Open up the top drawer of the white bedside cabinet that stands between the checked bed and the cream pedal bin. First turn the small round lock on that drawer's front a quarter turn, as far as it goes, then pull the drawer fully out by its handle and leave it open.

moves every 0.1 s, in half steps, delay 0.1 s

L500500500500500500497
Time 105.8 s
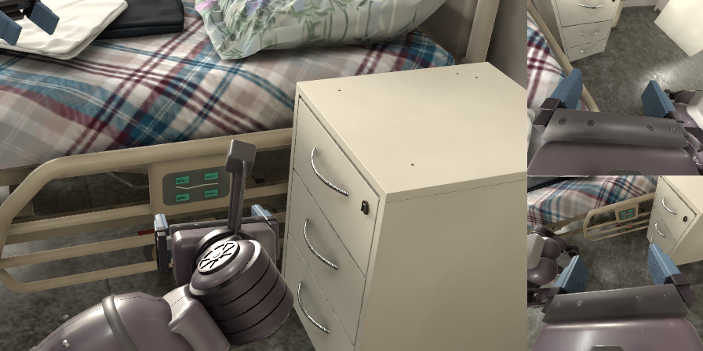C534 R491619403477534591597500524094e428636327 L404626547582541460464483408094e291611520

L517506493507502495500
L540514484518504489493
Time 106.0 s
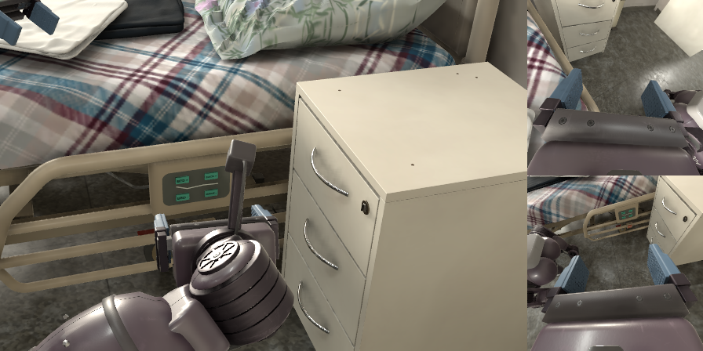C534 R491619403477534591597500524094e428636327 L404626547582541460464483408094e291611520

L562520477526504485500
L572522472531504482496
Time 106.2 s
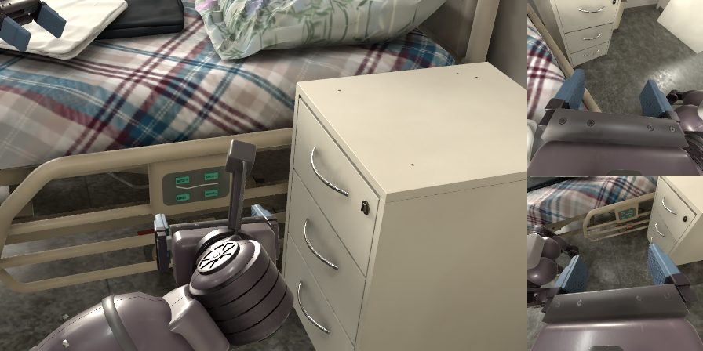C534 R491619403477534591597500524094e428636327 L412629544584539463461496408087e296616521

L574524469533506481500
L574526469534506482497
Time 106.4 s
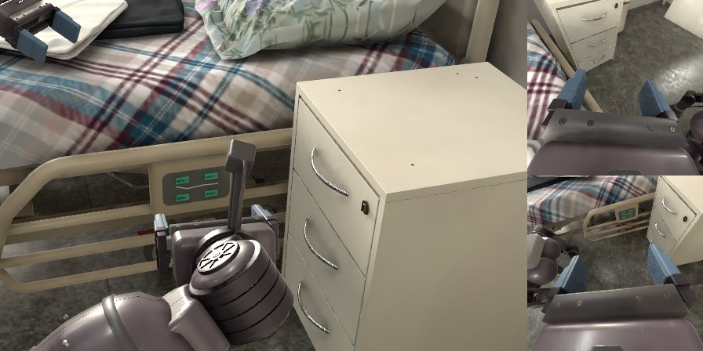C534 R491619403477534591597500524094e428636327 L418631542586538465460506409083e298618521

L574526469533504483500e553550493
L576526468533504483496e557550489
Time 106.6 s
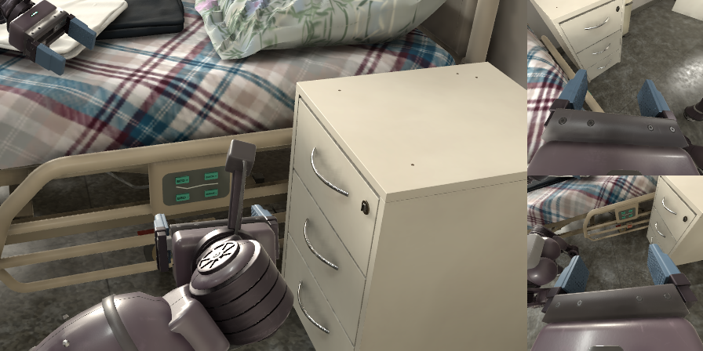C534 R491619403477534591597500524094e428636327 L426633538587537468459521411080e304624521

L576526468534504485500e557548489
L574524466534504485496
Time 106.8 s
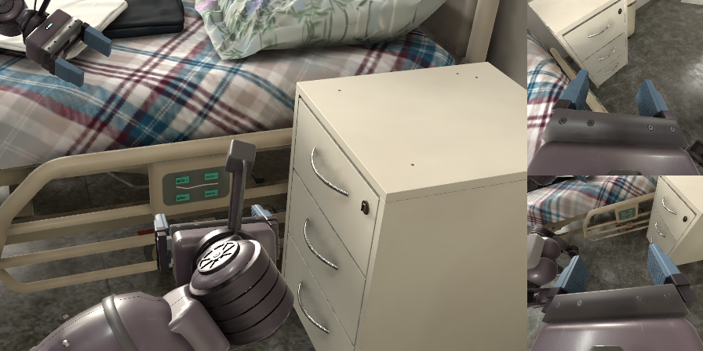C534 R491619403477534591597500524094e428636327 L436637534589535472460537417076e313632519

L574524466534504485500
L574524466536504486496
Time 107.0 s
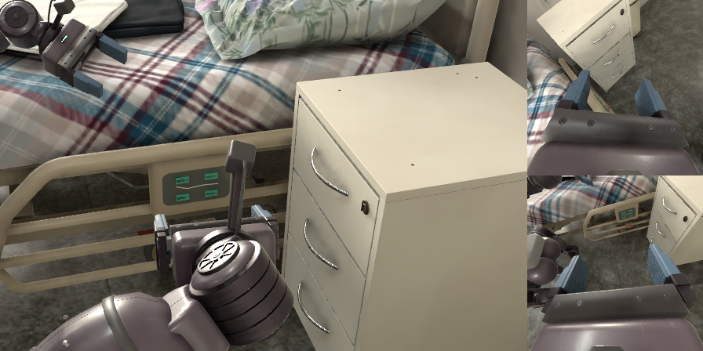C534 R491619403477534591597500524094e428636327 L442639531591534475460547421072e316634519

L573526465536504486500
L573526465536504486496
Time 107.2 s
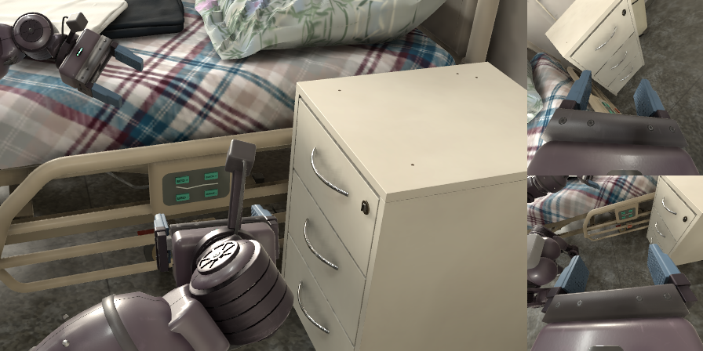C534 R491619403477534591597500524094e428636327 L452642527592532478463562431068e326640517

L571526467536502489500
L571524467536502489497
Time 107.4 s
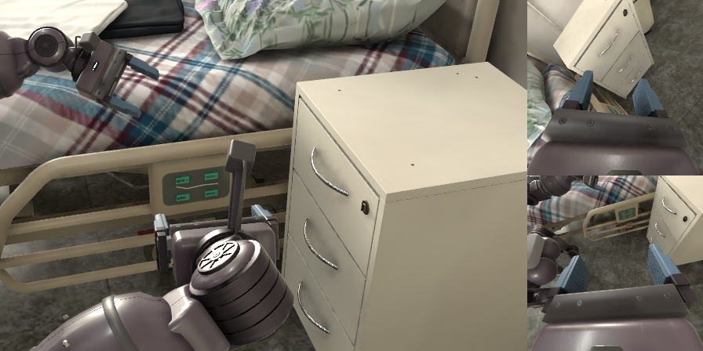C534 R491619403477534591597500524094e428636327 L458644524593530481464570438064e329642516

L570522465536502489500
L570524465536502489496
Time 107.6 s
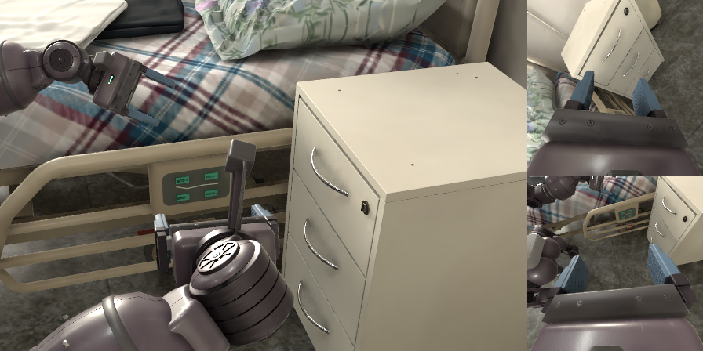C534 R491619403477534591597500524094e428636327 L468647520595529485468581451061e339646512

L567524465536502489500
L566524467536500492500
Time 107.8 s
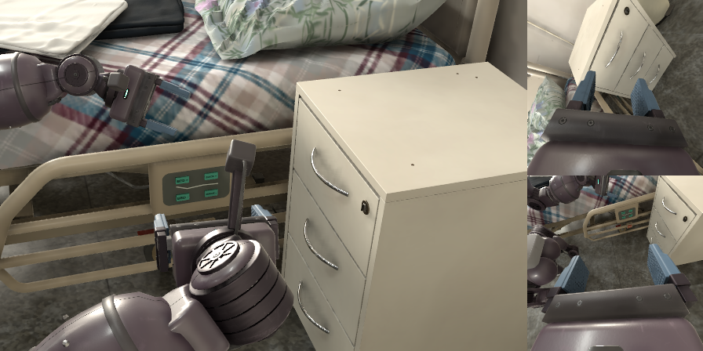C534 R491619403477534591597500524094e428636327 L476650516596526488471588463057e346649509

L549518477526500494500e543512481
L523508488513500498500e518500510
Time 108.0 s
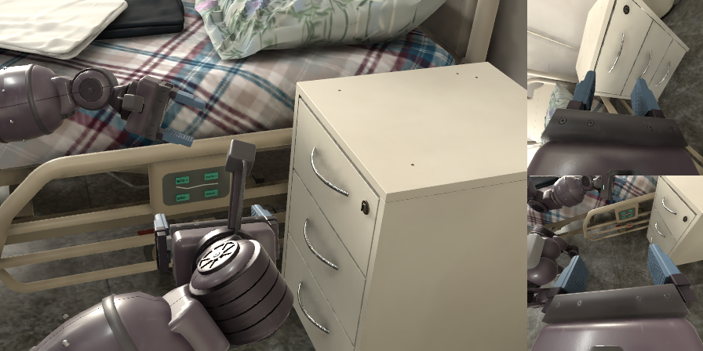C534 R491619403477534591597500524094e428636327 L482652513596525491473593473057e351650507

Le501494530
L508502494506500500496e504496522
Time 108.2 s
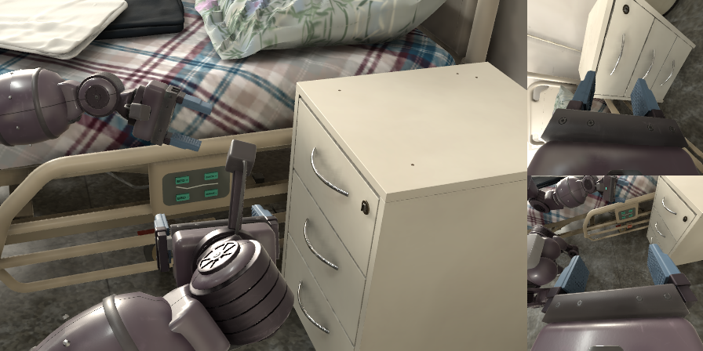C534 R491619403477534591597500524094e428636327 L482652513596525492473593475057e351650510

L534514482520500496500
L547516477526500494500
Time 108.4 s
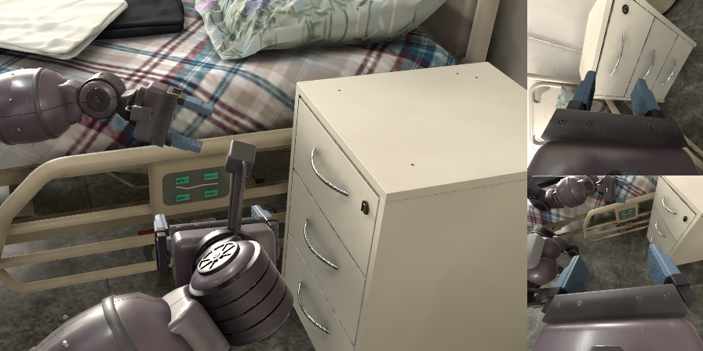C534 R491619403477534591597500524094e428636327 L484652512597525492474594478057e352650511

L529510485e527504497
L508502497e507496522
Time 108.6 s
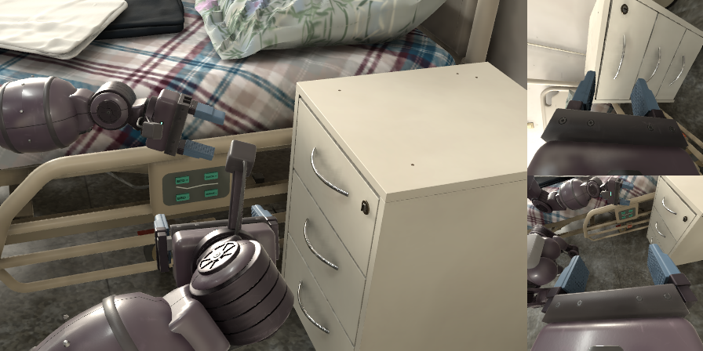C534 R491619403477534591597500524094e428636327 L489654509597523495476596487054e356651508

L502502501503500500496e502494525
L523510488515500497500e521502500
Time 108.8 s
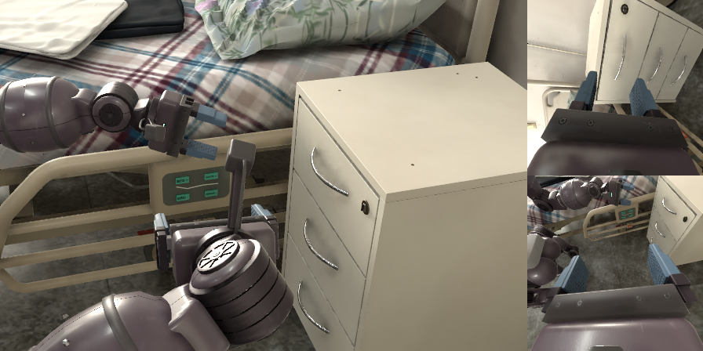C534 R491619403477534591597500524094e428636327 L489654509597523495476596488049e357650510

L544516477527500497500e543508481
L538512480521500497500e536504492
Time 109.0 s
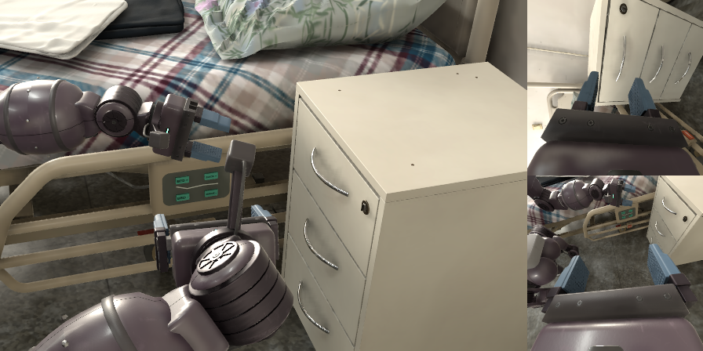C534 R491619403477534591597500524094e428636327 L492656508597523497477597495049e359650511

L515504492e515498516
L502500501501500498500e502494531
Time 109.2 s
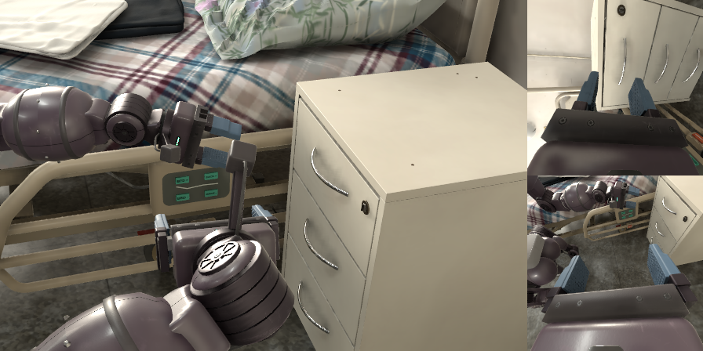C534 R491619403477534591597500524094e428636327 L496657506598522498478598501049e363651509

L500500500e501492533
L508502497506500500496e509494521
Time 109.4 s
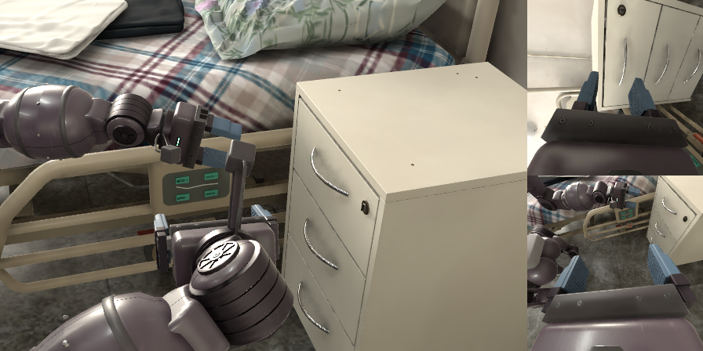C534 R491619403477534591597500524094e428636327 L496657506598522498478598502049e364650514

L529510485518500497500e529502488
L542516479527500497500e540508466
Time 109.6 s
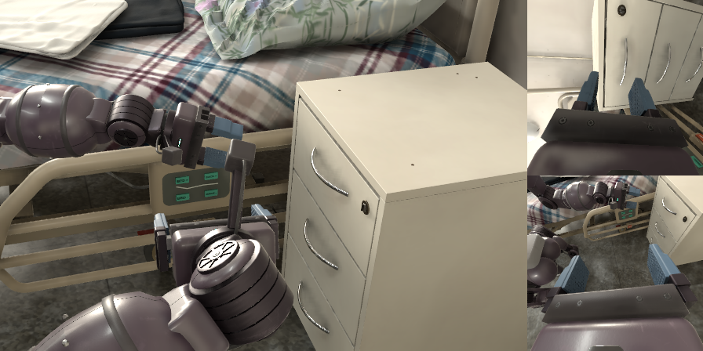C534 R491619403477534591597500524094e428636327 L498658505598521500479598507049e366650514

L529510482518500497500e529504485
Le511496515
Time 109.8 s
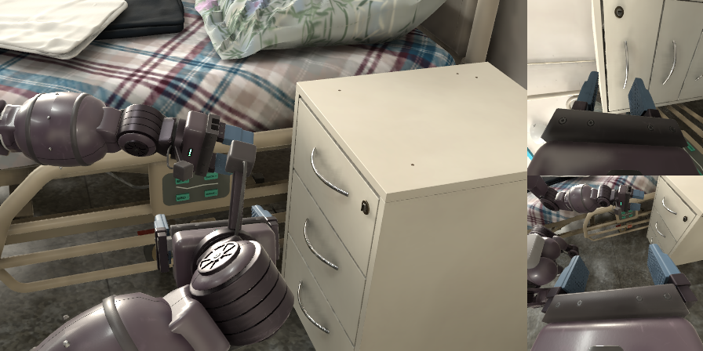C534 R491619403477534591597500524094e428636327 L502659503598520501480597515045e370651511

L499500502e504492530
L502498501500500500500e505492531
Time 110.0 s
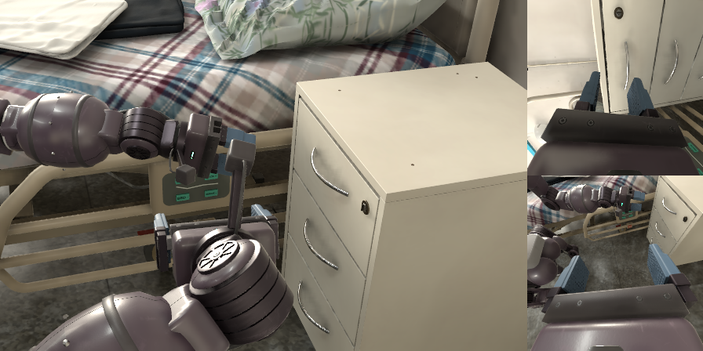C534 R491619403477534591597500524094e428636327 L502659503598520501480597515045e370650513

L512504495508498499497e516496512
L534512482524498497500e534504476
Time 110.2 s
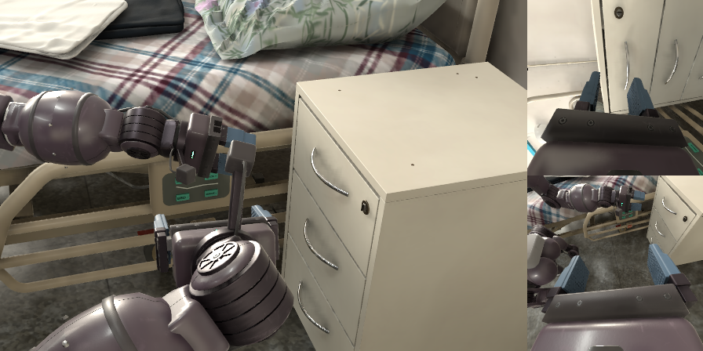C534 R491619403477534591597500524094e428636327 L502659503598520502480597516042e371649516

L537514479525498498500e537506466
L520510489514500499500e524500494
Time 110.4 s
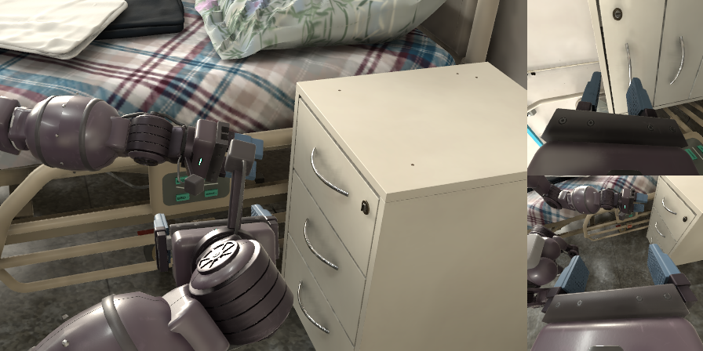C534 R491619403477534591597500524094e428636327 L507660500598518504481595526042e374650514

L506502500e510492525
Le508490536
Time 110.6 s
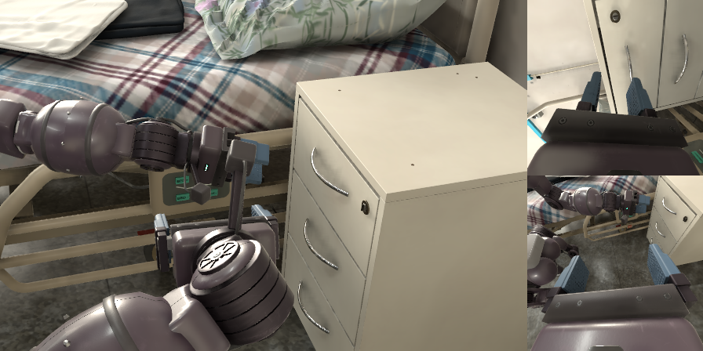C534 R491619403477534591597500524094e428636327 L508661500598518505482594529042e377649514

L501498498500500500497e510488535
L516506490513498498497e523494507
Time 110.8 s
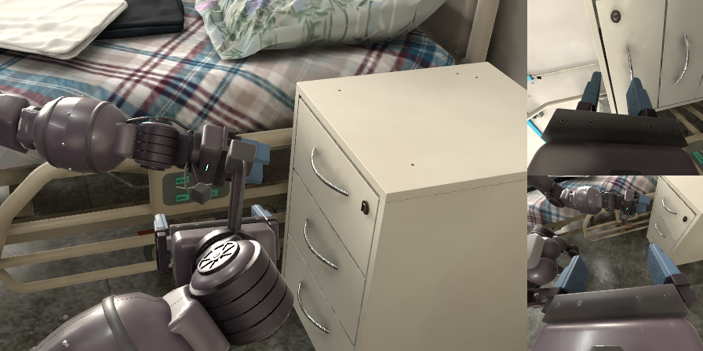C534 R491619403477534591597500524094e428636327 L508661500598518505481594529042e378648518

L537514482528498498500e539502470
L549520474535498499500e546508447
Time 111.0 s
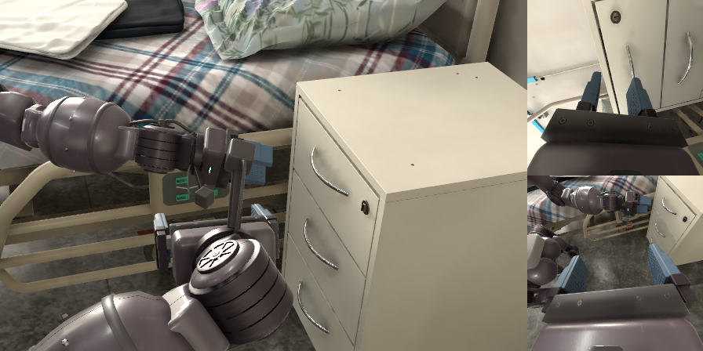C534 R491619403477534591597500524094e428636327 L511662498598517506482592535041e380648518

L548520475538496499500e546504444
L545518476538496499500e546498453
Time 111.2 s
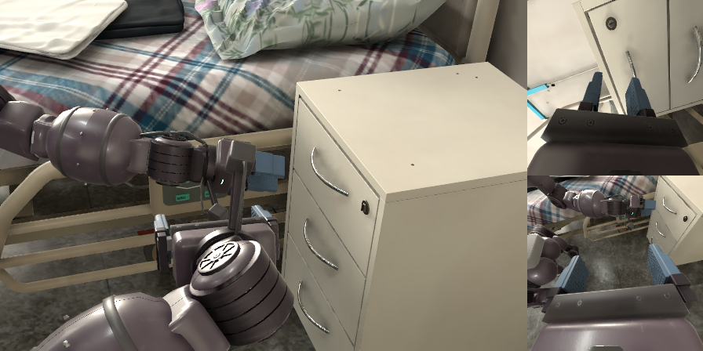C534 R491619403477534591597500524094e428636327 L516664496598515510482586547039e385649512

L542516476538496499500e550494467
L541518480538496502500
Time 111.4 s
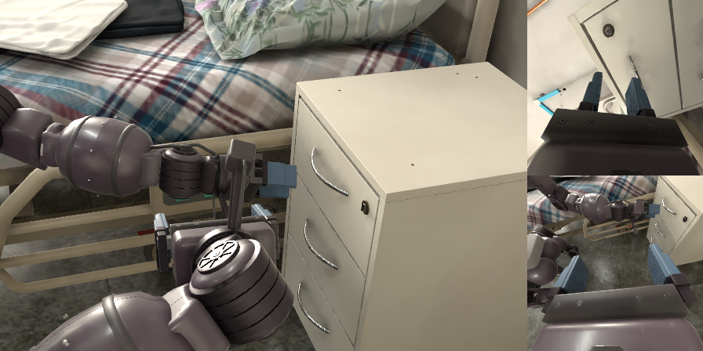C534 R491619403477534591597500524094e428636327 L522666493598512514482577561039e393648506

L538516483538496502500
L536514483538496502500
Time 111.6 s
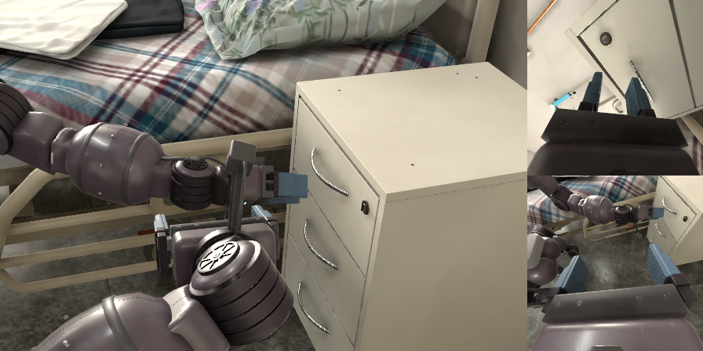C534 R491619403477534591597500524094e428636327 L526668491598511517480567572039e398647503

L533516483538494502500
L530514484537494503500
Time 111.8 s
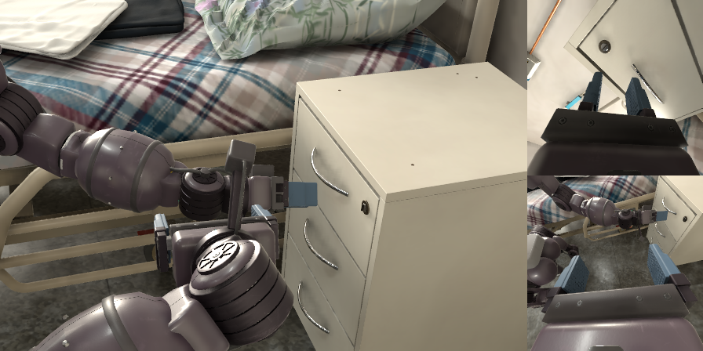C534 R491619403477534591597500524094e428636327 L530670489597508521478556580039e403645501

L529512485537494503500
L525512490537494503500
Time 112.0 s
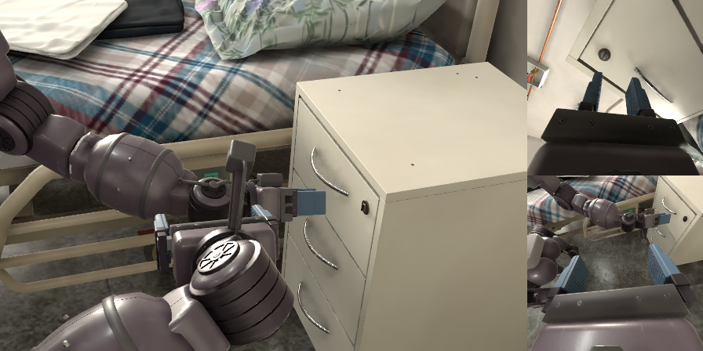C534 R491619403477534591597500524094e428636327 L533671488597506524476544586039e408643499

L522514493536494505500
L518514492537494506500
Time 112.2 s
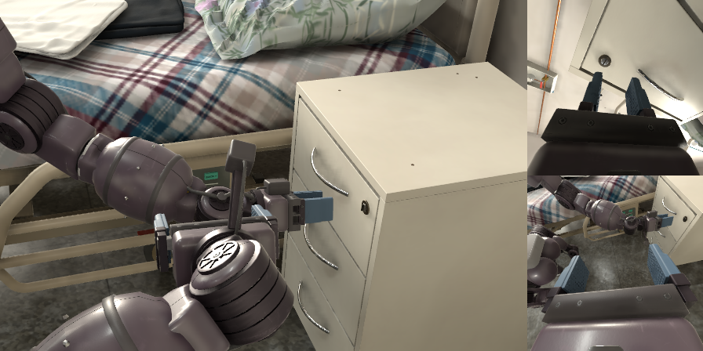C534 R491619403477534591597500524094e428636327 L535672487596505526474534590039e410642499

L515510495537492506500
L513510498536492507500
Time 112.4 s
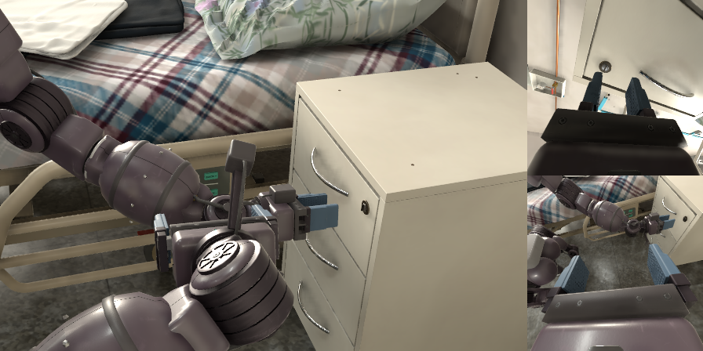C534 R491619403477534591597500524094e428636327 L537674487595502530470517594039e416640496

L511510499534492506500
L506506500524494505500
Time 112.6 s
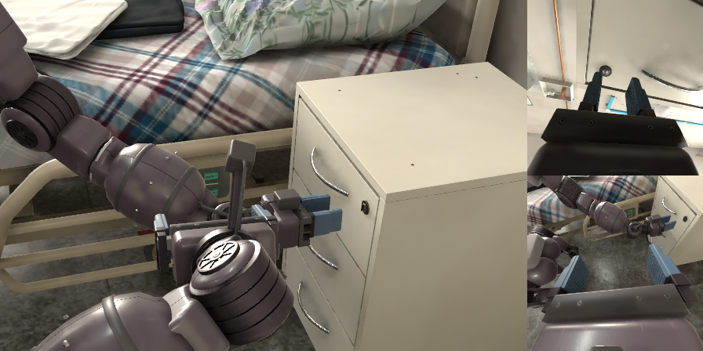C534 R491619403477534591597500524094e428636327 L539675486594500533467504594039e419638493

hold
hold
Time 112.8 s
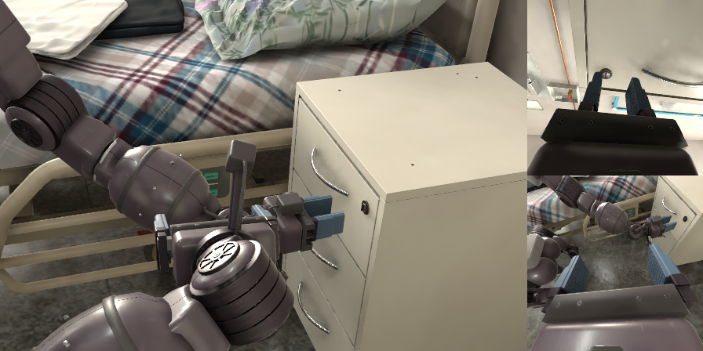C534 R491619403477534591597500524094e428636327 L539675487594500534466500594039e420637493

hold
L512492495500500500470
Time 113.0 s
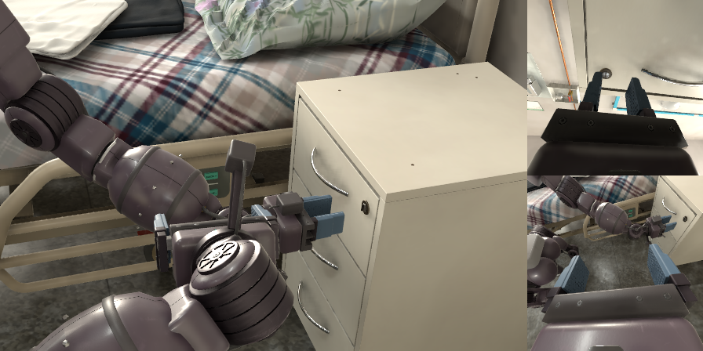C534 R491619403477534591597500524094e428636327 L539675487594500534466500594039e420637493

L526482491
L535480490
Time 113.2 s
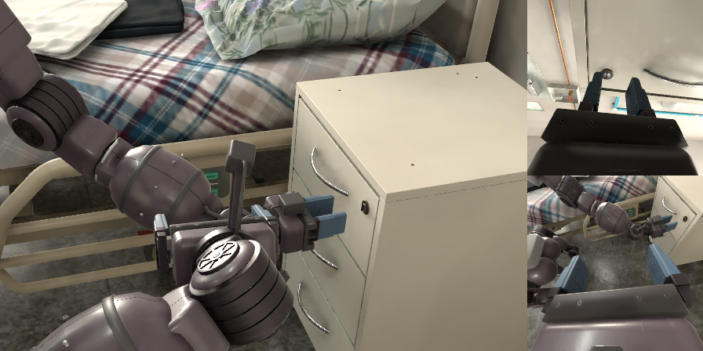C534 R491619403477534591597500524094e428636327 L541674486594500534466500594039e421637492

L534488498
L531492501
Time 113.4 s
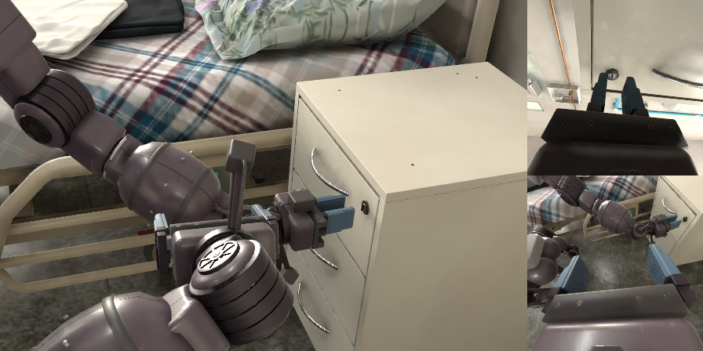C534 R491619403477534591597500524094e428636327 L544672485594500534466500594018e425634491

L526496504
L520500504
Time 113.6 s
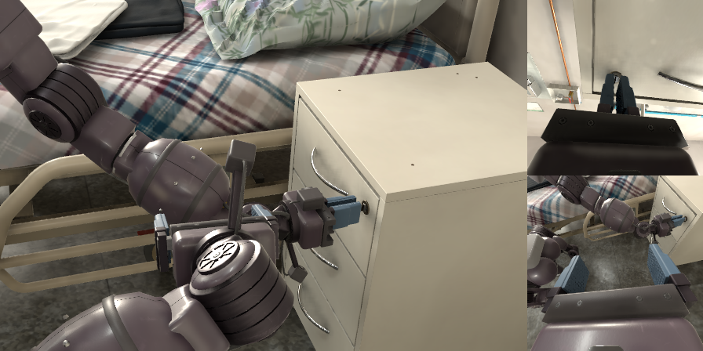C534 R491619403477534591597500524094e428636327 L548671486594500534466500594008e431629489

L515500505
hold
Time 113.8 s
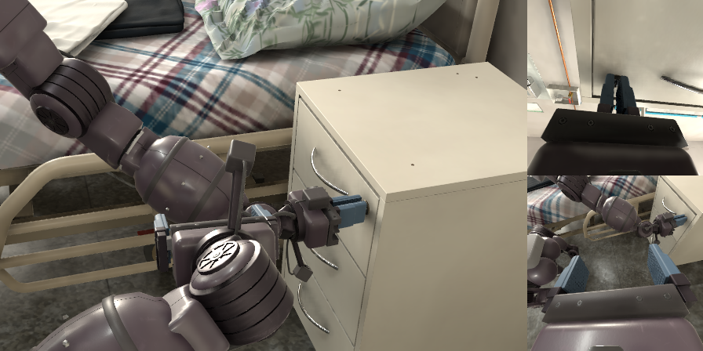C534 R491619403477534591597500524094e428636327 L549671486594500534466500594008e432628488

L502500501
hold
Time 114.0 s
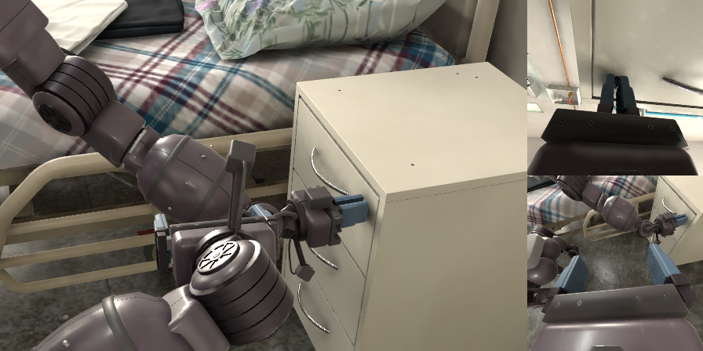C534 R491619403477534591597500524094e428636327 L550671486594500534466500594008e434627488

L500500500500500500492
hold
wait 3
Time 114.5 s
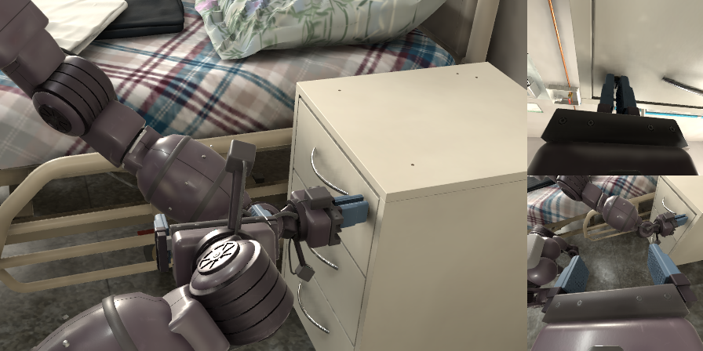C534 R491619403477534591597500524094e428636327 L550671486594500534466500594005e434627488

hold
hold
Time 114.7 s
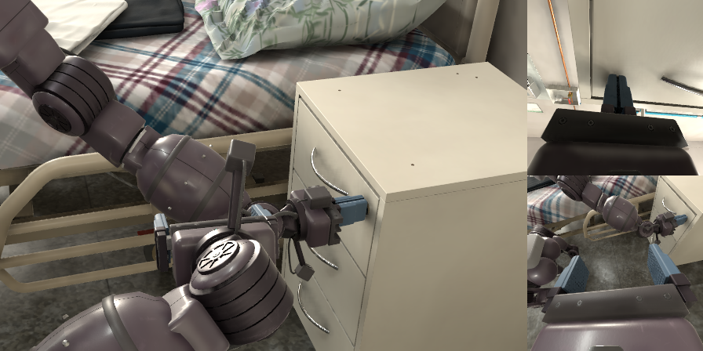C534 R491619403477534591597500524094e428636327 L550671487594500534466500594002e434627488

hold
L493500496510500504500
L482500493522500508500
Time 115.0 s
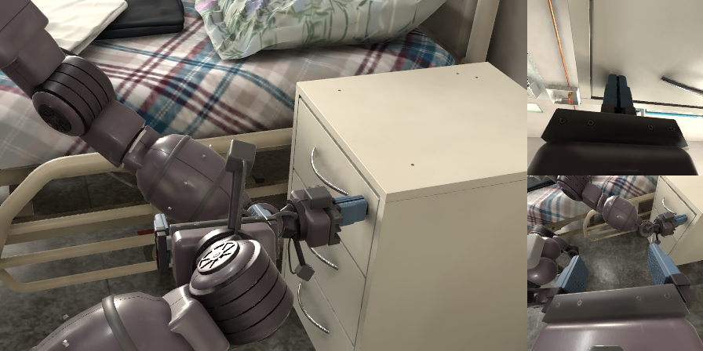C534 R491619403477534591597500524094e428636327 L549671487594500534466497594002e433628488

L477500490531500511500
L471500488538500514500
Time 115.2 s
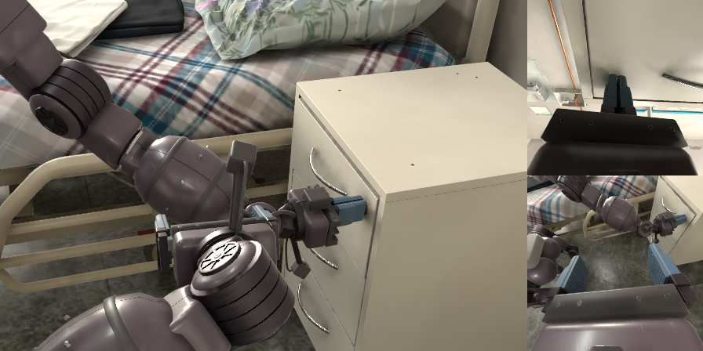C534 R491619403477534591597500524094e428636327 L548671486594500534466486593002e431630489

L477500490563500522500
L490502499583500530500
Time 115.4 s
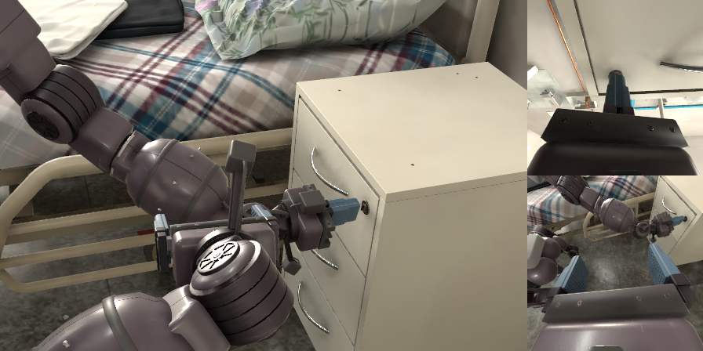C534 R491619403477534591597500524094e428636327 L545671485594501534468472590000e428632490

L502498501561500521500
L500498500525500508500
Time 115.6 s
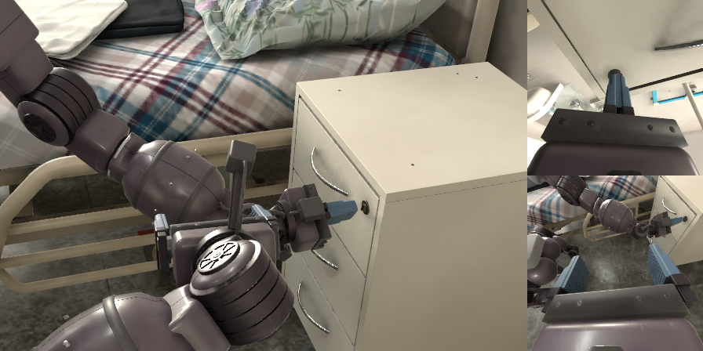C534 R491619403477534591597500524094e428636327 L545671485594500534472443577000e426633490

hold
hold
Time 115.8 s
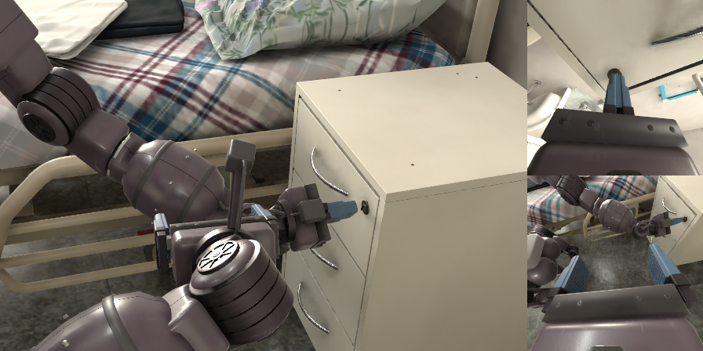C534 R491619403477534591597500524094e428636327 L545671485594500534473439574000e426633490

L504498501485500495510
L507498504472500489500
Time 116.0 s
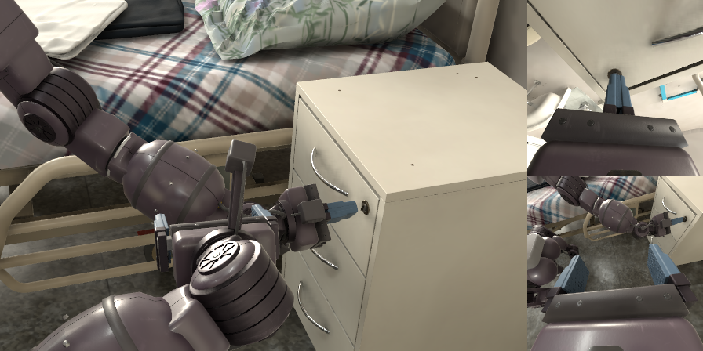C534 R491619403477534591597500524094e428636327 L545671485594500534473440575000e426633490

L510498504466500487500
L512500505464500487500
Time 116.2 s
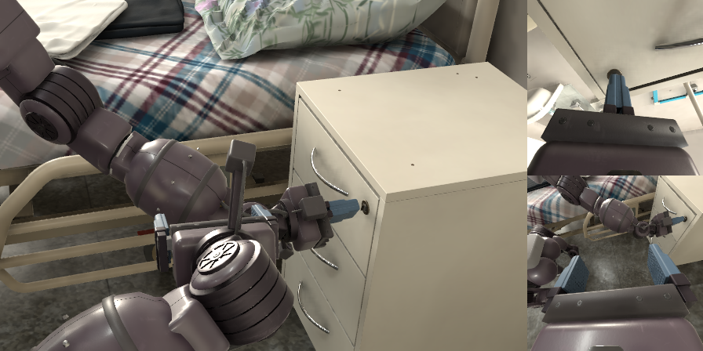C534 R491619403477534591597500524094e428636327 L546671485594500534470453583000e428631490

L513498503464500487500
L513500503468500488500
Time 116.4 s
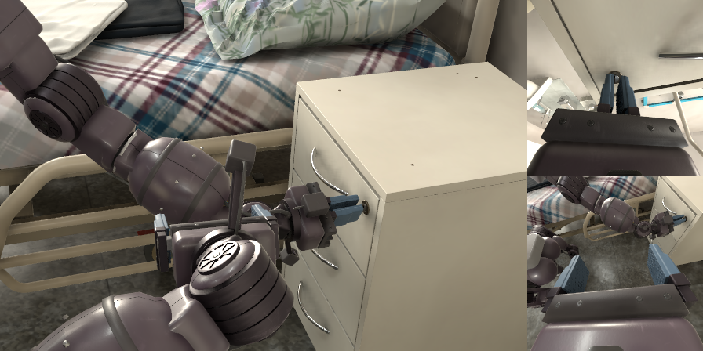C534 R491619403477534591597500524094e428636327 L548671486594500534468463587010e429631490

L511500502480500493500
L510498504
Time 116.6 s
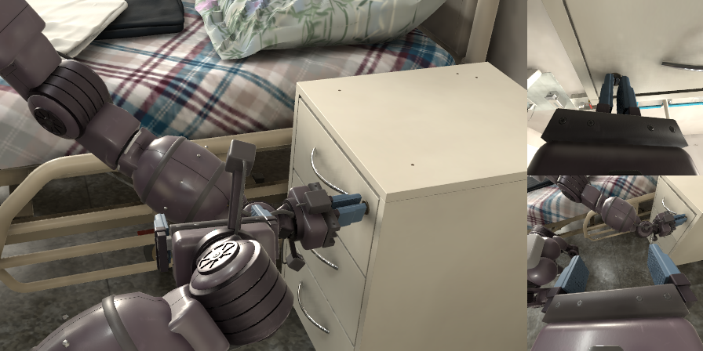C534 R491619403477534591597500524094e428636327 L549670486594500534467475591010e432628489

L506500502
L506502502
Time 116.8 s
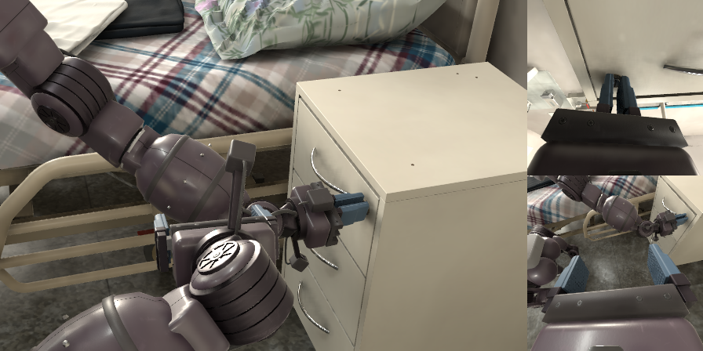C534 R491619403477534591597500524094e428636327 L550670487594500534467476591010e433627489

hold
L504500501
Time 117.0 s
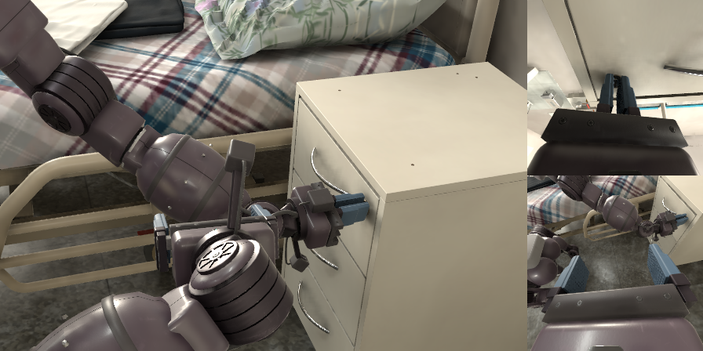C534 R491619403477534591597500524094e428636327 L550671487594500534467476591010e434627488

L504500501500500500491
hold
hold
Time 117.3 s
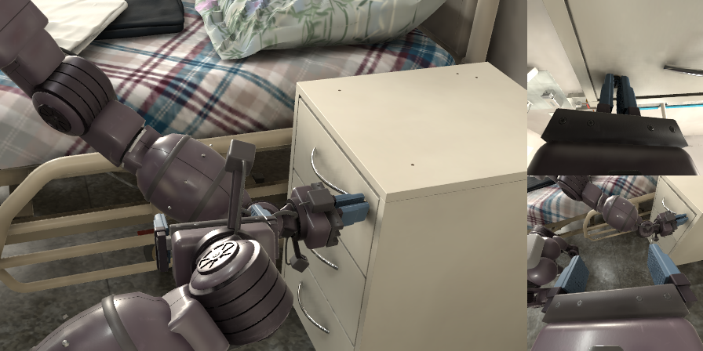C534 R491619403477534591597500524094e428636327 L550671487594500534467476591009e434627488

hold
hold
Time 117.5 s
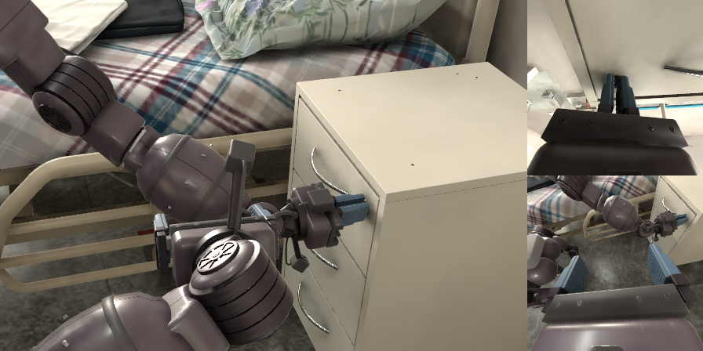C534 R491619403477534591597500524094e428636327 L550671486594500534467476591004e434627488

hold
hold
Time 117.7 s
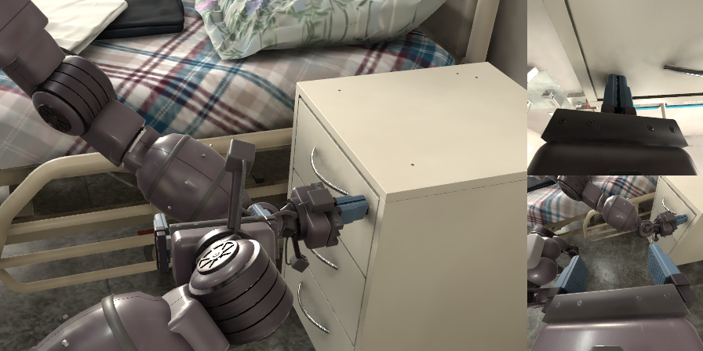C534 R491619403477534591597500524094e428636327 L550671487594500534467476591002e434627488

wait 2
L500498500
L496498499
L491498498
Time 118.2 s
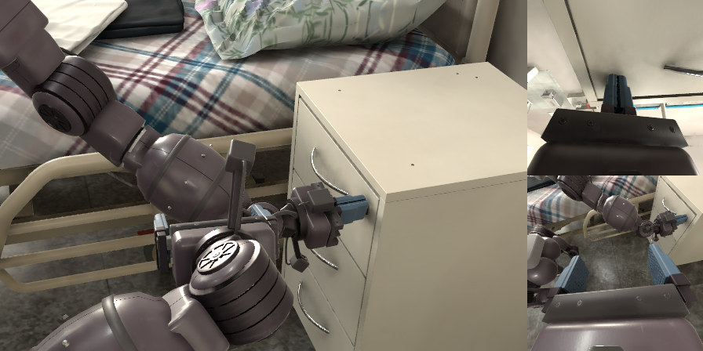C534 R491619403477534591597500524094e428636327 L550671487594500534467476591002e433628489

L490498496
L487498497500498500500
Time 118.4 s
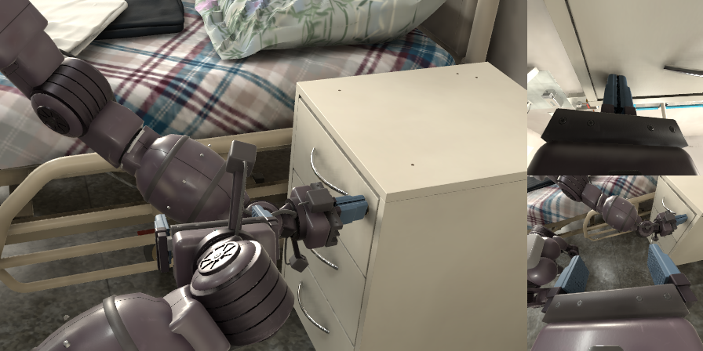C534 R491619403477534591597500524094e428636327 L549671486594500534467476591002e432628489

L484498494
L481498494
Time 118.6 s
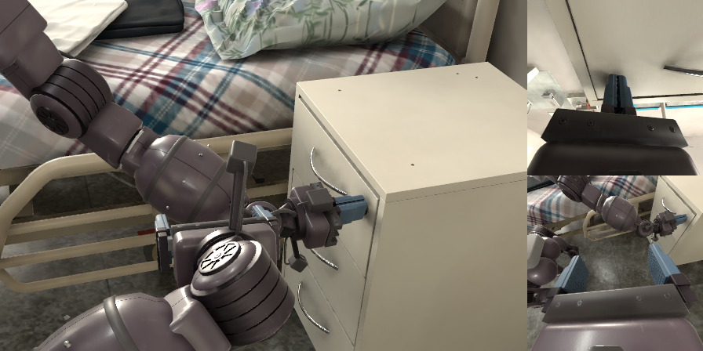C534 R491619403477534591597500524094e428636327 L549671486594500534467476591002e431629490

L478500494
L478500494
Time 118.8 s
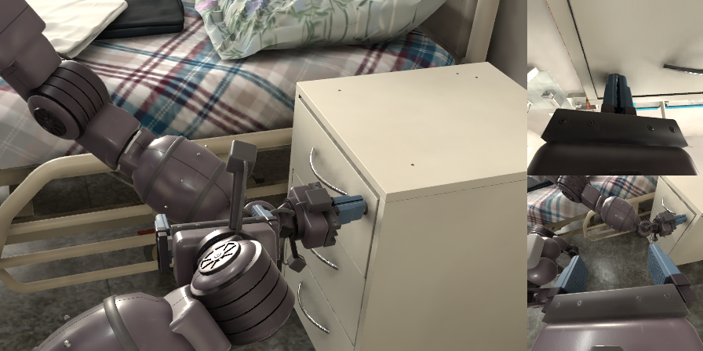C534 R491619403477534591597500524094e428636327 L548670486594500534467476591002e430630490

L481502494
hold
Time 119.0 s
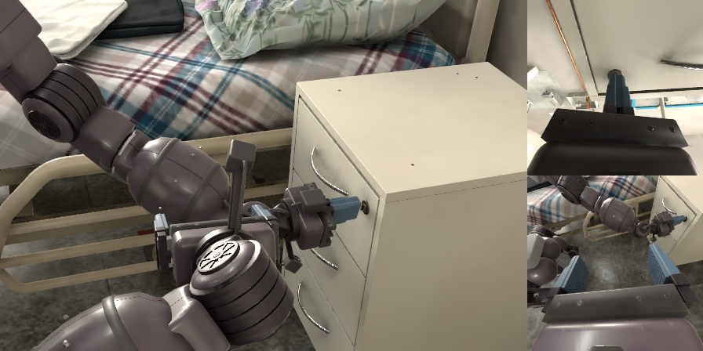C534 R491619403477534591597500524094e428636327 L546670485594500534467476591000e428632490

hold
hold
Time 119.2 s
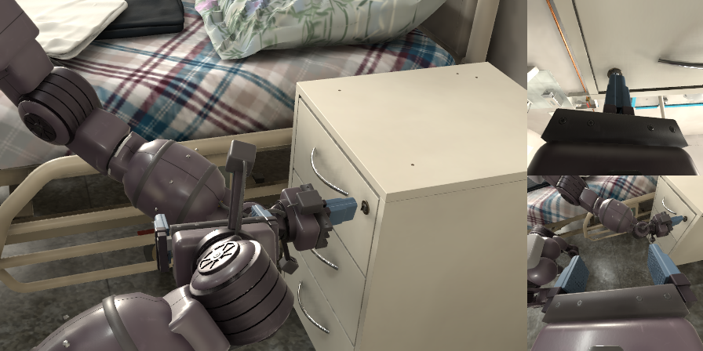C534 R491619403477534591597500524094e428636327 L545671485594500534467476591000e427633491

R525502508503492487496 L492502503509502513522
R548504515505486476492 L482504506516504527500
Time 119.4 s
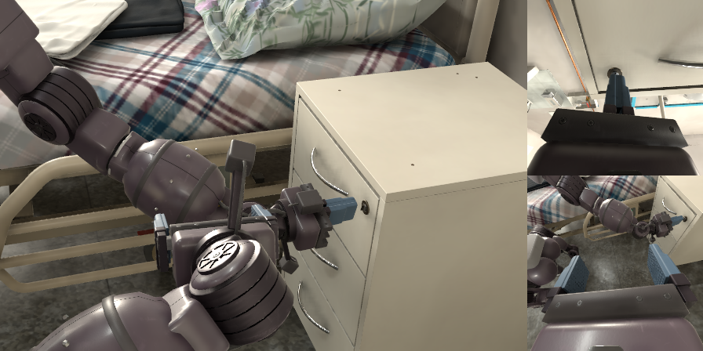C534 R491619403477534591597500524094e428636327 L545671485594500534467476591000e427633491

R558504521508482470500 L478504513519508533500
R554506523509482468487 L481498516521510531500
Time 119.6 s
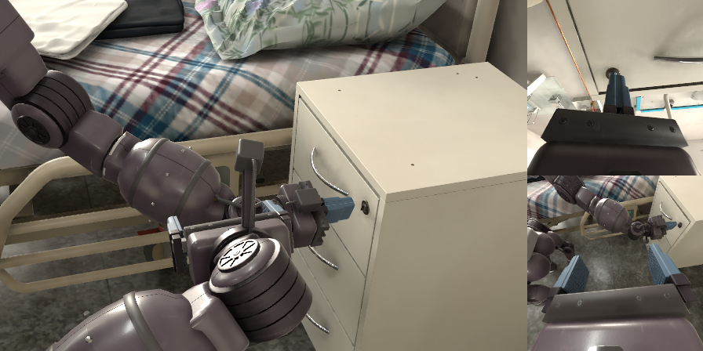C534 R498620405475534591595488530094e437635331 L543671486594509533472465590000e419638492

R552508529509482468500 L480498523522510530500
R549510529509484468496 L481498525522512530500
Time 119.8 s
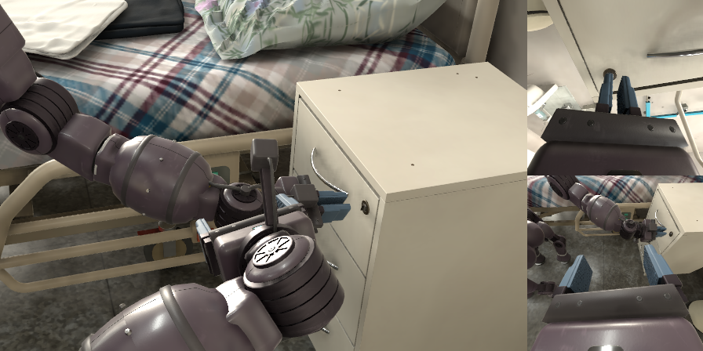C534 R502620407473533590591479535081e440635333 L541671487594516531478458588019e417639493

R545512531510484467500e540502543 L479496530522512530500
R541514533510486467495e536504544 L481494534522514530500e483504557
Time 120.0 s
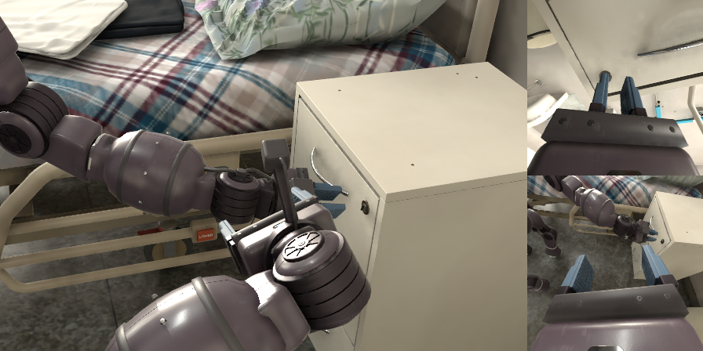C534 R508621411471533590584464540077e447635339 L539670490593525528489448584022e411642496

R538514536510486467500 L483496535521516531500
R535516536512488465496 L483494538519518530500
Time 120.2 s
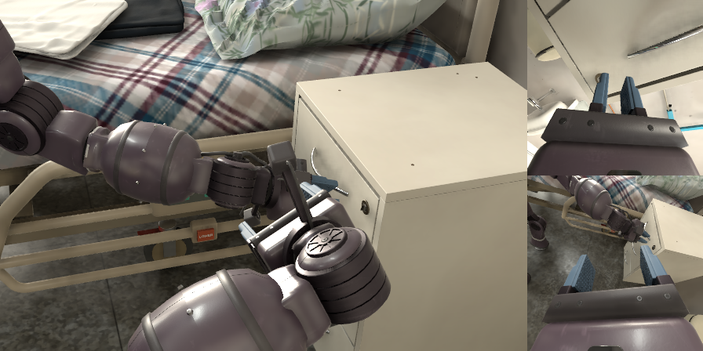C534 R511623414470533590578455543072e449635342 L537670493591531526496442581022e410642499

R531518537512490465500 L484494537519518530500
R528520540510490464495 L484496539520520528500
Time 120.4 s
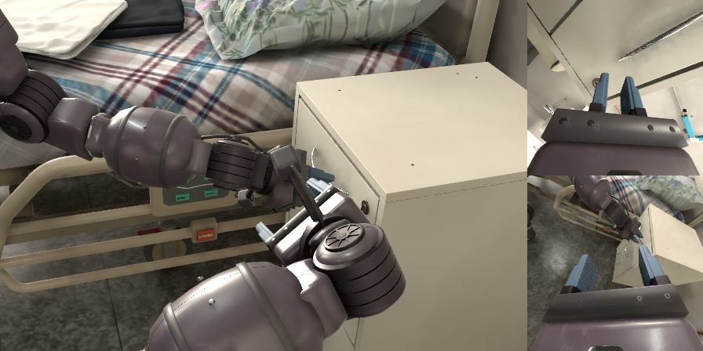C534 R515624418470532590570443544068e452635346 L535669497589539523508437577022e410641507

R527520542510492464500 L486496541519520527500
R523520544512494465496 L485498542516520527500
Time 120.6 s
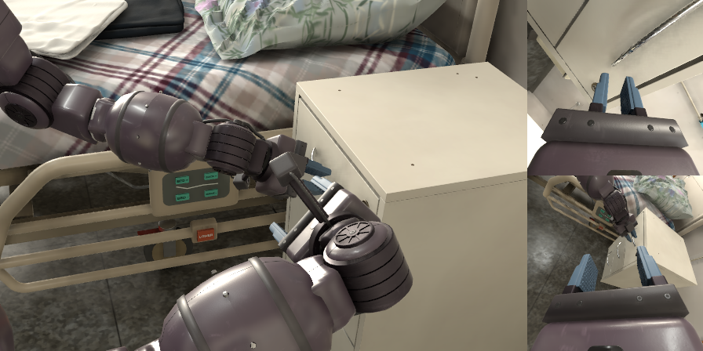C534 R519627423471532590557430544063e455636351 L533669502585549520523432569022e410638520

R520522544512496465500 L487498539516522527500
R519524545510498464495 L490500539516524527500
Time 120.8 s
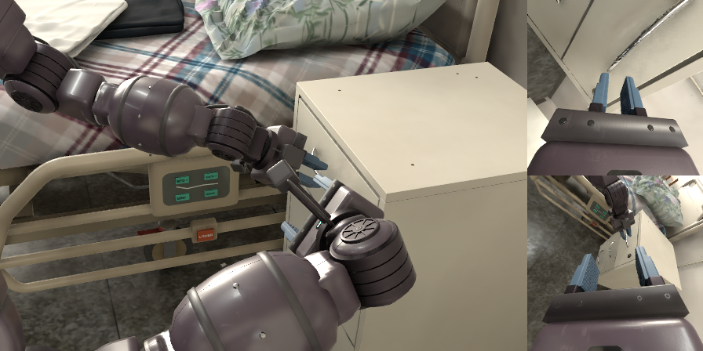C534 R521628427473532591549424542059e456636353 L531669506582554518532431565022e411636524

R517524544509502463500 L490502539515524526500
R515524544509504463496 L493502536513526525500e519452561
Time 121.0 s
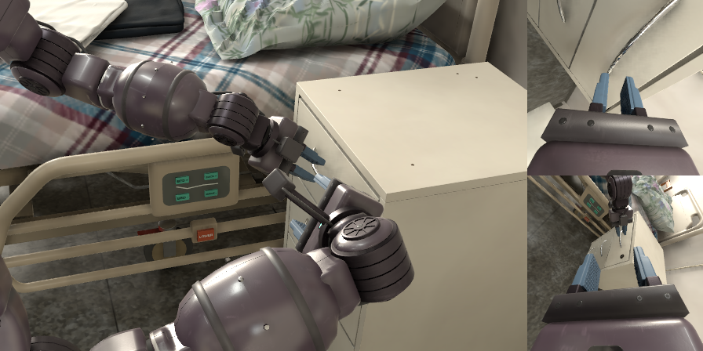C534 R523632433477531592535414538054e455637359 L530669511577563514547431555022e413630534

R512526545509504463500 L492506533513526525500e521450552
R512526545509506463496 L495506530513526525500
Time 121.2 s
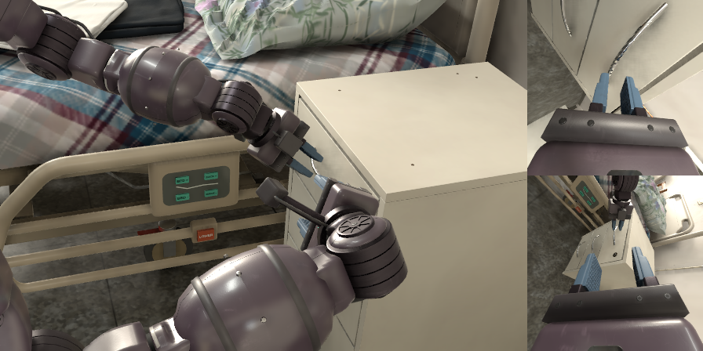C534 R524634437481531593526410535050e455638360 L529669514573567511555432549022e414627537

R513526543506508463500 L497510524512528523500
R510526540505510467500 L499512523510526522500
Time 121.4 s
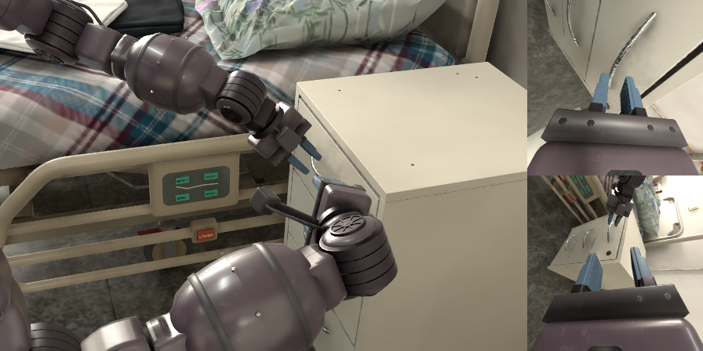C534 R526636442487530595514406531046e453640364 L528670517568573508565435540022e416622542

R506516524503506479500 L499508513507516514500
R502504507
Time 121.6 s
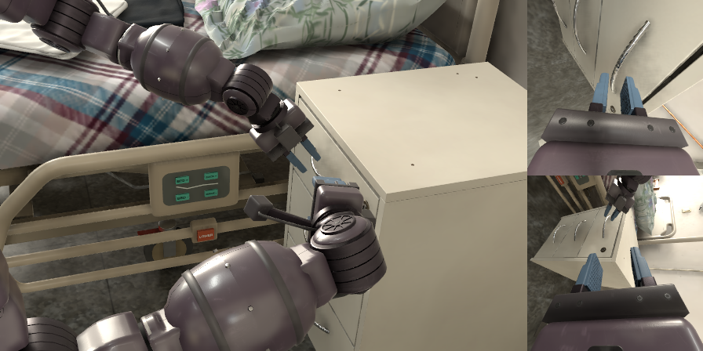C534 R527640447495529596501404529046e451642367 L528671520561579504575441529022e419617545

L500500500
L502502501500500500500
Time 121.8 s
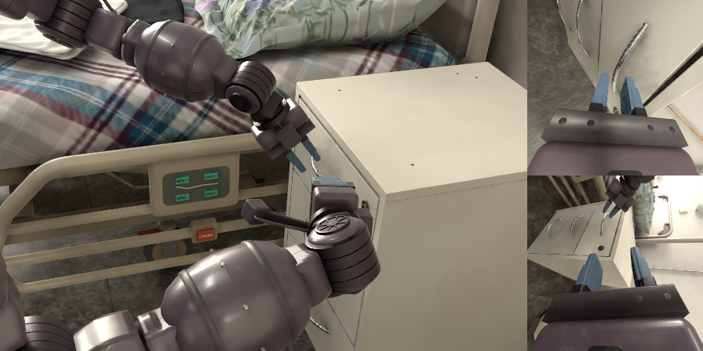C534 R527640447496529596500404529046e451641367 L528671520561579504576441528022e419617545

L500500500
R500502503501502498496 L501500498
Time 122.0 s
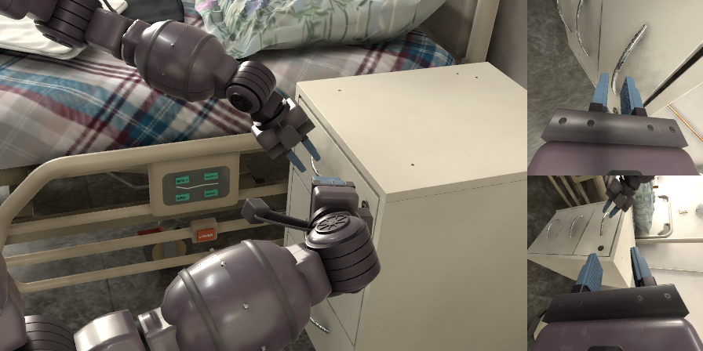C534 R527640447496529596500404529046e451641367 L528671521561580504576441528022e419617545

R501512517502506486500 L509512502
R504522532501512472494 L517522504499502502500
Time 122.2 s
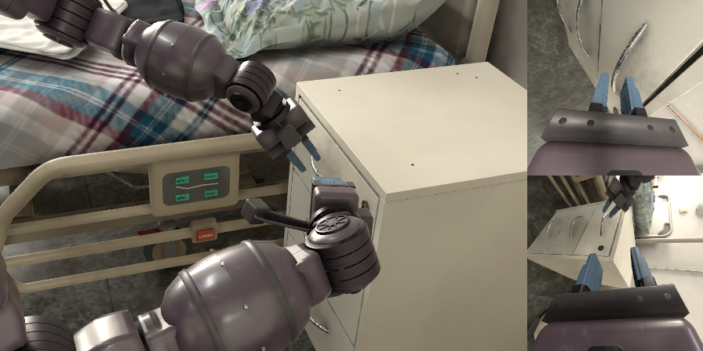C534 R527640447497528596499404528046e451642367 L528671520561579504576441528022e419617545

R507526538500516466500 L519526503
R508526539500516466500 L517522502500500500500
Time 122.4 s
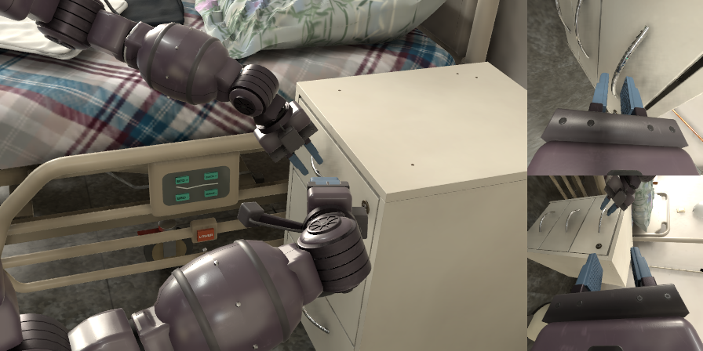C534 R527642451503528596491404528041e448643369 L530674521560580503576441528022e421617543

R508526536498516466500 L513518501
R507526535498518466500 L511512502
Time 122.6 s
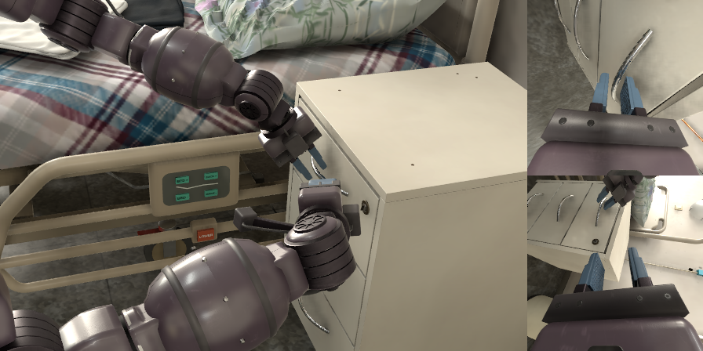C534 R528646456514526596478407529040e444645374 L532677521560580503576441527022e423617540

R505526534496520468500
R505526531495520469500e466514536 L500502500
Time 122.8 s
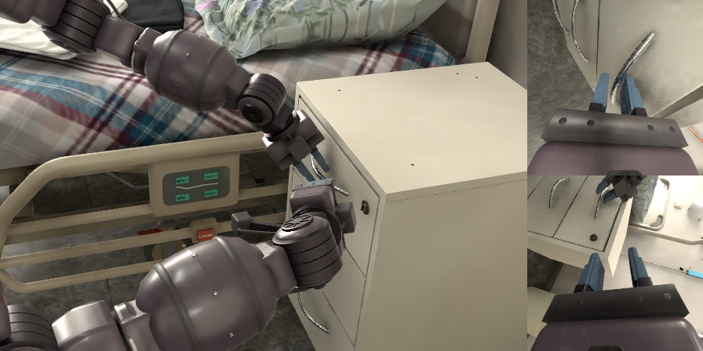C534 R529647459522525595471409530040e442646375 L533678521560580503576441528022e424617539

R504516520497512482500e472510539
R500506506500504494500e479506537
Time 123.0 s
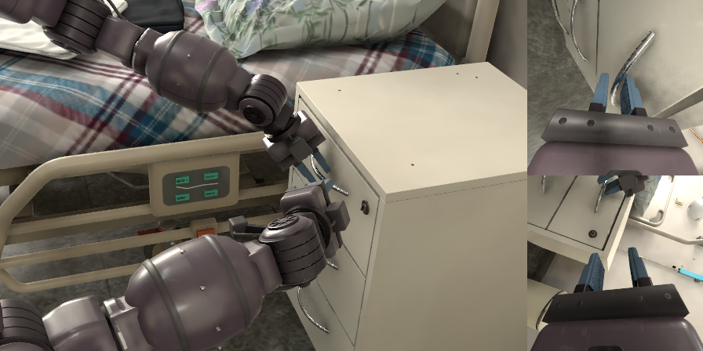C534 R529650462531523592463414534040e438647379 L533678521560580503576441527022e424617539

Re483502535
R500504506498504493500e481504534 L500500500500500500478
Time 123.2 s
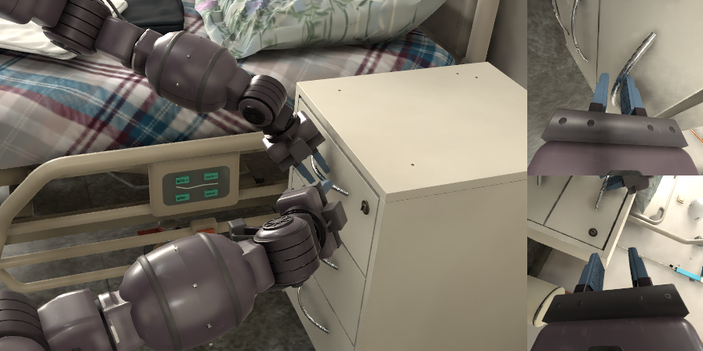C534 R530651463533522592461415535040e436648383 L533678521560580503576441527022e424618539

R506516518496514483500
R506524526493520475500
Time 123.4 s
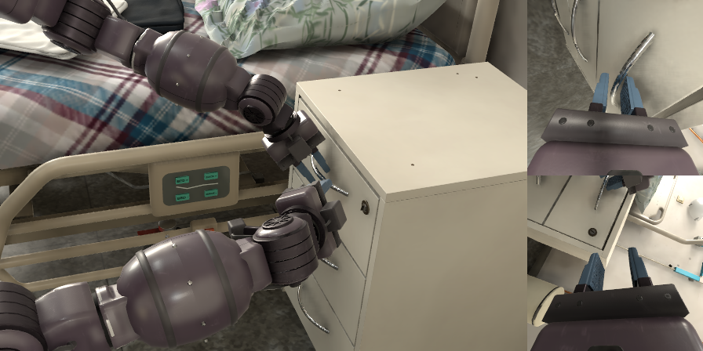C534 R530652464536521591459417536040e433649388 L533678521560580503576441528022e424618539

R505524528491522471500
R506524526489524470500
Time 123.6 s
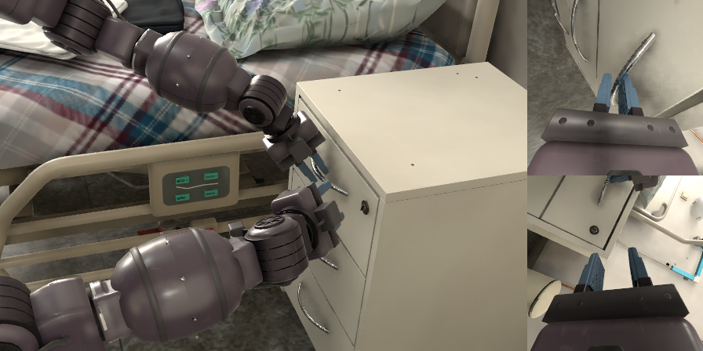C534 R531654467545520587453422542040e430649391 L534678521560580503576441527012e424617539

R506526526490524472500
R507524525488524474500
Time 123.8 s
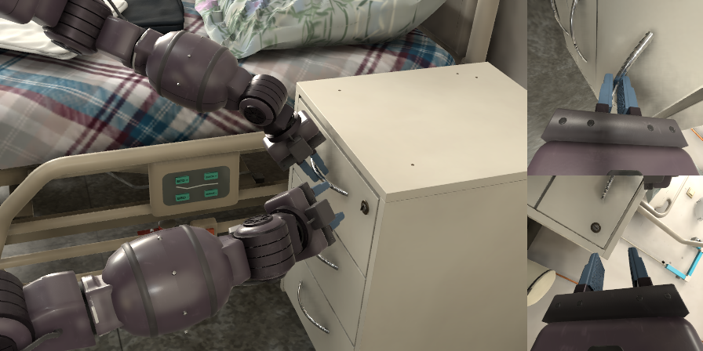C534 R531656469553518583450427547040e428649393 L534678521560580503576441526011e424617539

R506524524487526473500
R506524524485526474500
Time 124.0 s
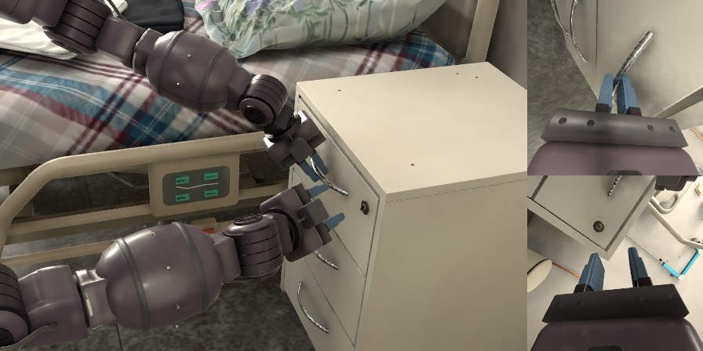C534 R532660472564515576447437557040e425649397 L534678521560580503576441526011e424617539

R507524519486526477500
R507522519486526477500
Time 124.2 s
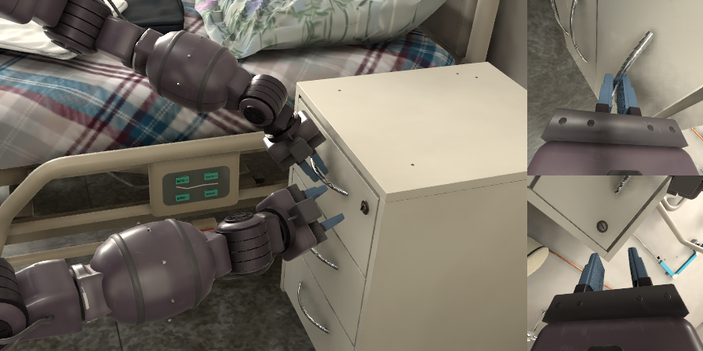C534 R533662475572512568448445565040e425648399 L534678521560580503576441526011e424617539

R507524519484528478500
R508524518483528480500
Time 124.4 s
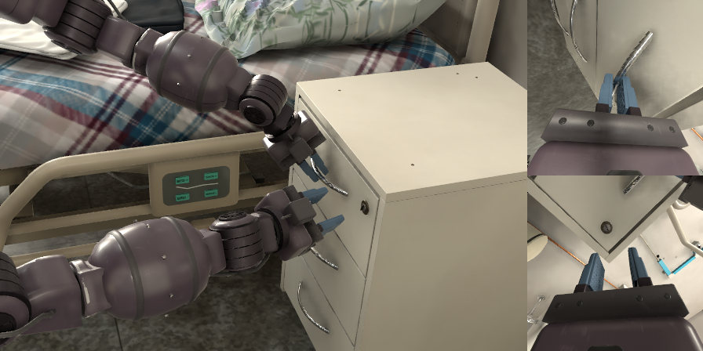C534 R533665477579509560450453573040e426648401 L534678521560580503576441526011e424617539

R508522518483528480500
R509524513482528481500
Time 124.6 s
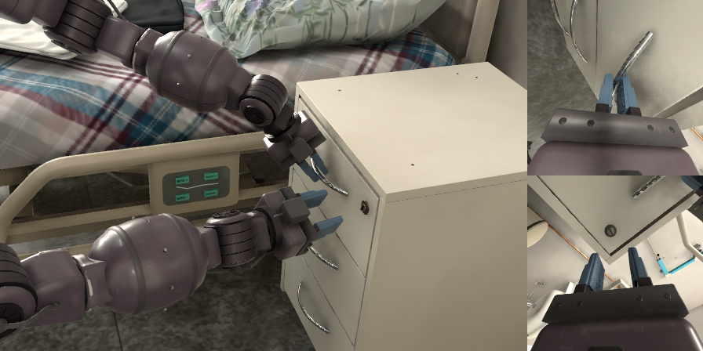C534 R534667479584507554453459578040e426647403 L534678521560580503576441526011e424618539

R510524516483528483500e525480538
R508518512485524487500e527480534
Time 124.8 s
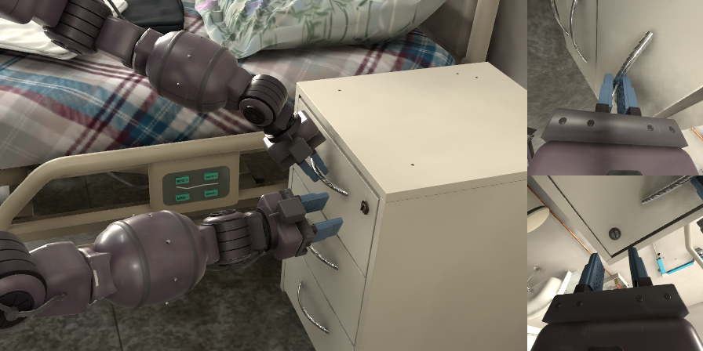C534 R535669480590503544459468585040e428646407 L534678521560580503576441526011e424618539

R505508504e513488519
hold
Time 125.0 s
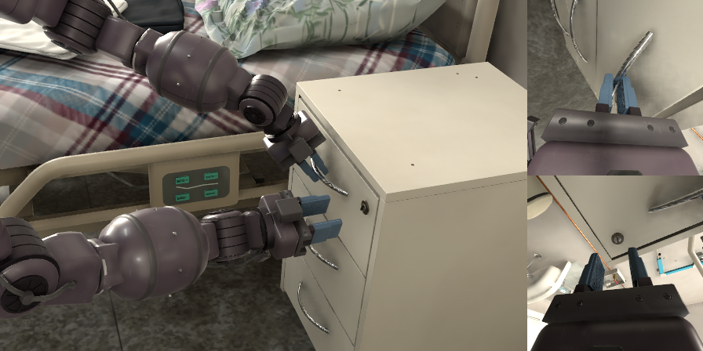C534 R536672482594500534467476591040e432643411 L534678521560580503576441526011e424617539

R500502500
hold
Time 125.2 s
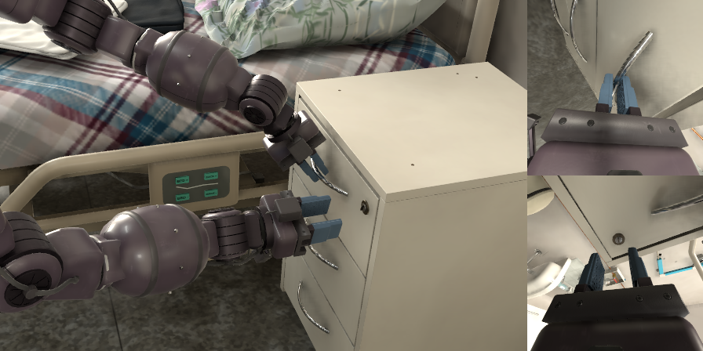C534 R536672482594500534467476591040e432643411 L534678521560580503576441526011e424617539

hold
hold
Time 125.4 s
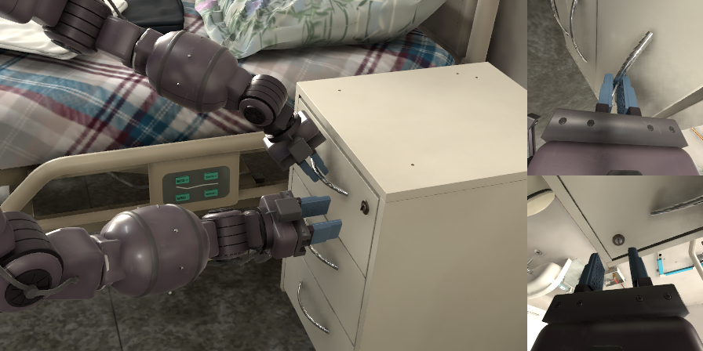C534 R536672482594500534467476591040e432643411 L534678521560580503576441526011e424617539

L494502498
L491502498
L488502495
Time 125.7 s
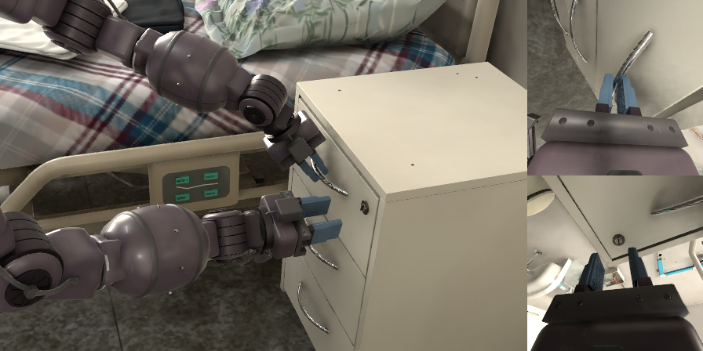C534 R536672482594501534467476591040e432643411 L534678521561580503576441526011e424617539

L485502495
L484502494
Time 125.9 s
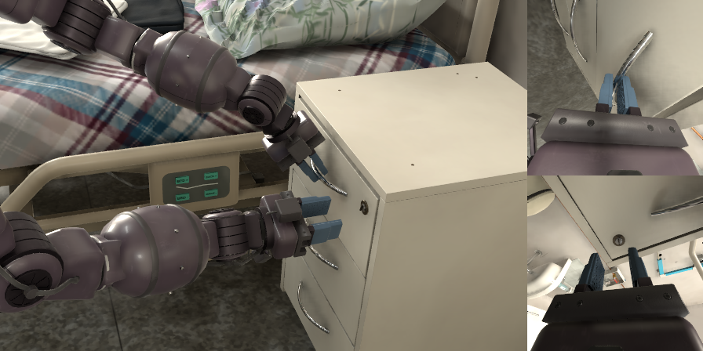C534 R536672482594501534467476591040e432643411 L533678521561579503576441526011e424617539

L481502494
L480502493
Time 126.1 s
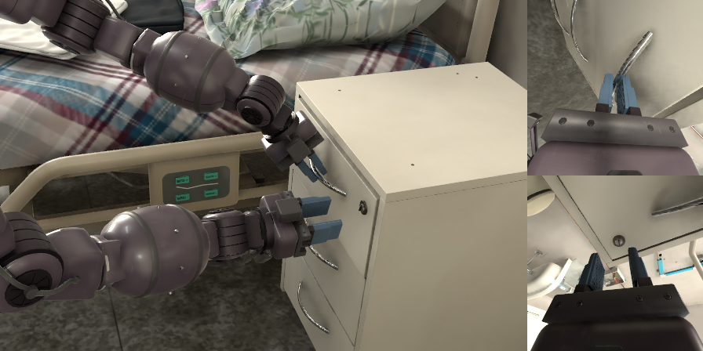C534 R536672482594501534467476591040e432643411 L533678521561579503576440526011e423618540

L481502494
L482502493
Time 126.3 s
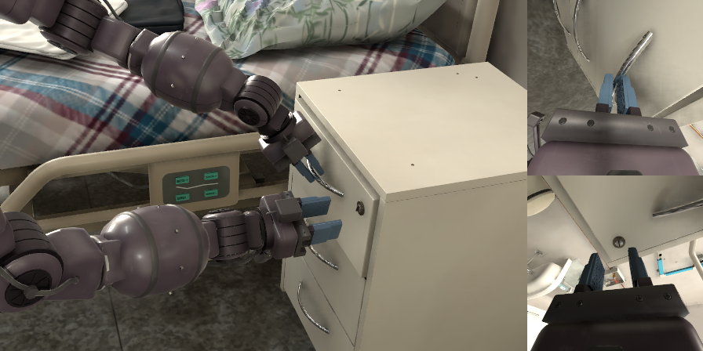C534 R536672482594501534467476591040e432643411 L531678520561579503576440526011e422618541

L485502495
hold
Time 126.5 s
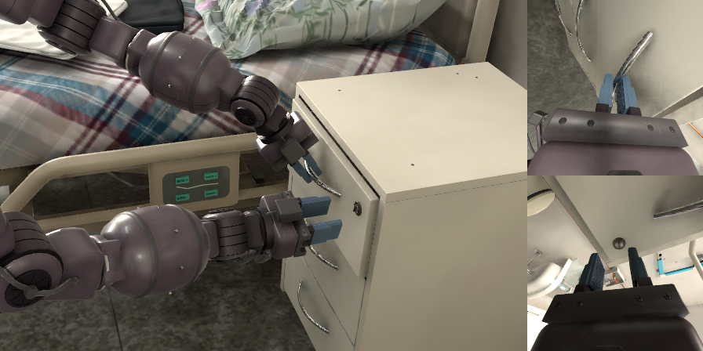C534 R536672482594501534467476591040e432643411 L530678520561579503576441526011e421618541

hold
hold
R511498509500500500469
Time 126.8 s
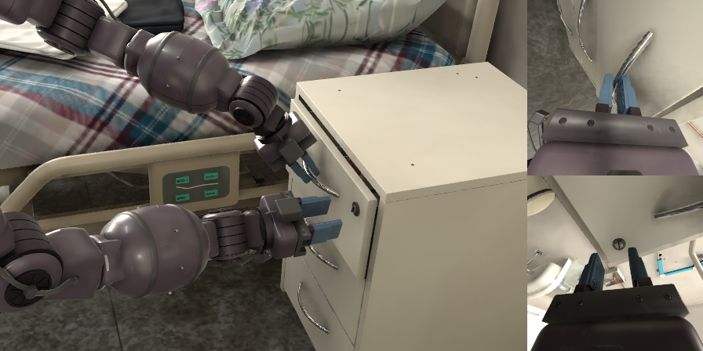C534 R536672482594501534467476591040e432643411 L530678520561579503576441526011e421619541

R524496518
R530494521500500497500
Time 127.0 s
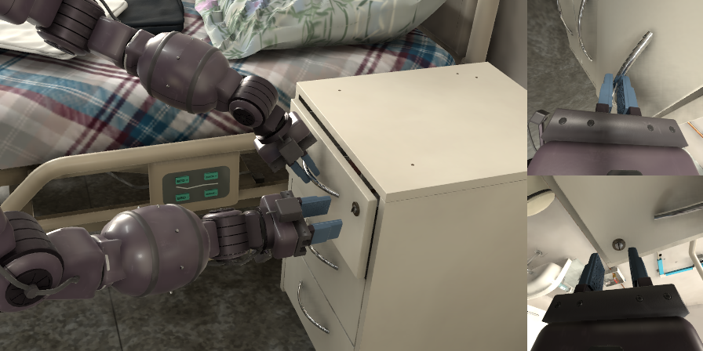C534 R538671483594500534467476591040e435641413 L530678520561579503576441526011e421619541

R527498515
R525500511500500500500
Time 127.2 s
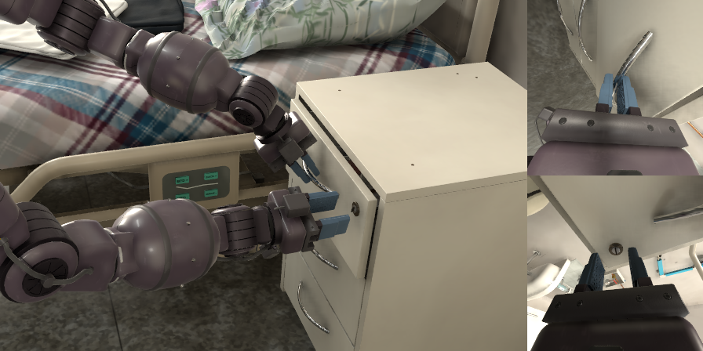C534 R541671485594499534467476591034e439639414 L530678520561579503576441526011e421619541

R521500510
R516500506
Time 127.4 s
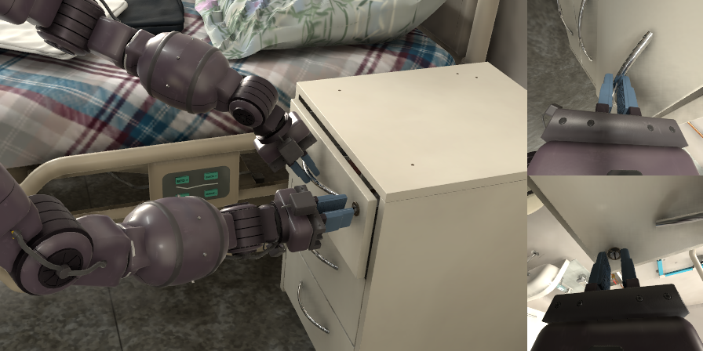C534 R543671486594499534467476591012e441638415 L530678520561580503576441526011e421619541

R513500503
hold
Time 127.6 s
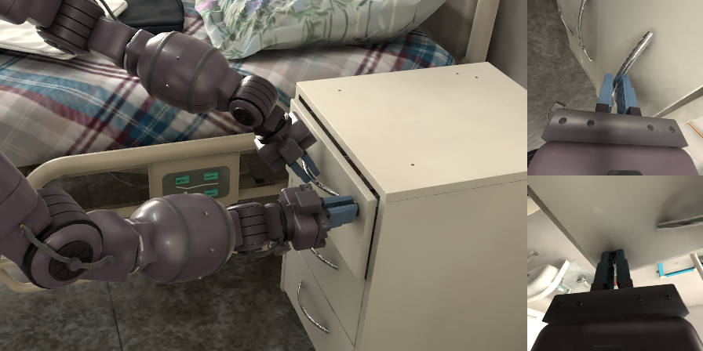C534 R545671487594500534467476591008e443637416 L530678520561580503576441526011e421619541

R504500501500500500492
hold
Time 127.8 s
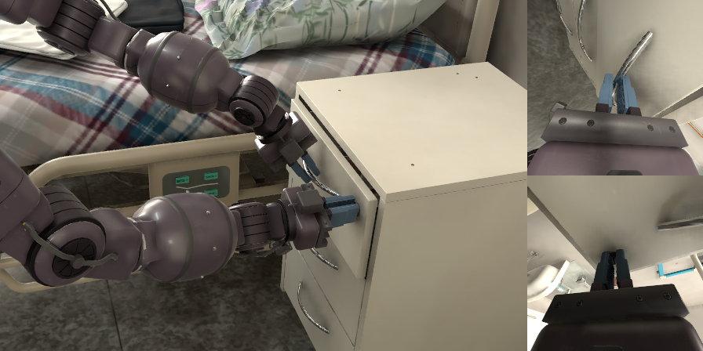C534 R545671487594499534467476591008e444636416 L530678520561579503576441526011e421619541

hold
hold
hold
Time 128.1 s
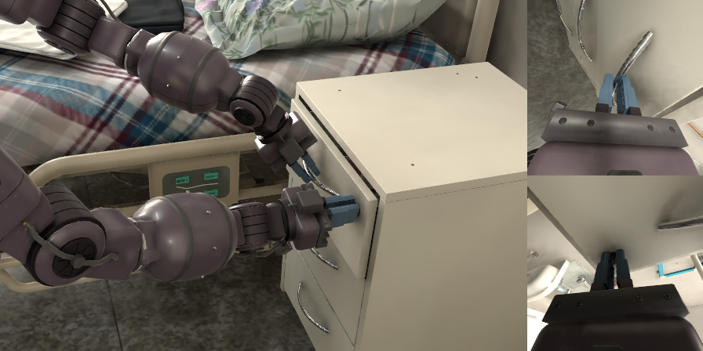C534 R545671487594499534467476591002e444636416 L530678520561579503576441526011e421619541

hold
hold
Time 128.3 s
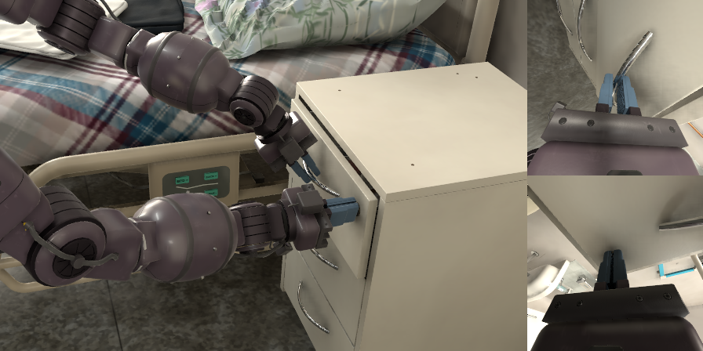C534 R545671487594499534467476591002e444636416 L530678520561579503576441526011e421619541

hold
R502500501515500505500
R503500500532500512500
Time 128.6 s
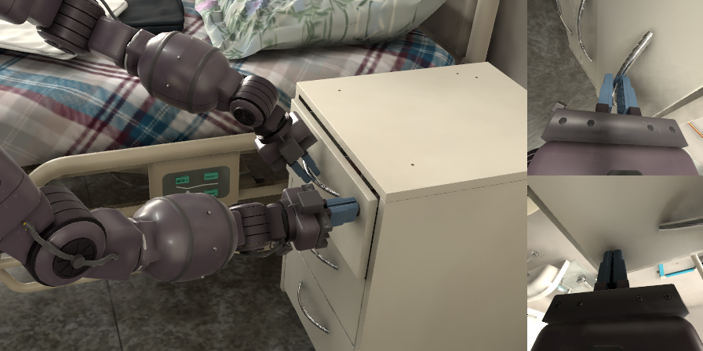C534 R545671487594499534468472590002e444636416 L530678520561579503576441526011e421619541

R503500500560500520500
R503500500581500528500
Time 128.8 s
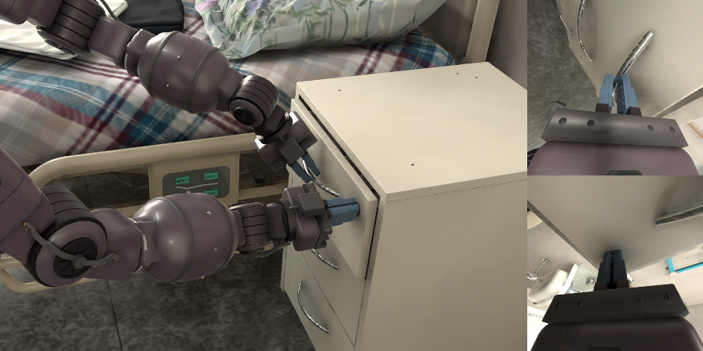C534 R545671487594500534469460586002e444636416 L530678520561579503576441526011e421619541

R503500500592500532500
R503500500594500532500
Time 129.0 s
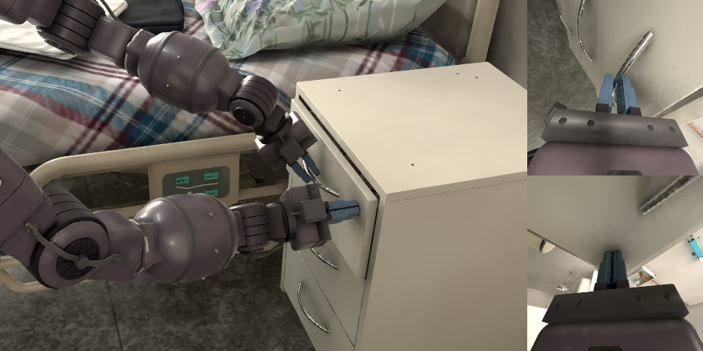C534 R545671486594500533478425563002e445636415 L530678520561579503576441526011e421619541

R503500500590500530500
R503500500583500527500
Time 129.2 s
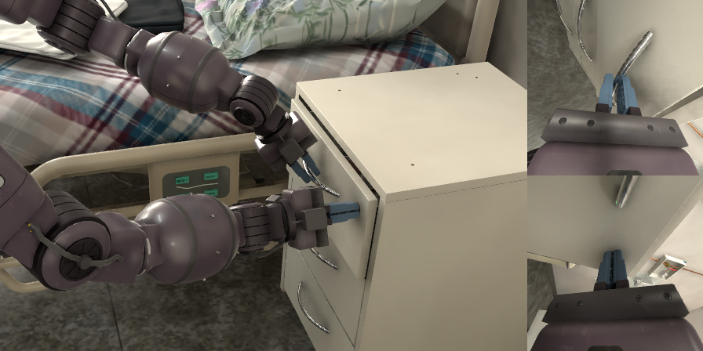C534 R545671486594500534485410541002e446636414 L530678520561579503576441526011e421619541

R502500501564500521500
R502498501545500515500
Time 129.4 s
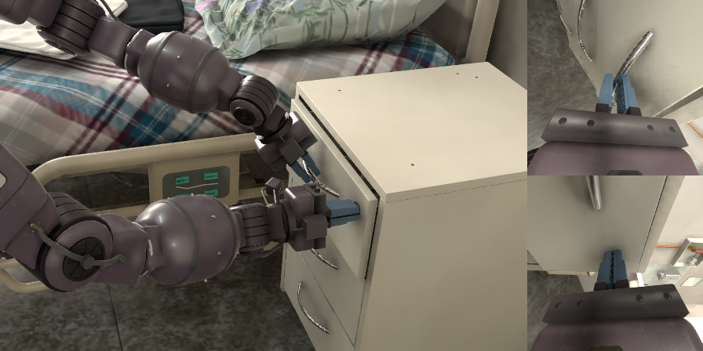C534 R545671486594500534496401511002e447636414 L530678520561579503576441526011e421619541

R502498501531498511500
R503498500523498507500
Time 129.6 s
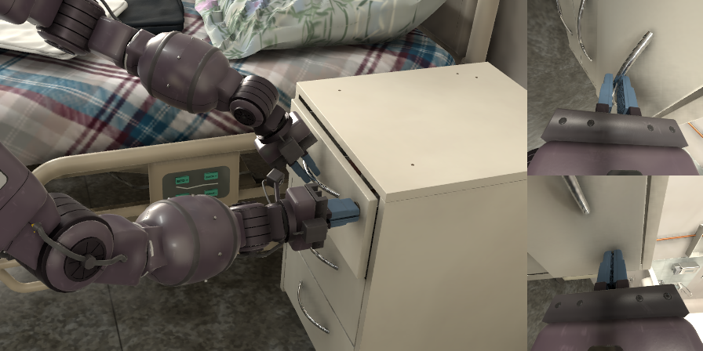C534 R545671486594500534499400501002e447636413 L530678520561579503576441526011e421619541

R503498500513500503500
R503498500506500502500
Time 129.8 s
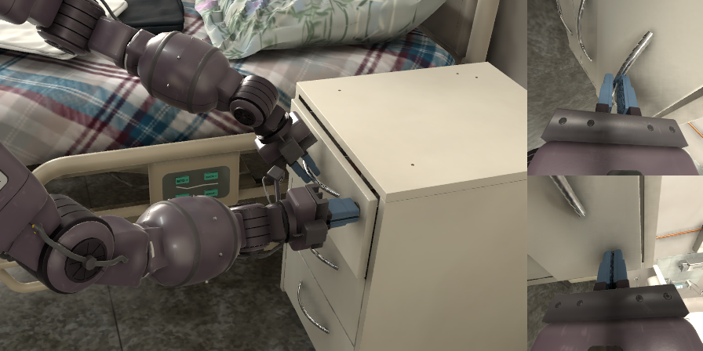C534 R545671486594499534501400495003e447636413 L530678520561579503576441526011e421619541

hold
hold
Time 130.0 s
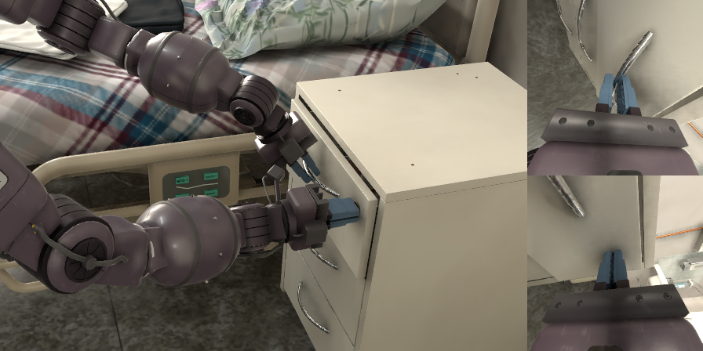C534 R545671486594500534502400495003e447636413 L530678520561579503576441526011e421619541

R500500500500500500500
hold
hold
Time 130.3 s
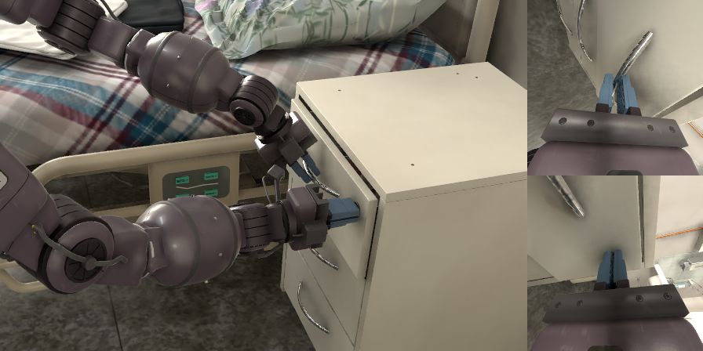C534 R545671486594500534501400495003e447636413 L530678520561579503576441526011e421619541

hold
R500500500500500500500
hold
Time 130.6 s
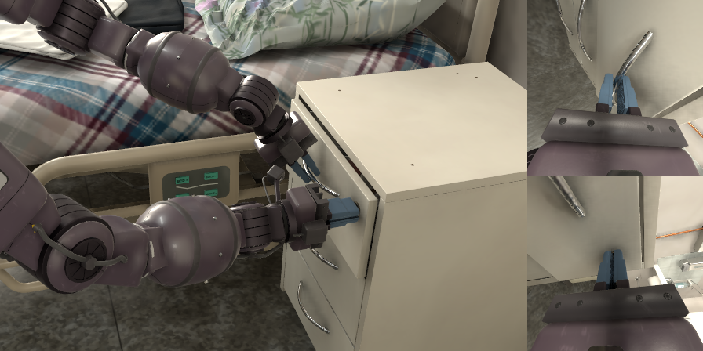C534 R545671486594500534501400496002e447636413 L530678520561579503576441526011e421619541

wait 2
R500500500502500501520
hold
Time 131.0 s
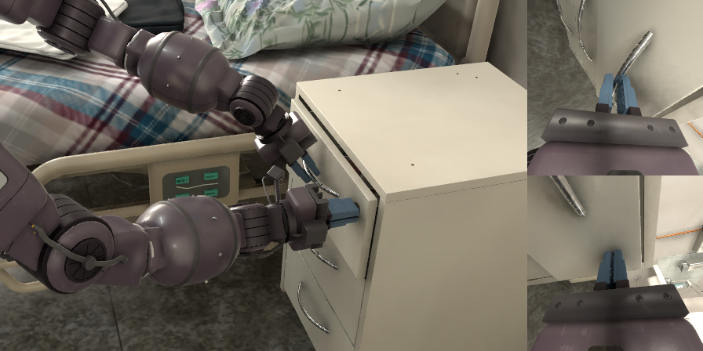C534 R545671486594500534501400496002e447636413 L530678520561580503576441526011e421619541

hold
hold
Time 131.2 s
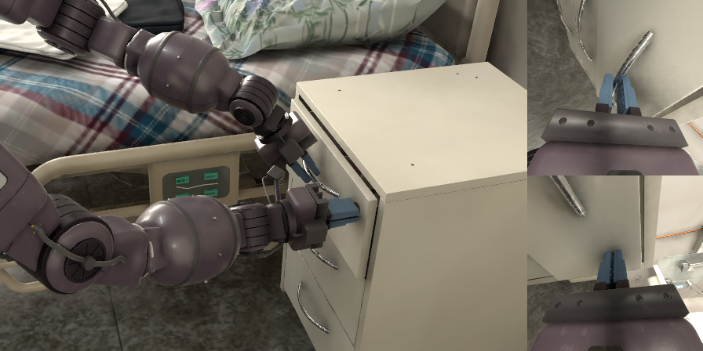C534 R545671486594500534501400496002e447636413 L530678520561580503576441526011e421619541

hold
hold
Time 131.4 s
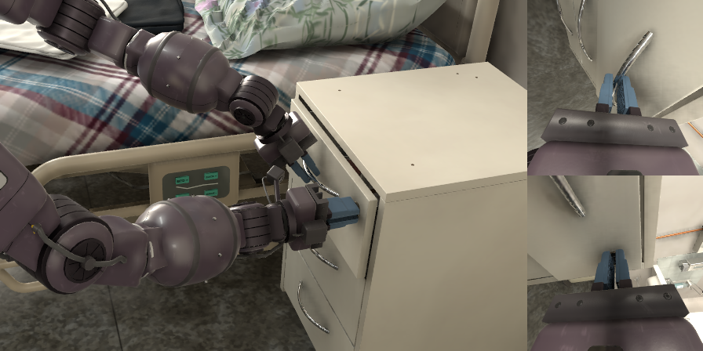C534 R545671486594500534501400496014e447636413 L530678520561580503576441526011e421619541

hold
R489498491503500500500
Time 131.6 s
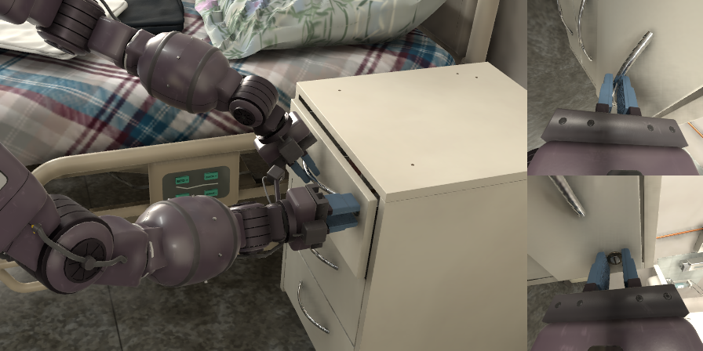C534 R545671486594500534502400496022e447636413 L530678520561580503576441526011e421619541

R473494476503500503504
R463490460493500505500
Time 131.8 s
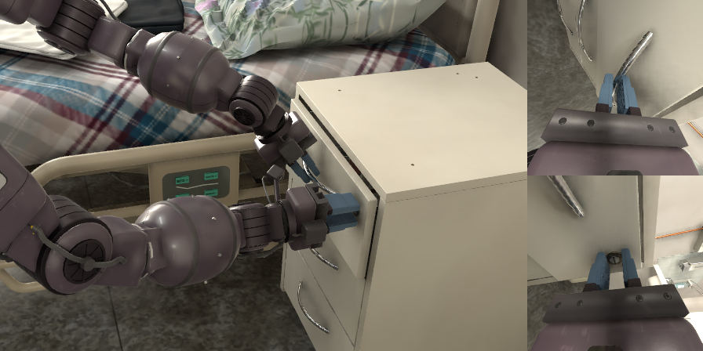C534 R544671485594500534502400494026e442640410 L530678520561580503576441526011e421619541

R465482449479500506500
R477484453476500503500e420524494
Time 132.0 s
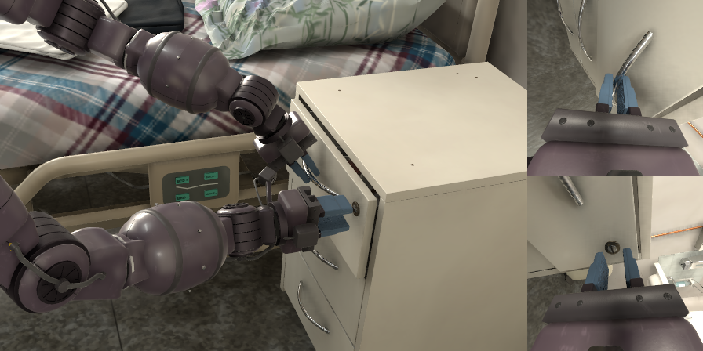C534 R540670481594503534504400499026e432644408 L530678520560580503576441526011e421619541

R490492475e471512488
Re511506475
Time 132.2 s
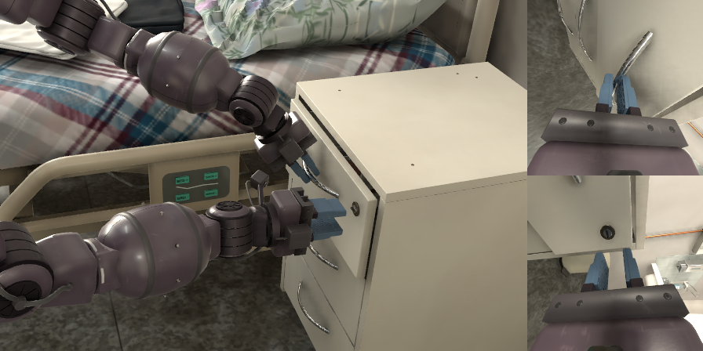C534 R538668477594507534505400505026e428645408 L530678520560580503576441526011e421619541

Re525504468
R500498500e528502468
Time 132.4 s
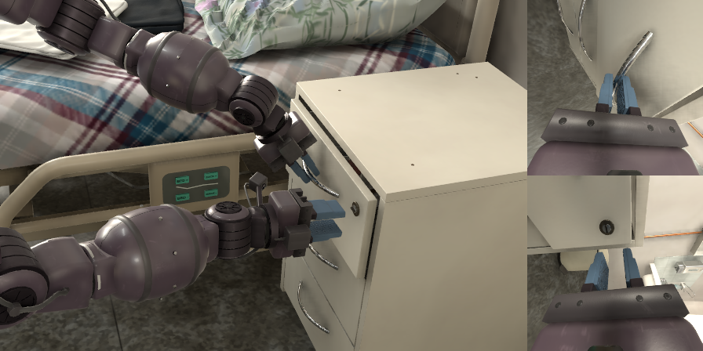C534 R537668476594507534505400507026e430646404 L530678520560580503576441526011e421619541

Re529500467
R500498497497500500509e526500467
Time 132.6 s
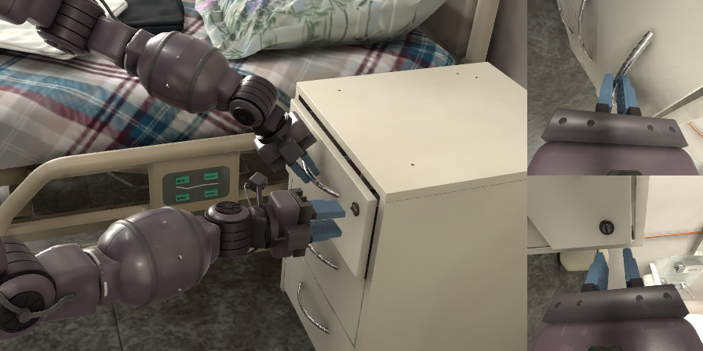C534 R537668476594507534505400507026e433646401 L530678520560580503576441526011e421619541

R497492482486498504500e507506464
R492486464475496507518e492512454
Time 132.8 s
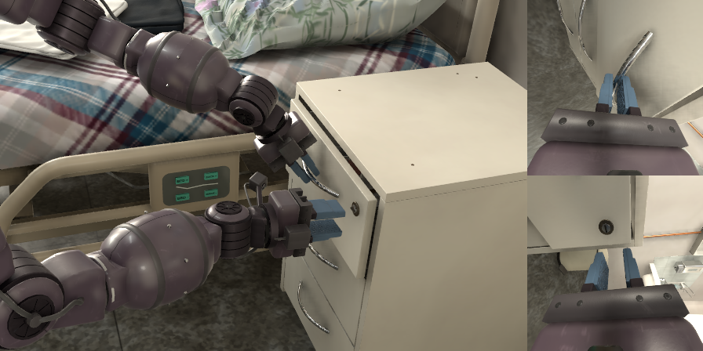C534 R537668475594508534505401509026e435646397 L530678520560580503576441526011e421619541

R488480453468496507500e492512442
R491478450465496507519e502508433
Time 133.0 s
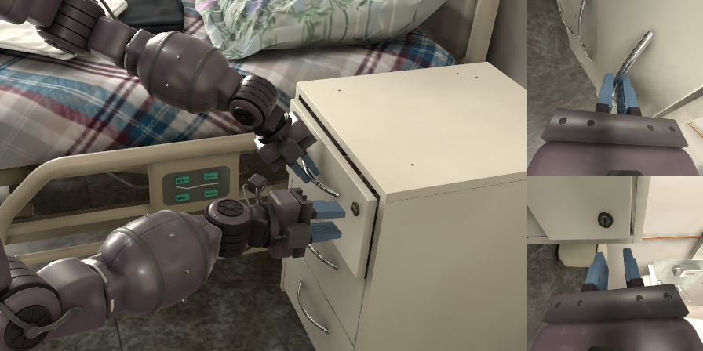C534 R537666472593512534507402516033e434647394 L530678520560580503576441526011e421619541

R493474447464494508500
R496472441464492511500
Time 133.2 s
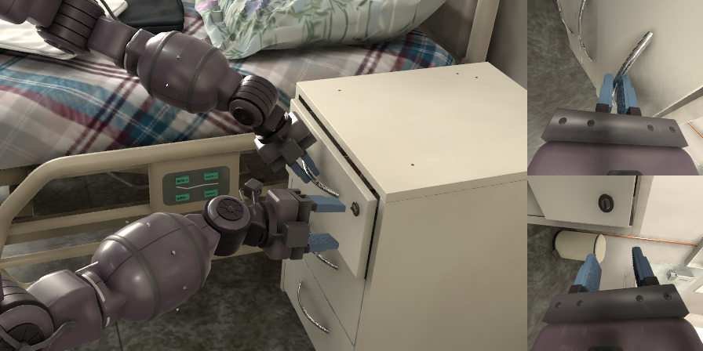C534 R535663465592520533509406532052e435648383 L530678520560580503576441526011e421619541

R497468434465490510500
R498460429468490509500
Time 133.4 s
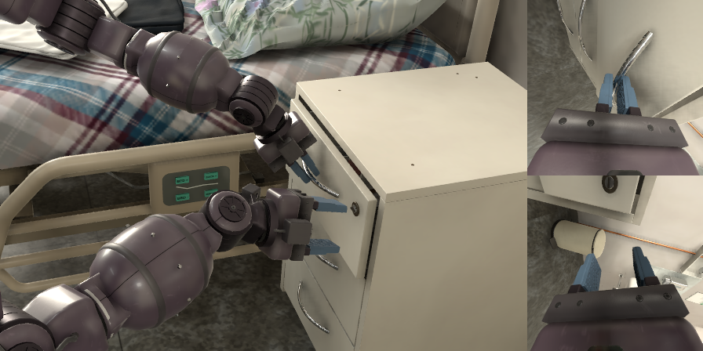C534 R535660458590528533512411545052e440647373 L530678520560580503576441526011e421619541

R499458431475492507500
R503460439483494504500
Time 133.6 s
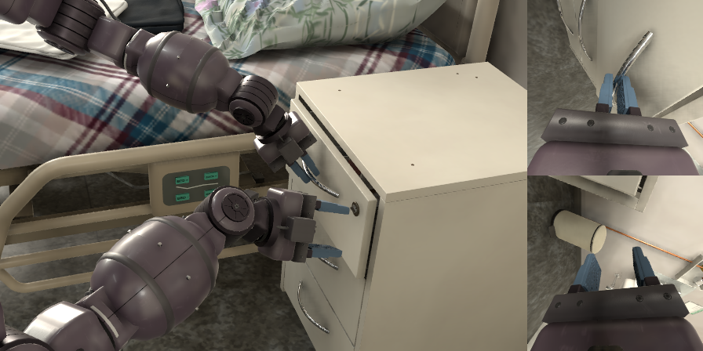C534 R534657453589533532512416553052e442646368 L530678520560580503576441526011e421619541

R505468449
R506472460
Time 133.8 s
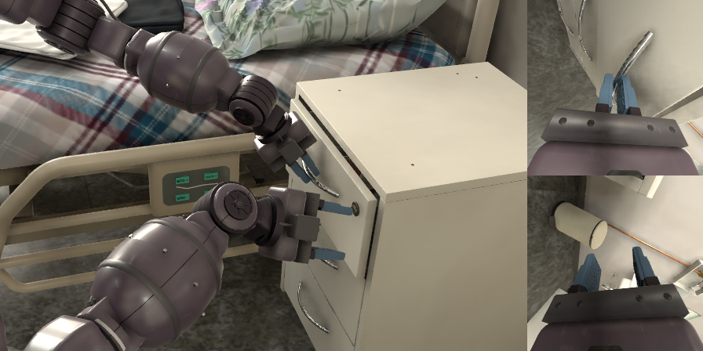C534 R535652445587537532512420559052e446642357 L530678520560580503576441526011e421619541

R503482476
R502492489
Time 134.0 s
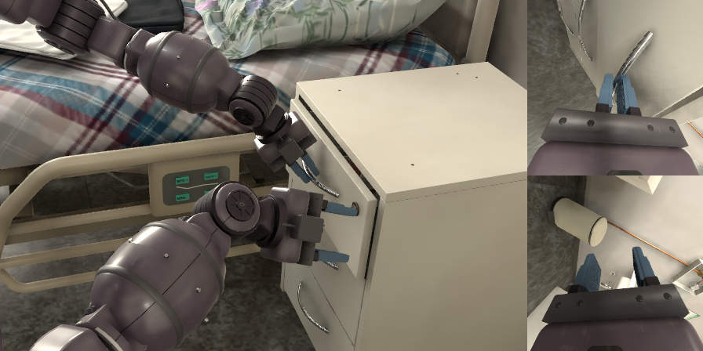C534 R535650441587537532512420559052e446641355 L530678520560580503576441526011e421619541

hold
hold
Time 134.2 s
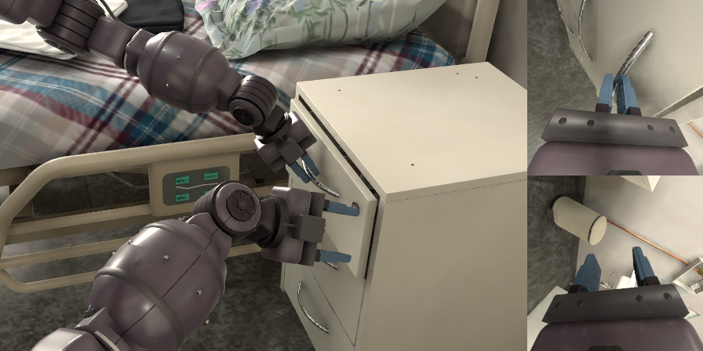C534 R535649440587537532512420559052e446641354 L530678520560580503576441526011e421619541

hold
L485500495
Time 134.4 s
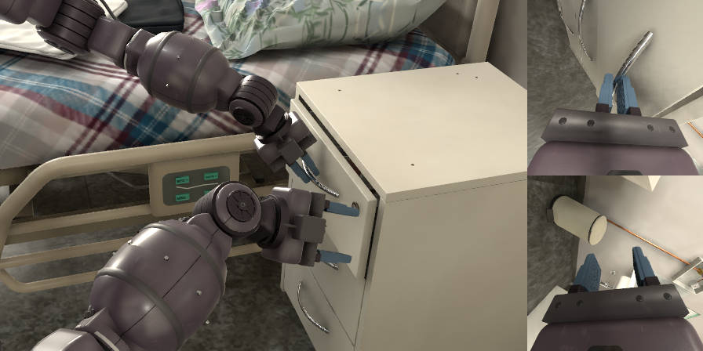C534 R535649440587537532512420559052e446641354 L530678520560580503576441526011e421619541

L469500489
L449500482
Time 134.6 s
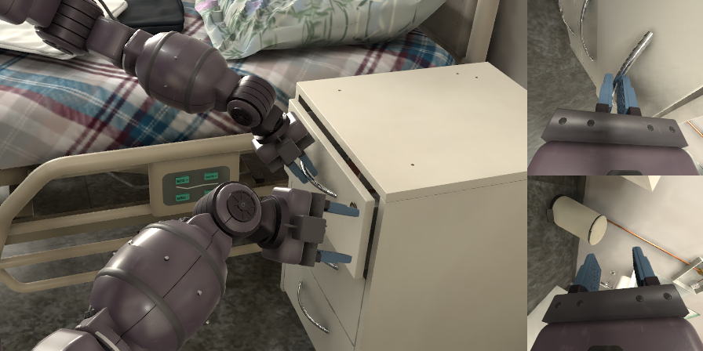C534 R535649440587537532512420559052e446641354 L526678519560580503576441526011e418620543

L437500478
L423500473
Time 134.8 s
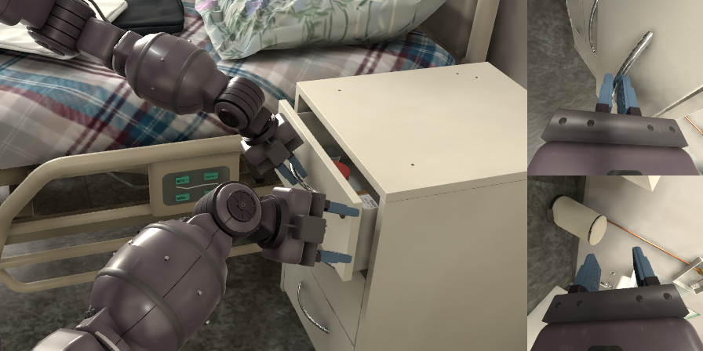C534 R535649440587537532512420559052e446641354 L522678517560580504576441526011e416620544

L413498469
L407498467500500500500
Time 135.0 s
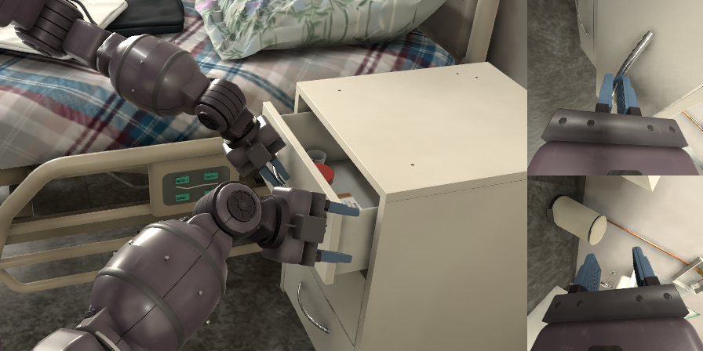C534 R535649440587537532512420559052e446641354 L511678513560580504576441526011e406623548

L405498466
L407498464
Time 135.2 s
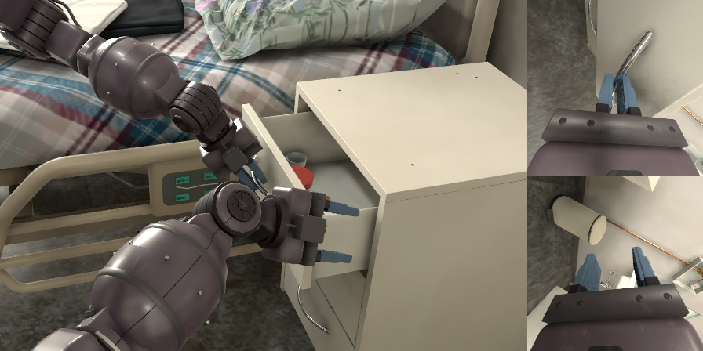C534 R535649440587537532512420559052e446641354 L501678510560580504576441526011e398625550

L407498464
L407496464
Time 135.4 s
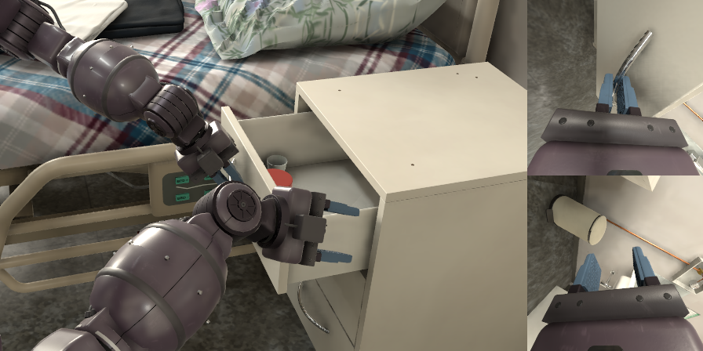C534 R535649440587537532512420559052e446641354 L491678506560580504576441526011e391627551

L408496463
L415496466
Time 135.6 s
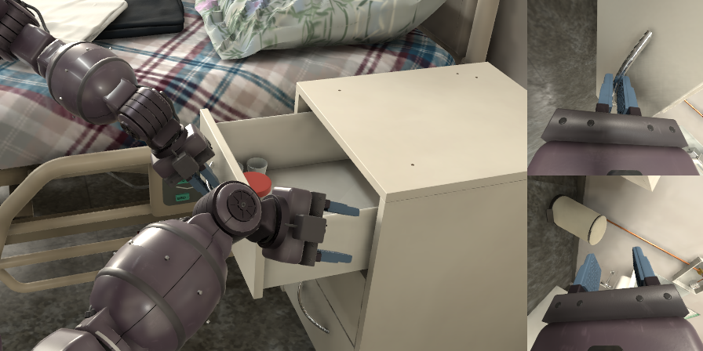C534 R535649440587537532512420559052e446641354 L481678503560580504577441526011e384628552

L424496469
L433496471
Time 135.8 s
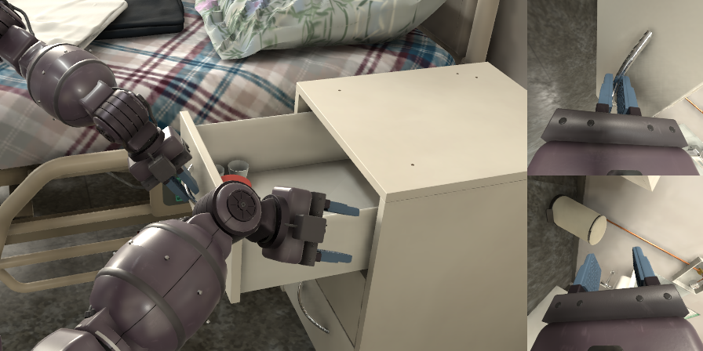C534 R535649440587537532512420559052e446641354 L474678501560580504577441526011e381629552

L441496473498500499500
L453496478498502499500
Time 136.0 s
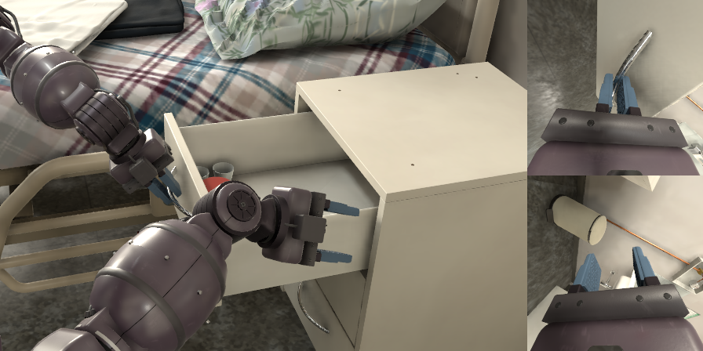C534 R535649440587537532512420559052e446641354 L466678498560580505576441525011e373630552

L462496480498504499500
L471496485
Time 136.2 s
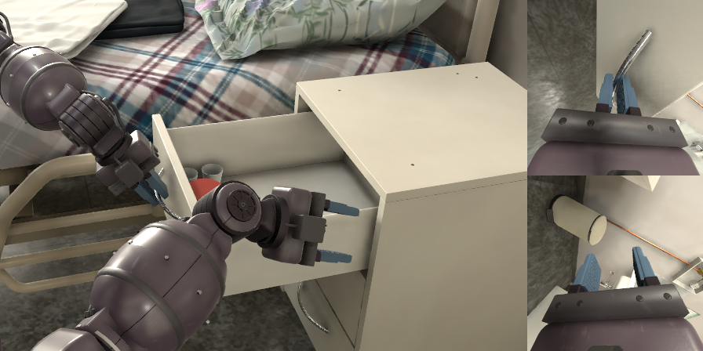C534 R535649440587537532512420559052e446641354 L463678497561580504577440525011e372630552

L479496487497502497500
L489496491
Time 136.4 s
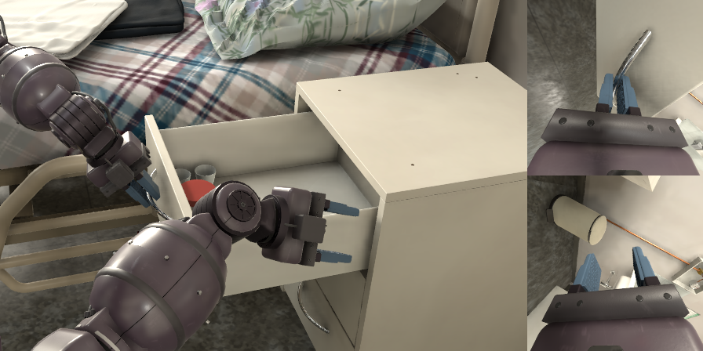C534 R535649440587537532512420559052e446641354 L460678495561579503576440524011e368630552

hold
hold
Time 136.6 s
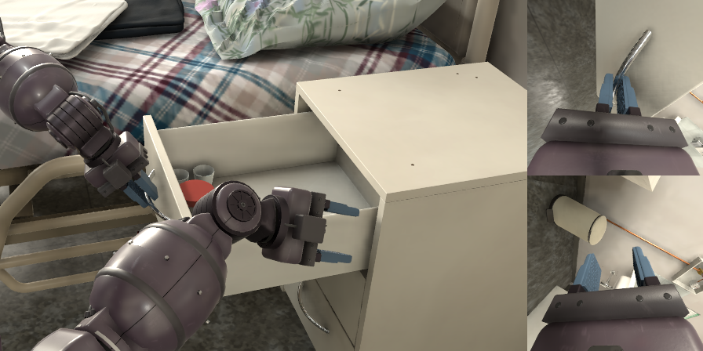C534 R535649440587537532512420559052e446641354 L460678495562579503576439524011e368630553

L495496493499500502513
L494494495
L482476493
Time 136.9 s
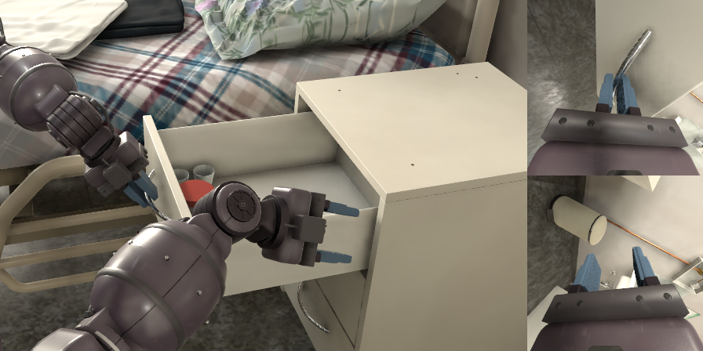C534 R535649440587537532512420559052e446641354 L460678495561579503576440523011e368630553

L469458497498500499525
L463442500
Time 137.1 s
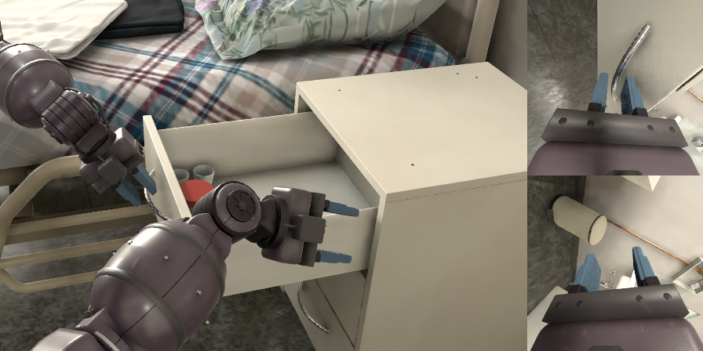C534 R535649440587537532512420559052e446641354 L456673494562579502576440524037e366628554

L460430500500500500527
L466428500
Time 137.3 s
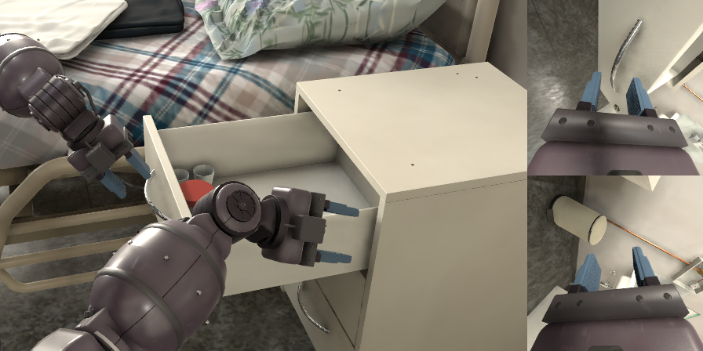C534 R535649440587537532512420559052e446641354 L453668494562579502576440524049e365627555

L474434499
L487446499
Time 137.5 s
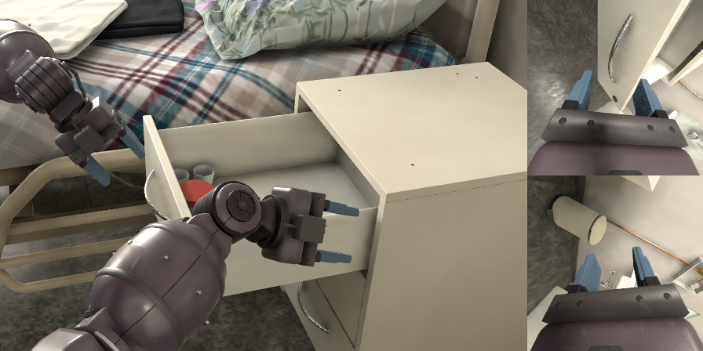C534 R535649440587537532512420559052e446641354 L449660494562579502576440524064e363625558

L493458499
L497476500
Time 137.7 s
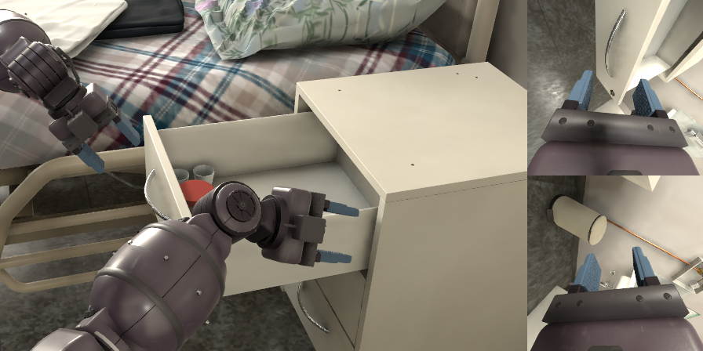C534 R535649440587537532512420559052e446641354 L448654494562579502576440524064e363623559

hold
hold
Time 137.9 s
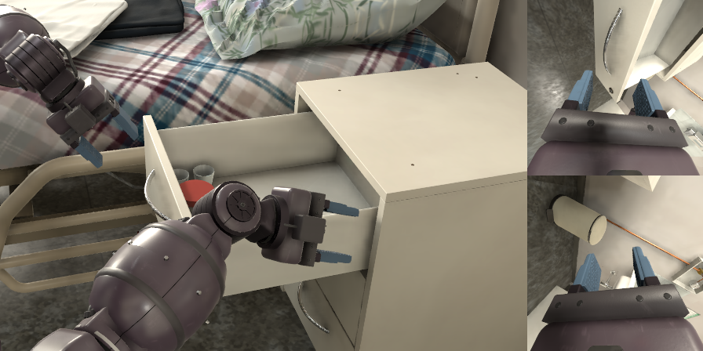C534 R535649440587537532512420559052e446641354 L448653494561579502576440524064e364623560

hold
hold
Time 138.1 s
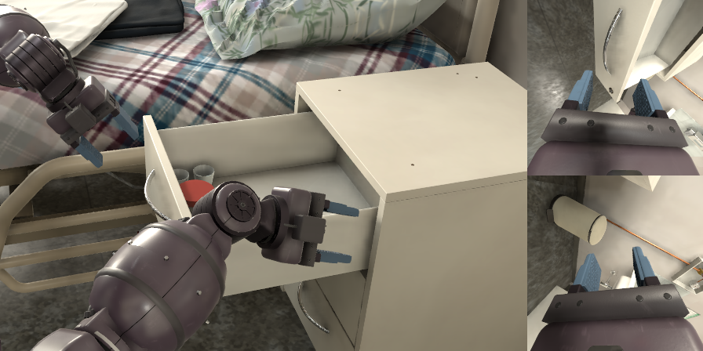C534 R535649440587537532512420559052e446641354 L448653494561579502576440524064e364623560

hold
hold
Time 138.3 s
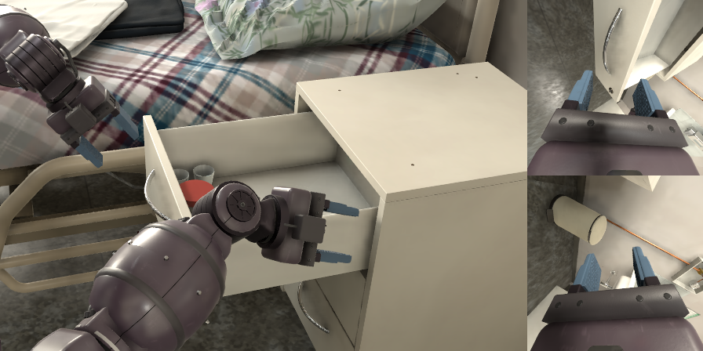C534 R535649440587537532512420559052e446641354 L448653494562579502576440524064e364623560

hold
hold
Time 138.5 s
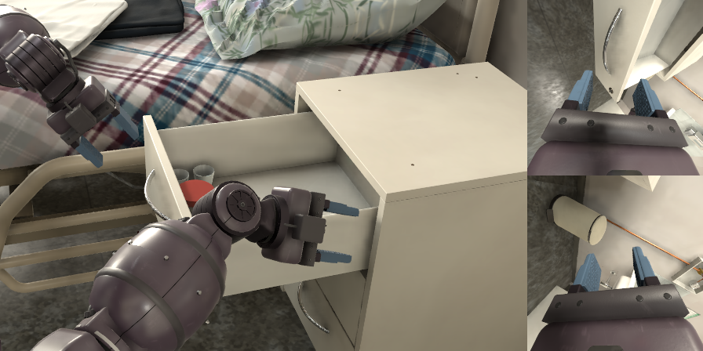C534 R535649440587537532512420559052e446641354 L448653494562579502576440524064e364623560

hold
hold
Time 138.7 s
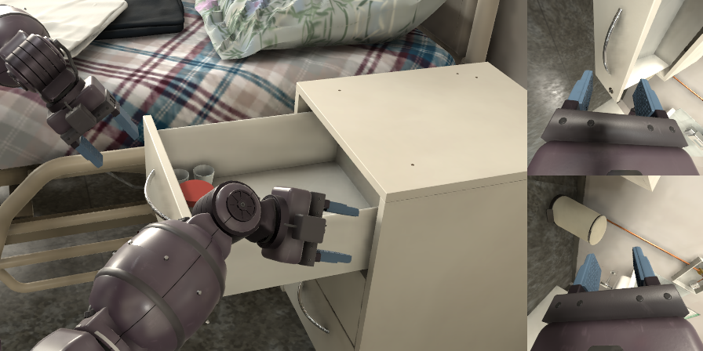C534 R535649440587537532512420559052e446641354 L448653494562579502576440524064e364623560

done
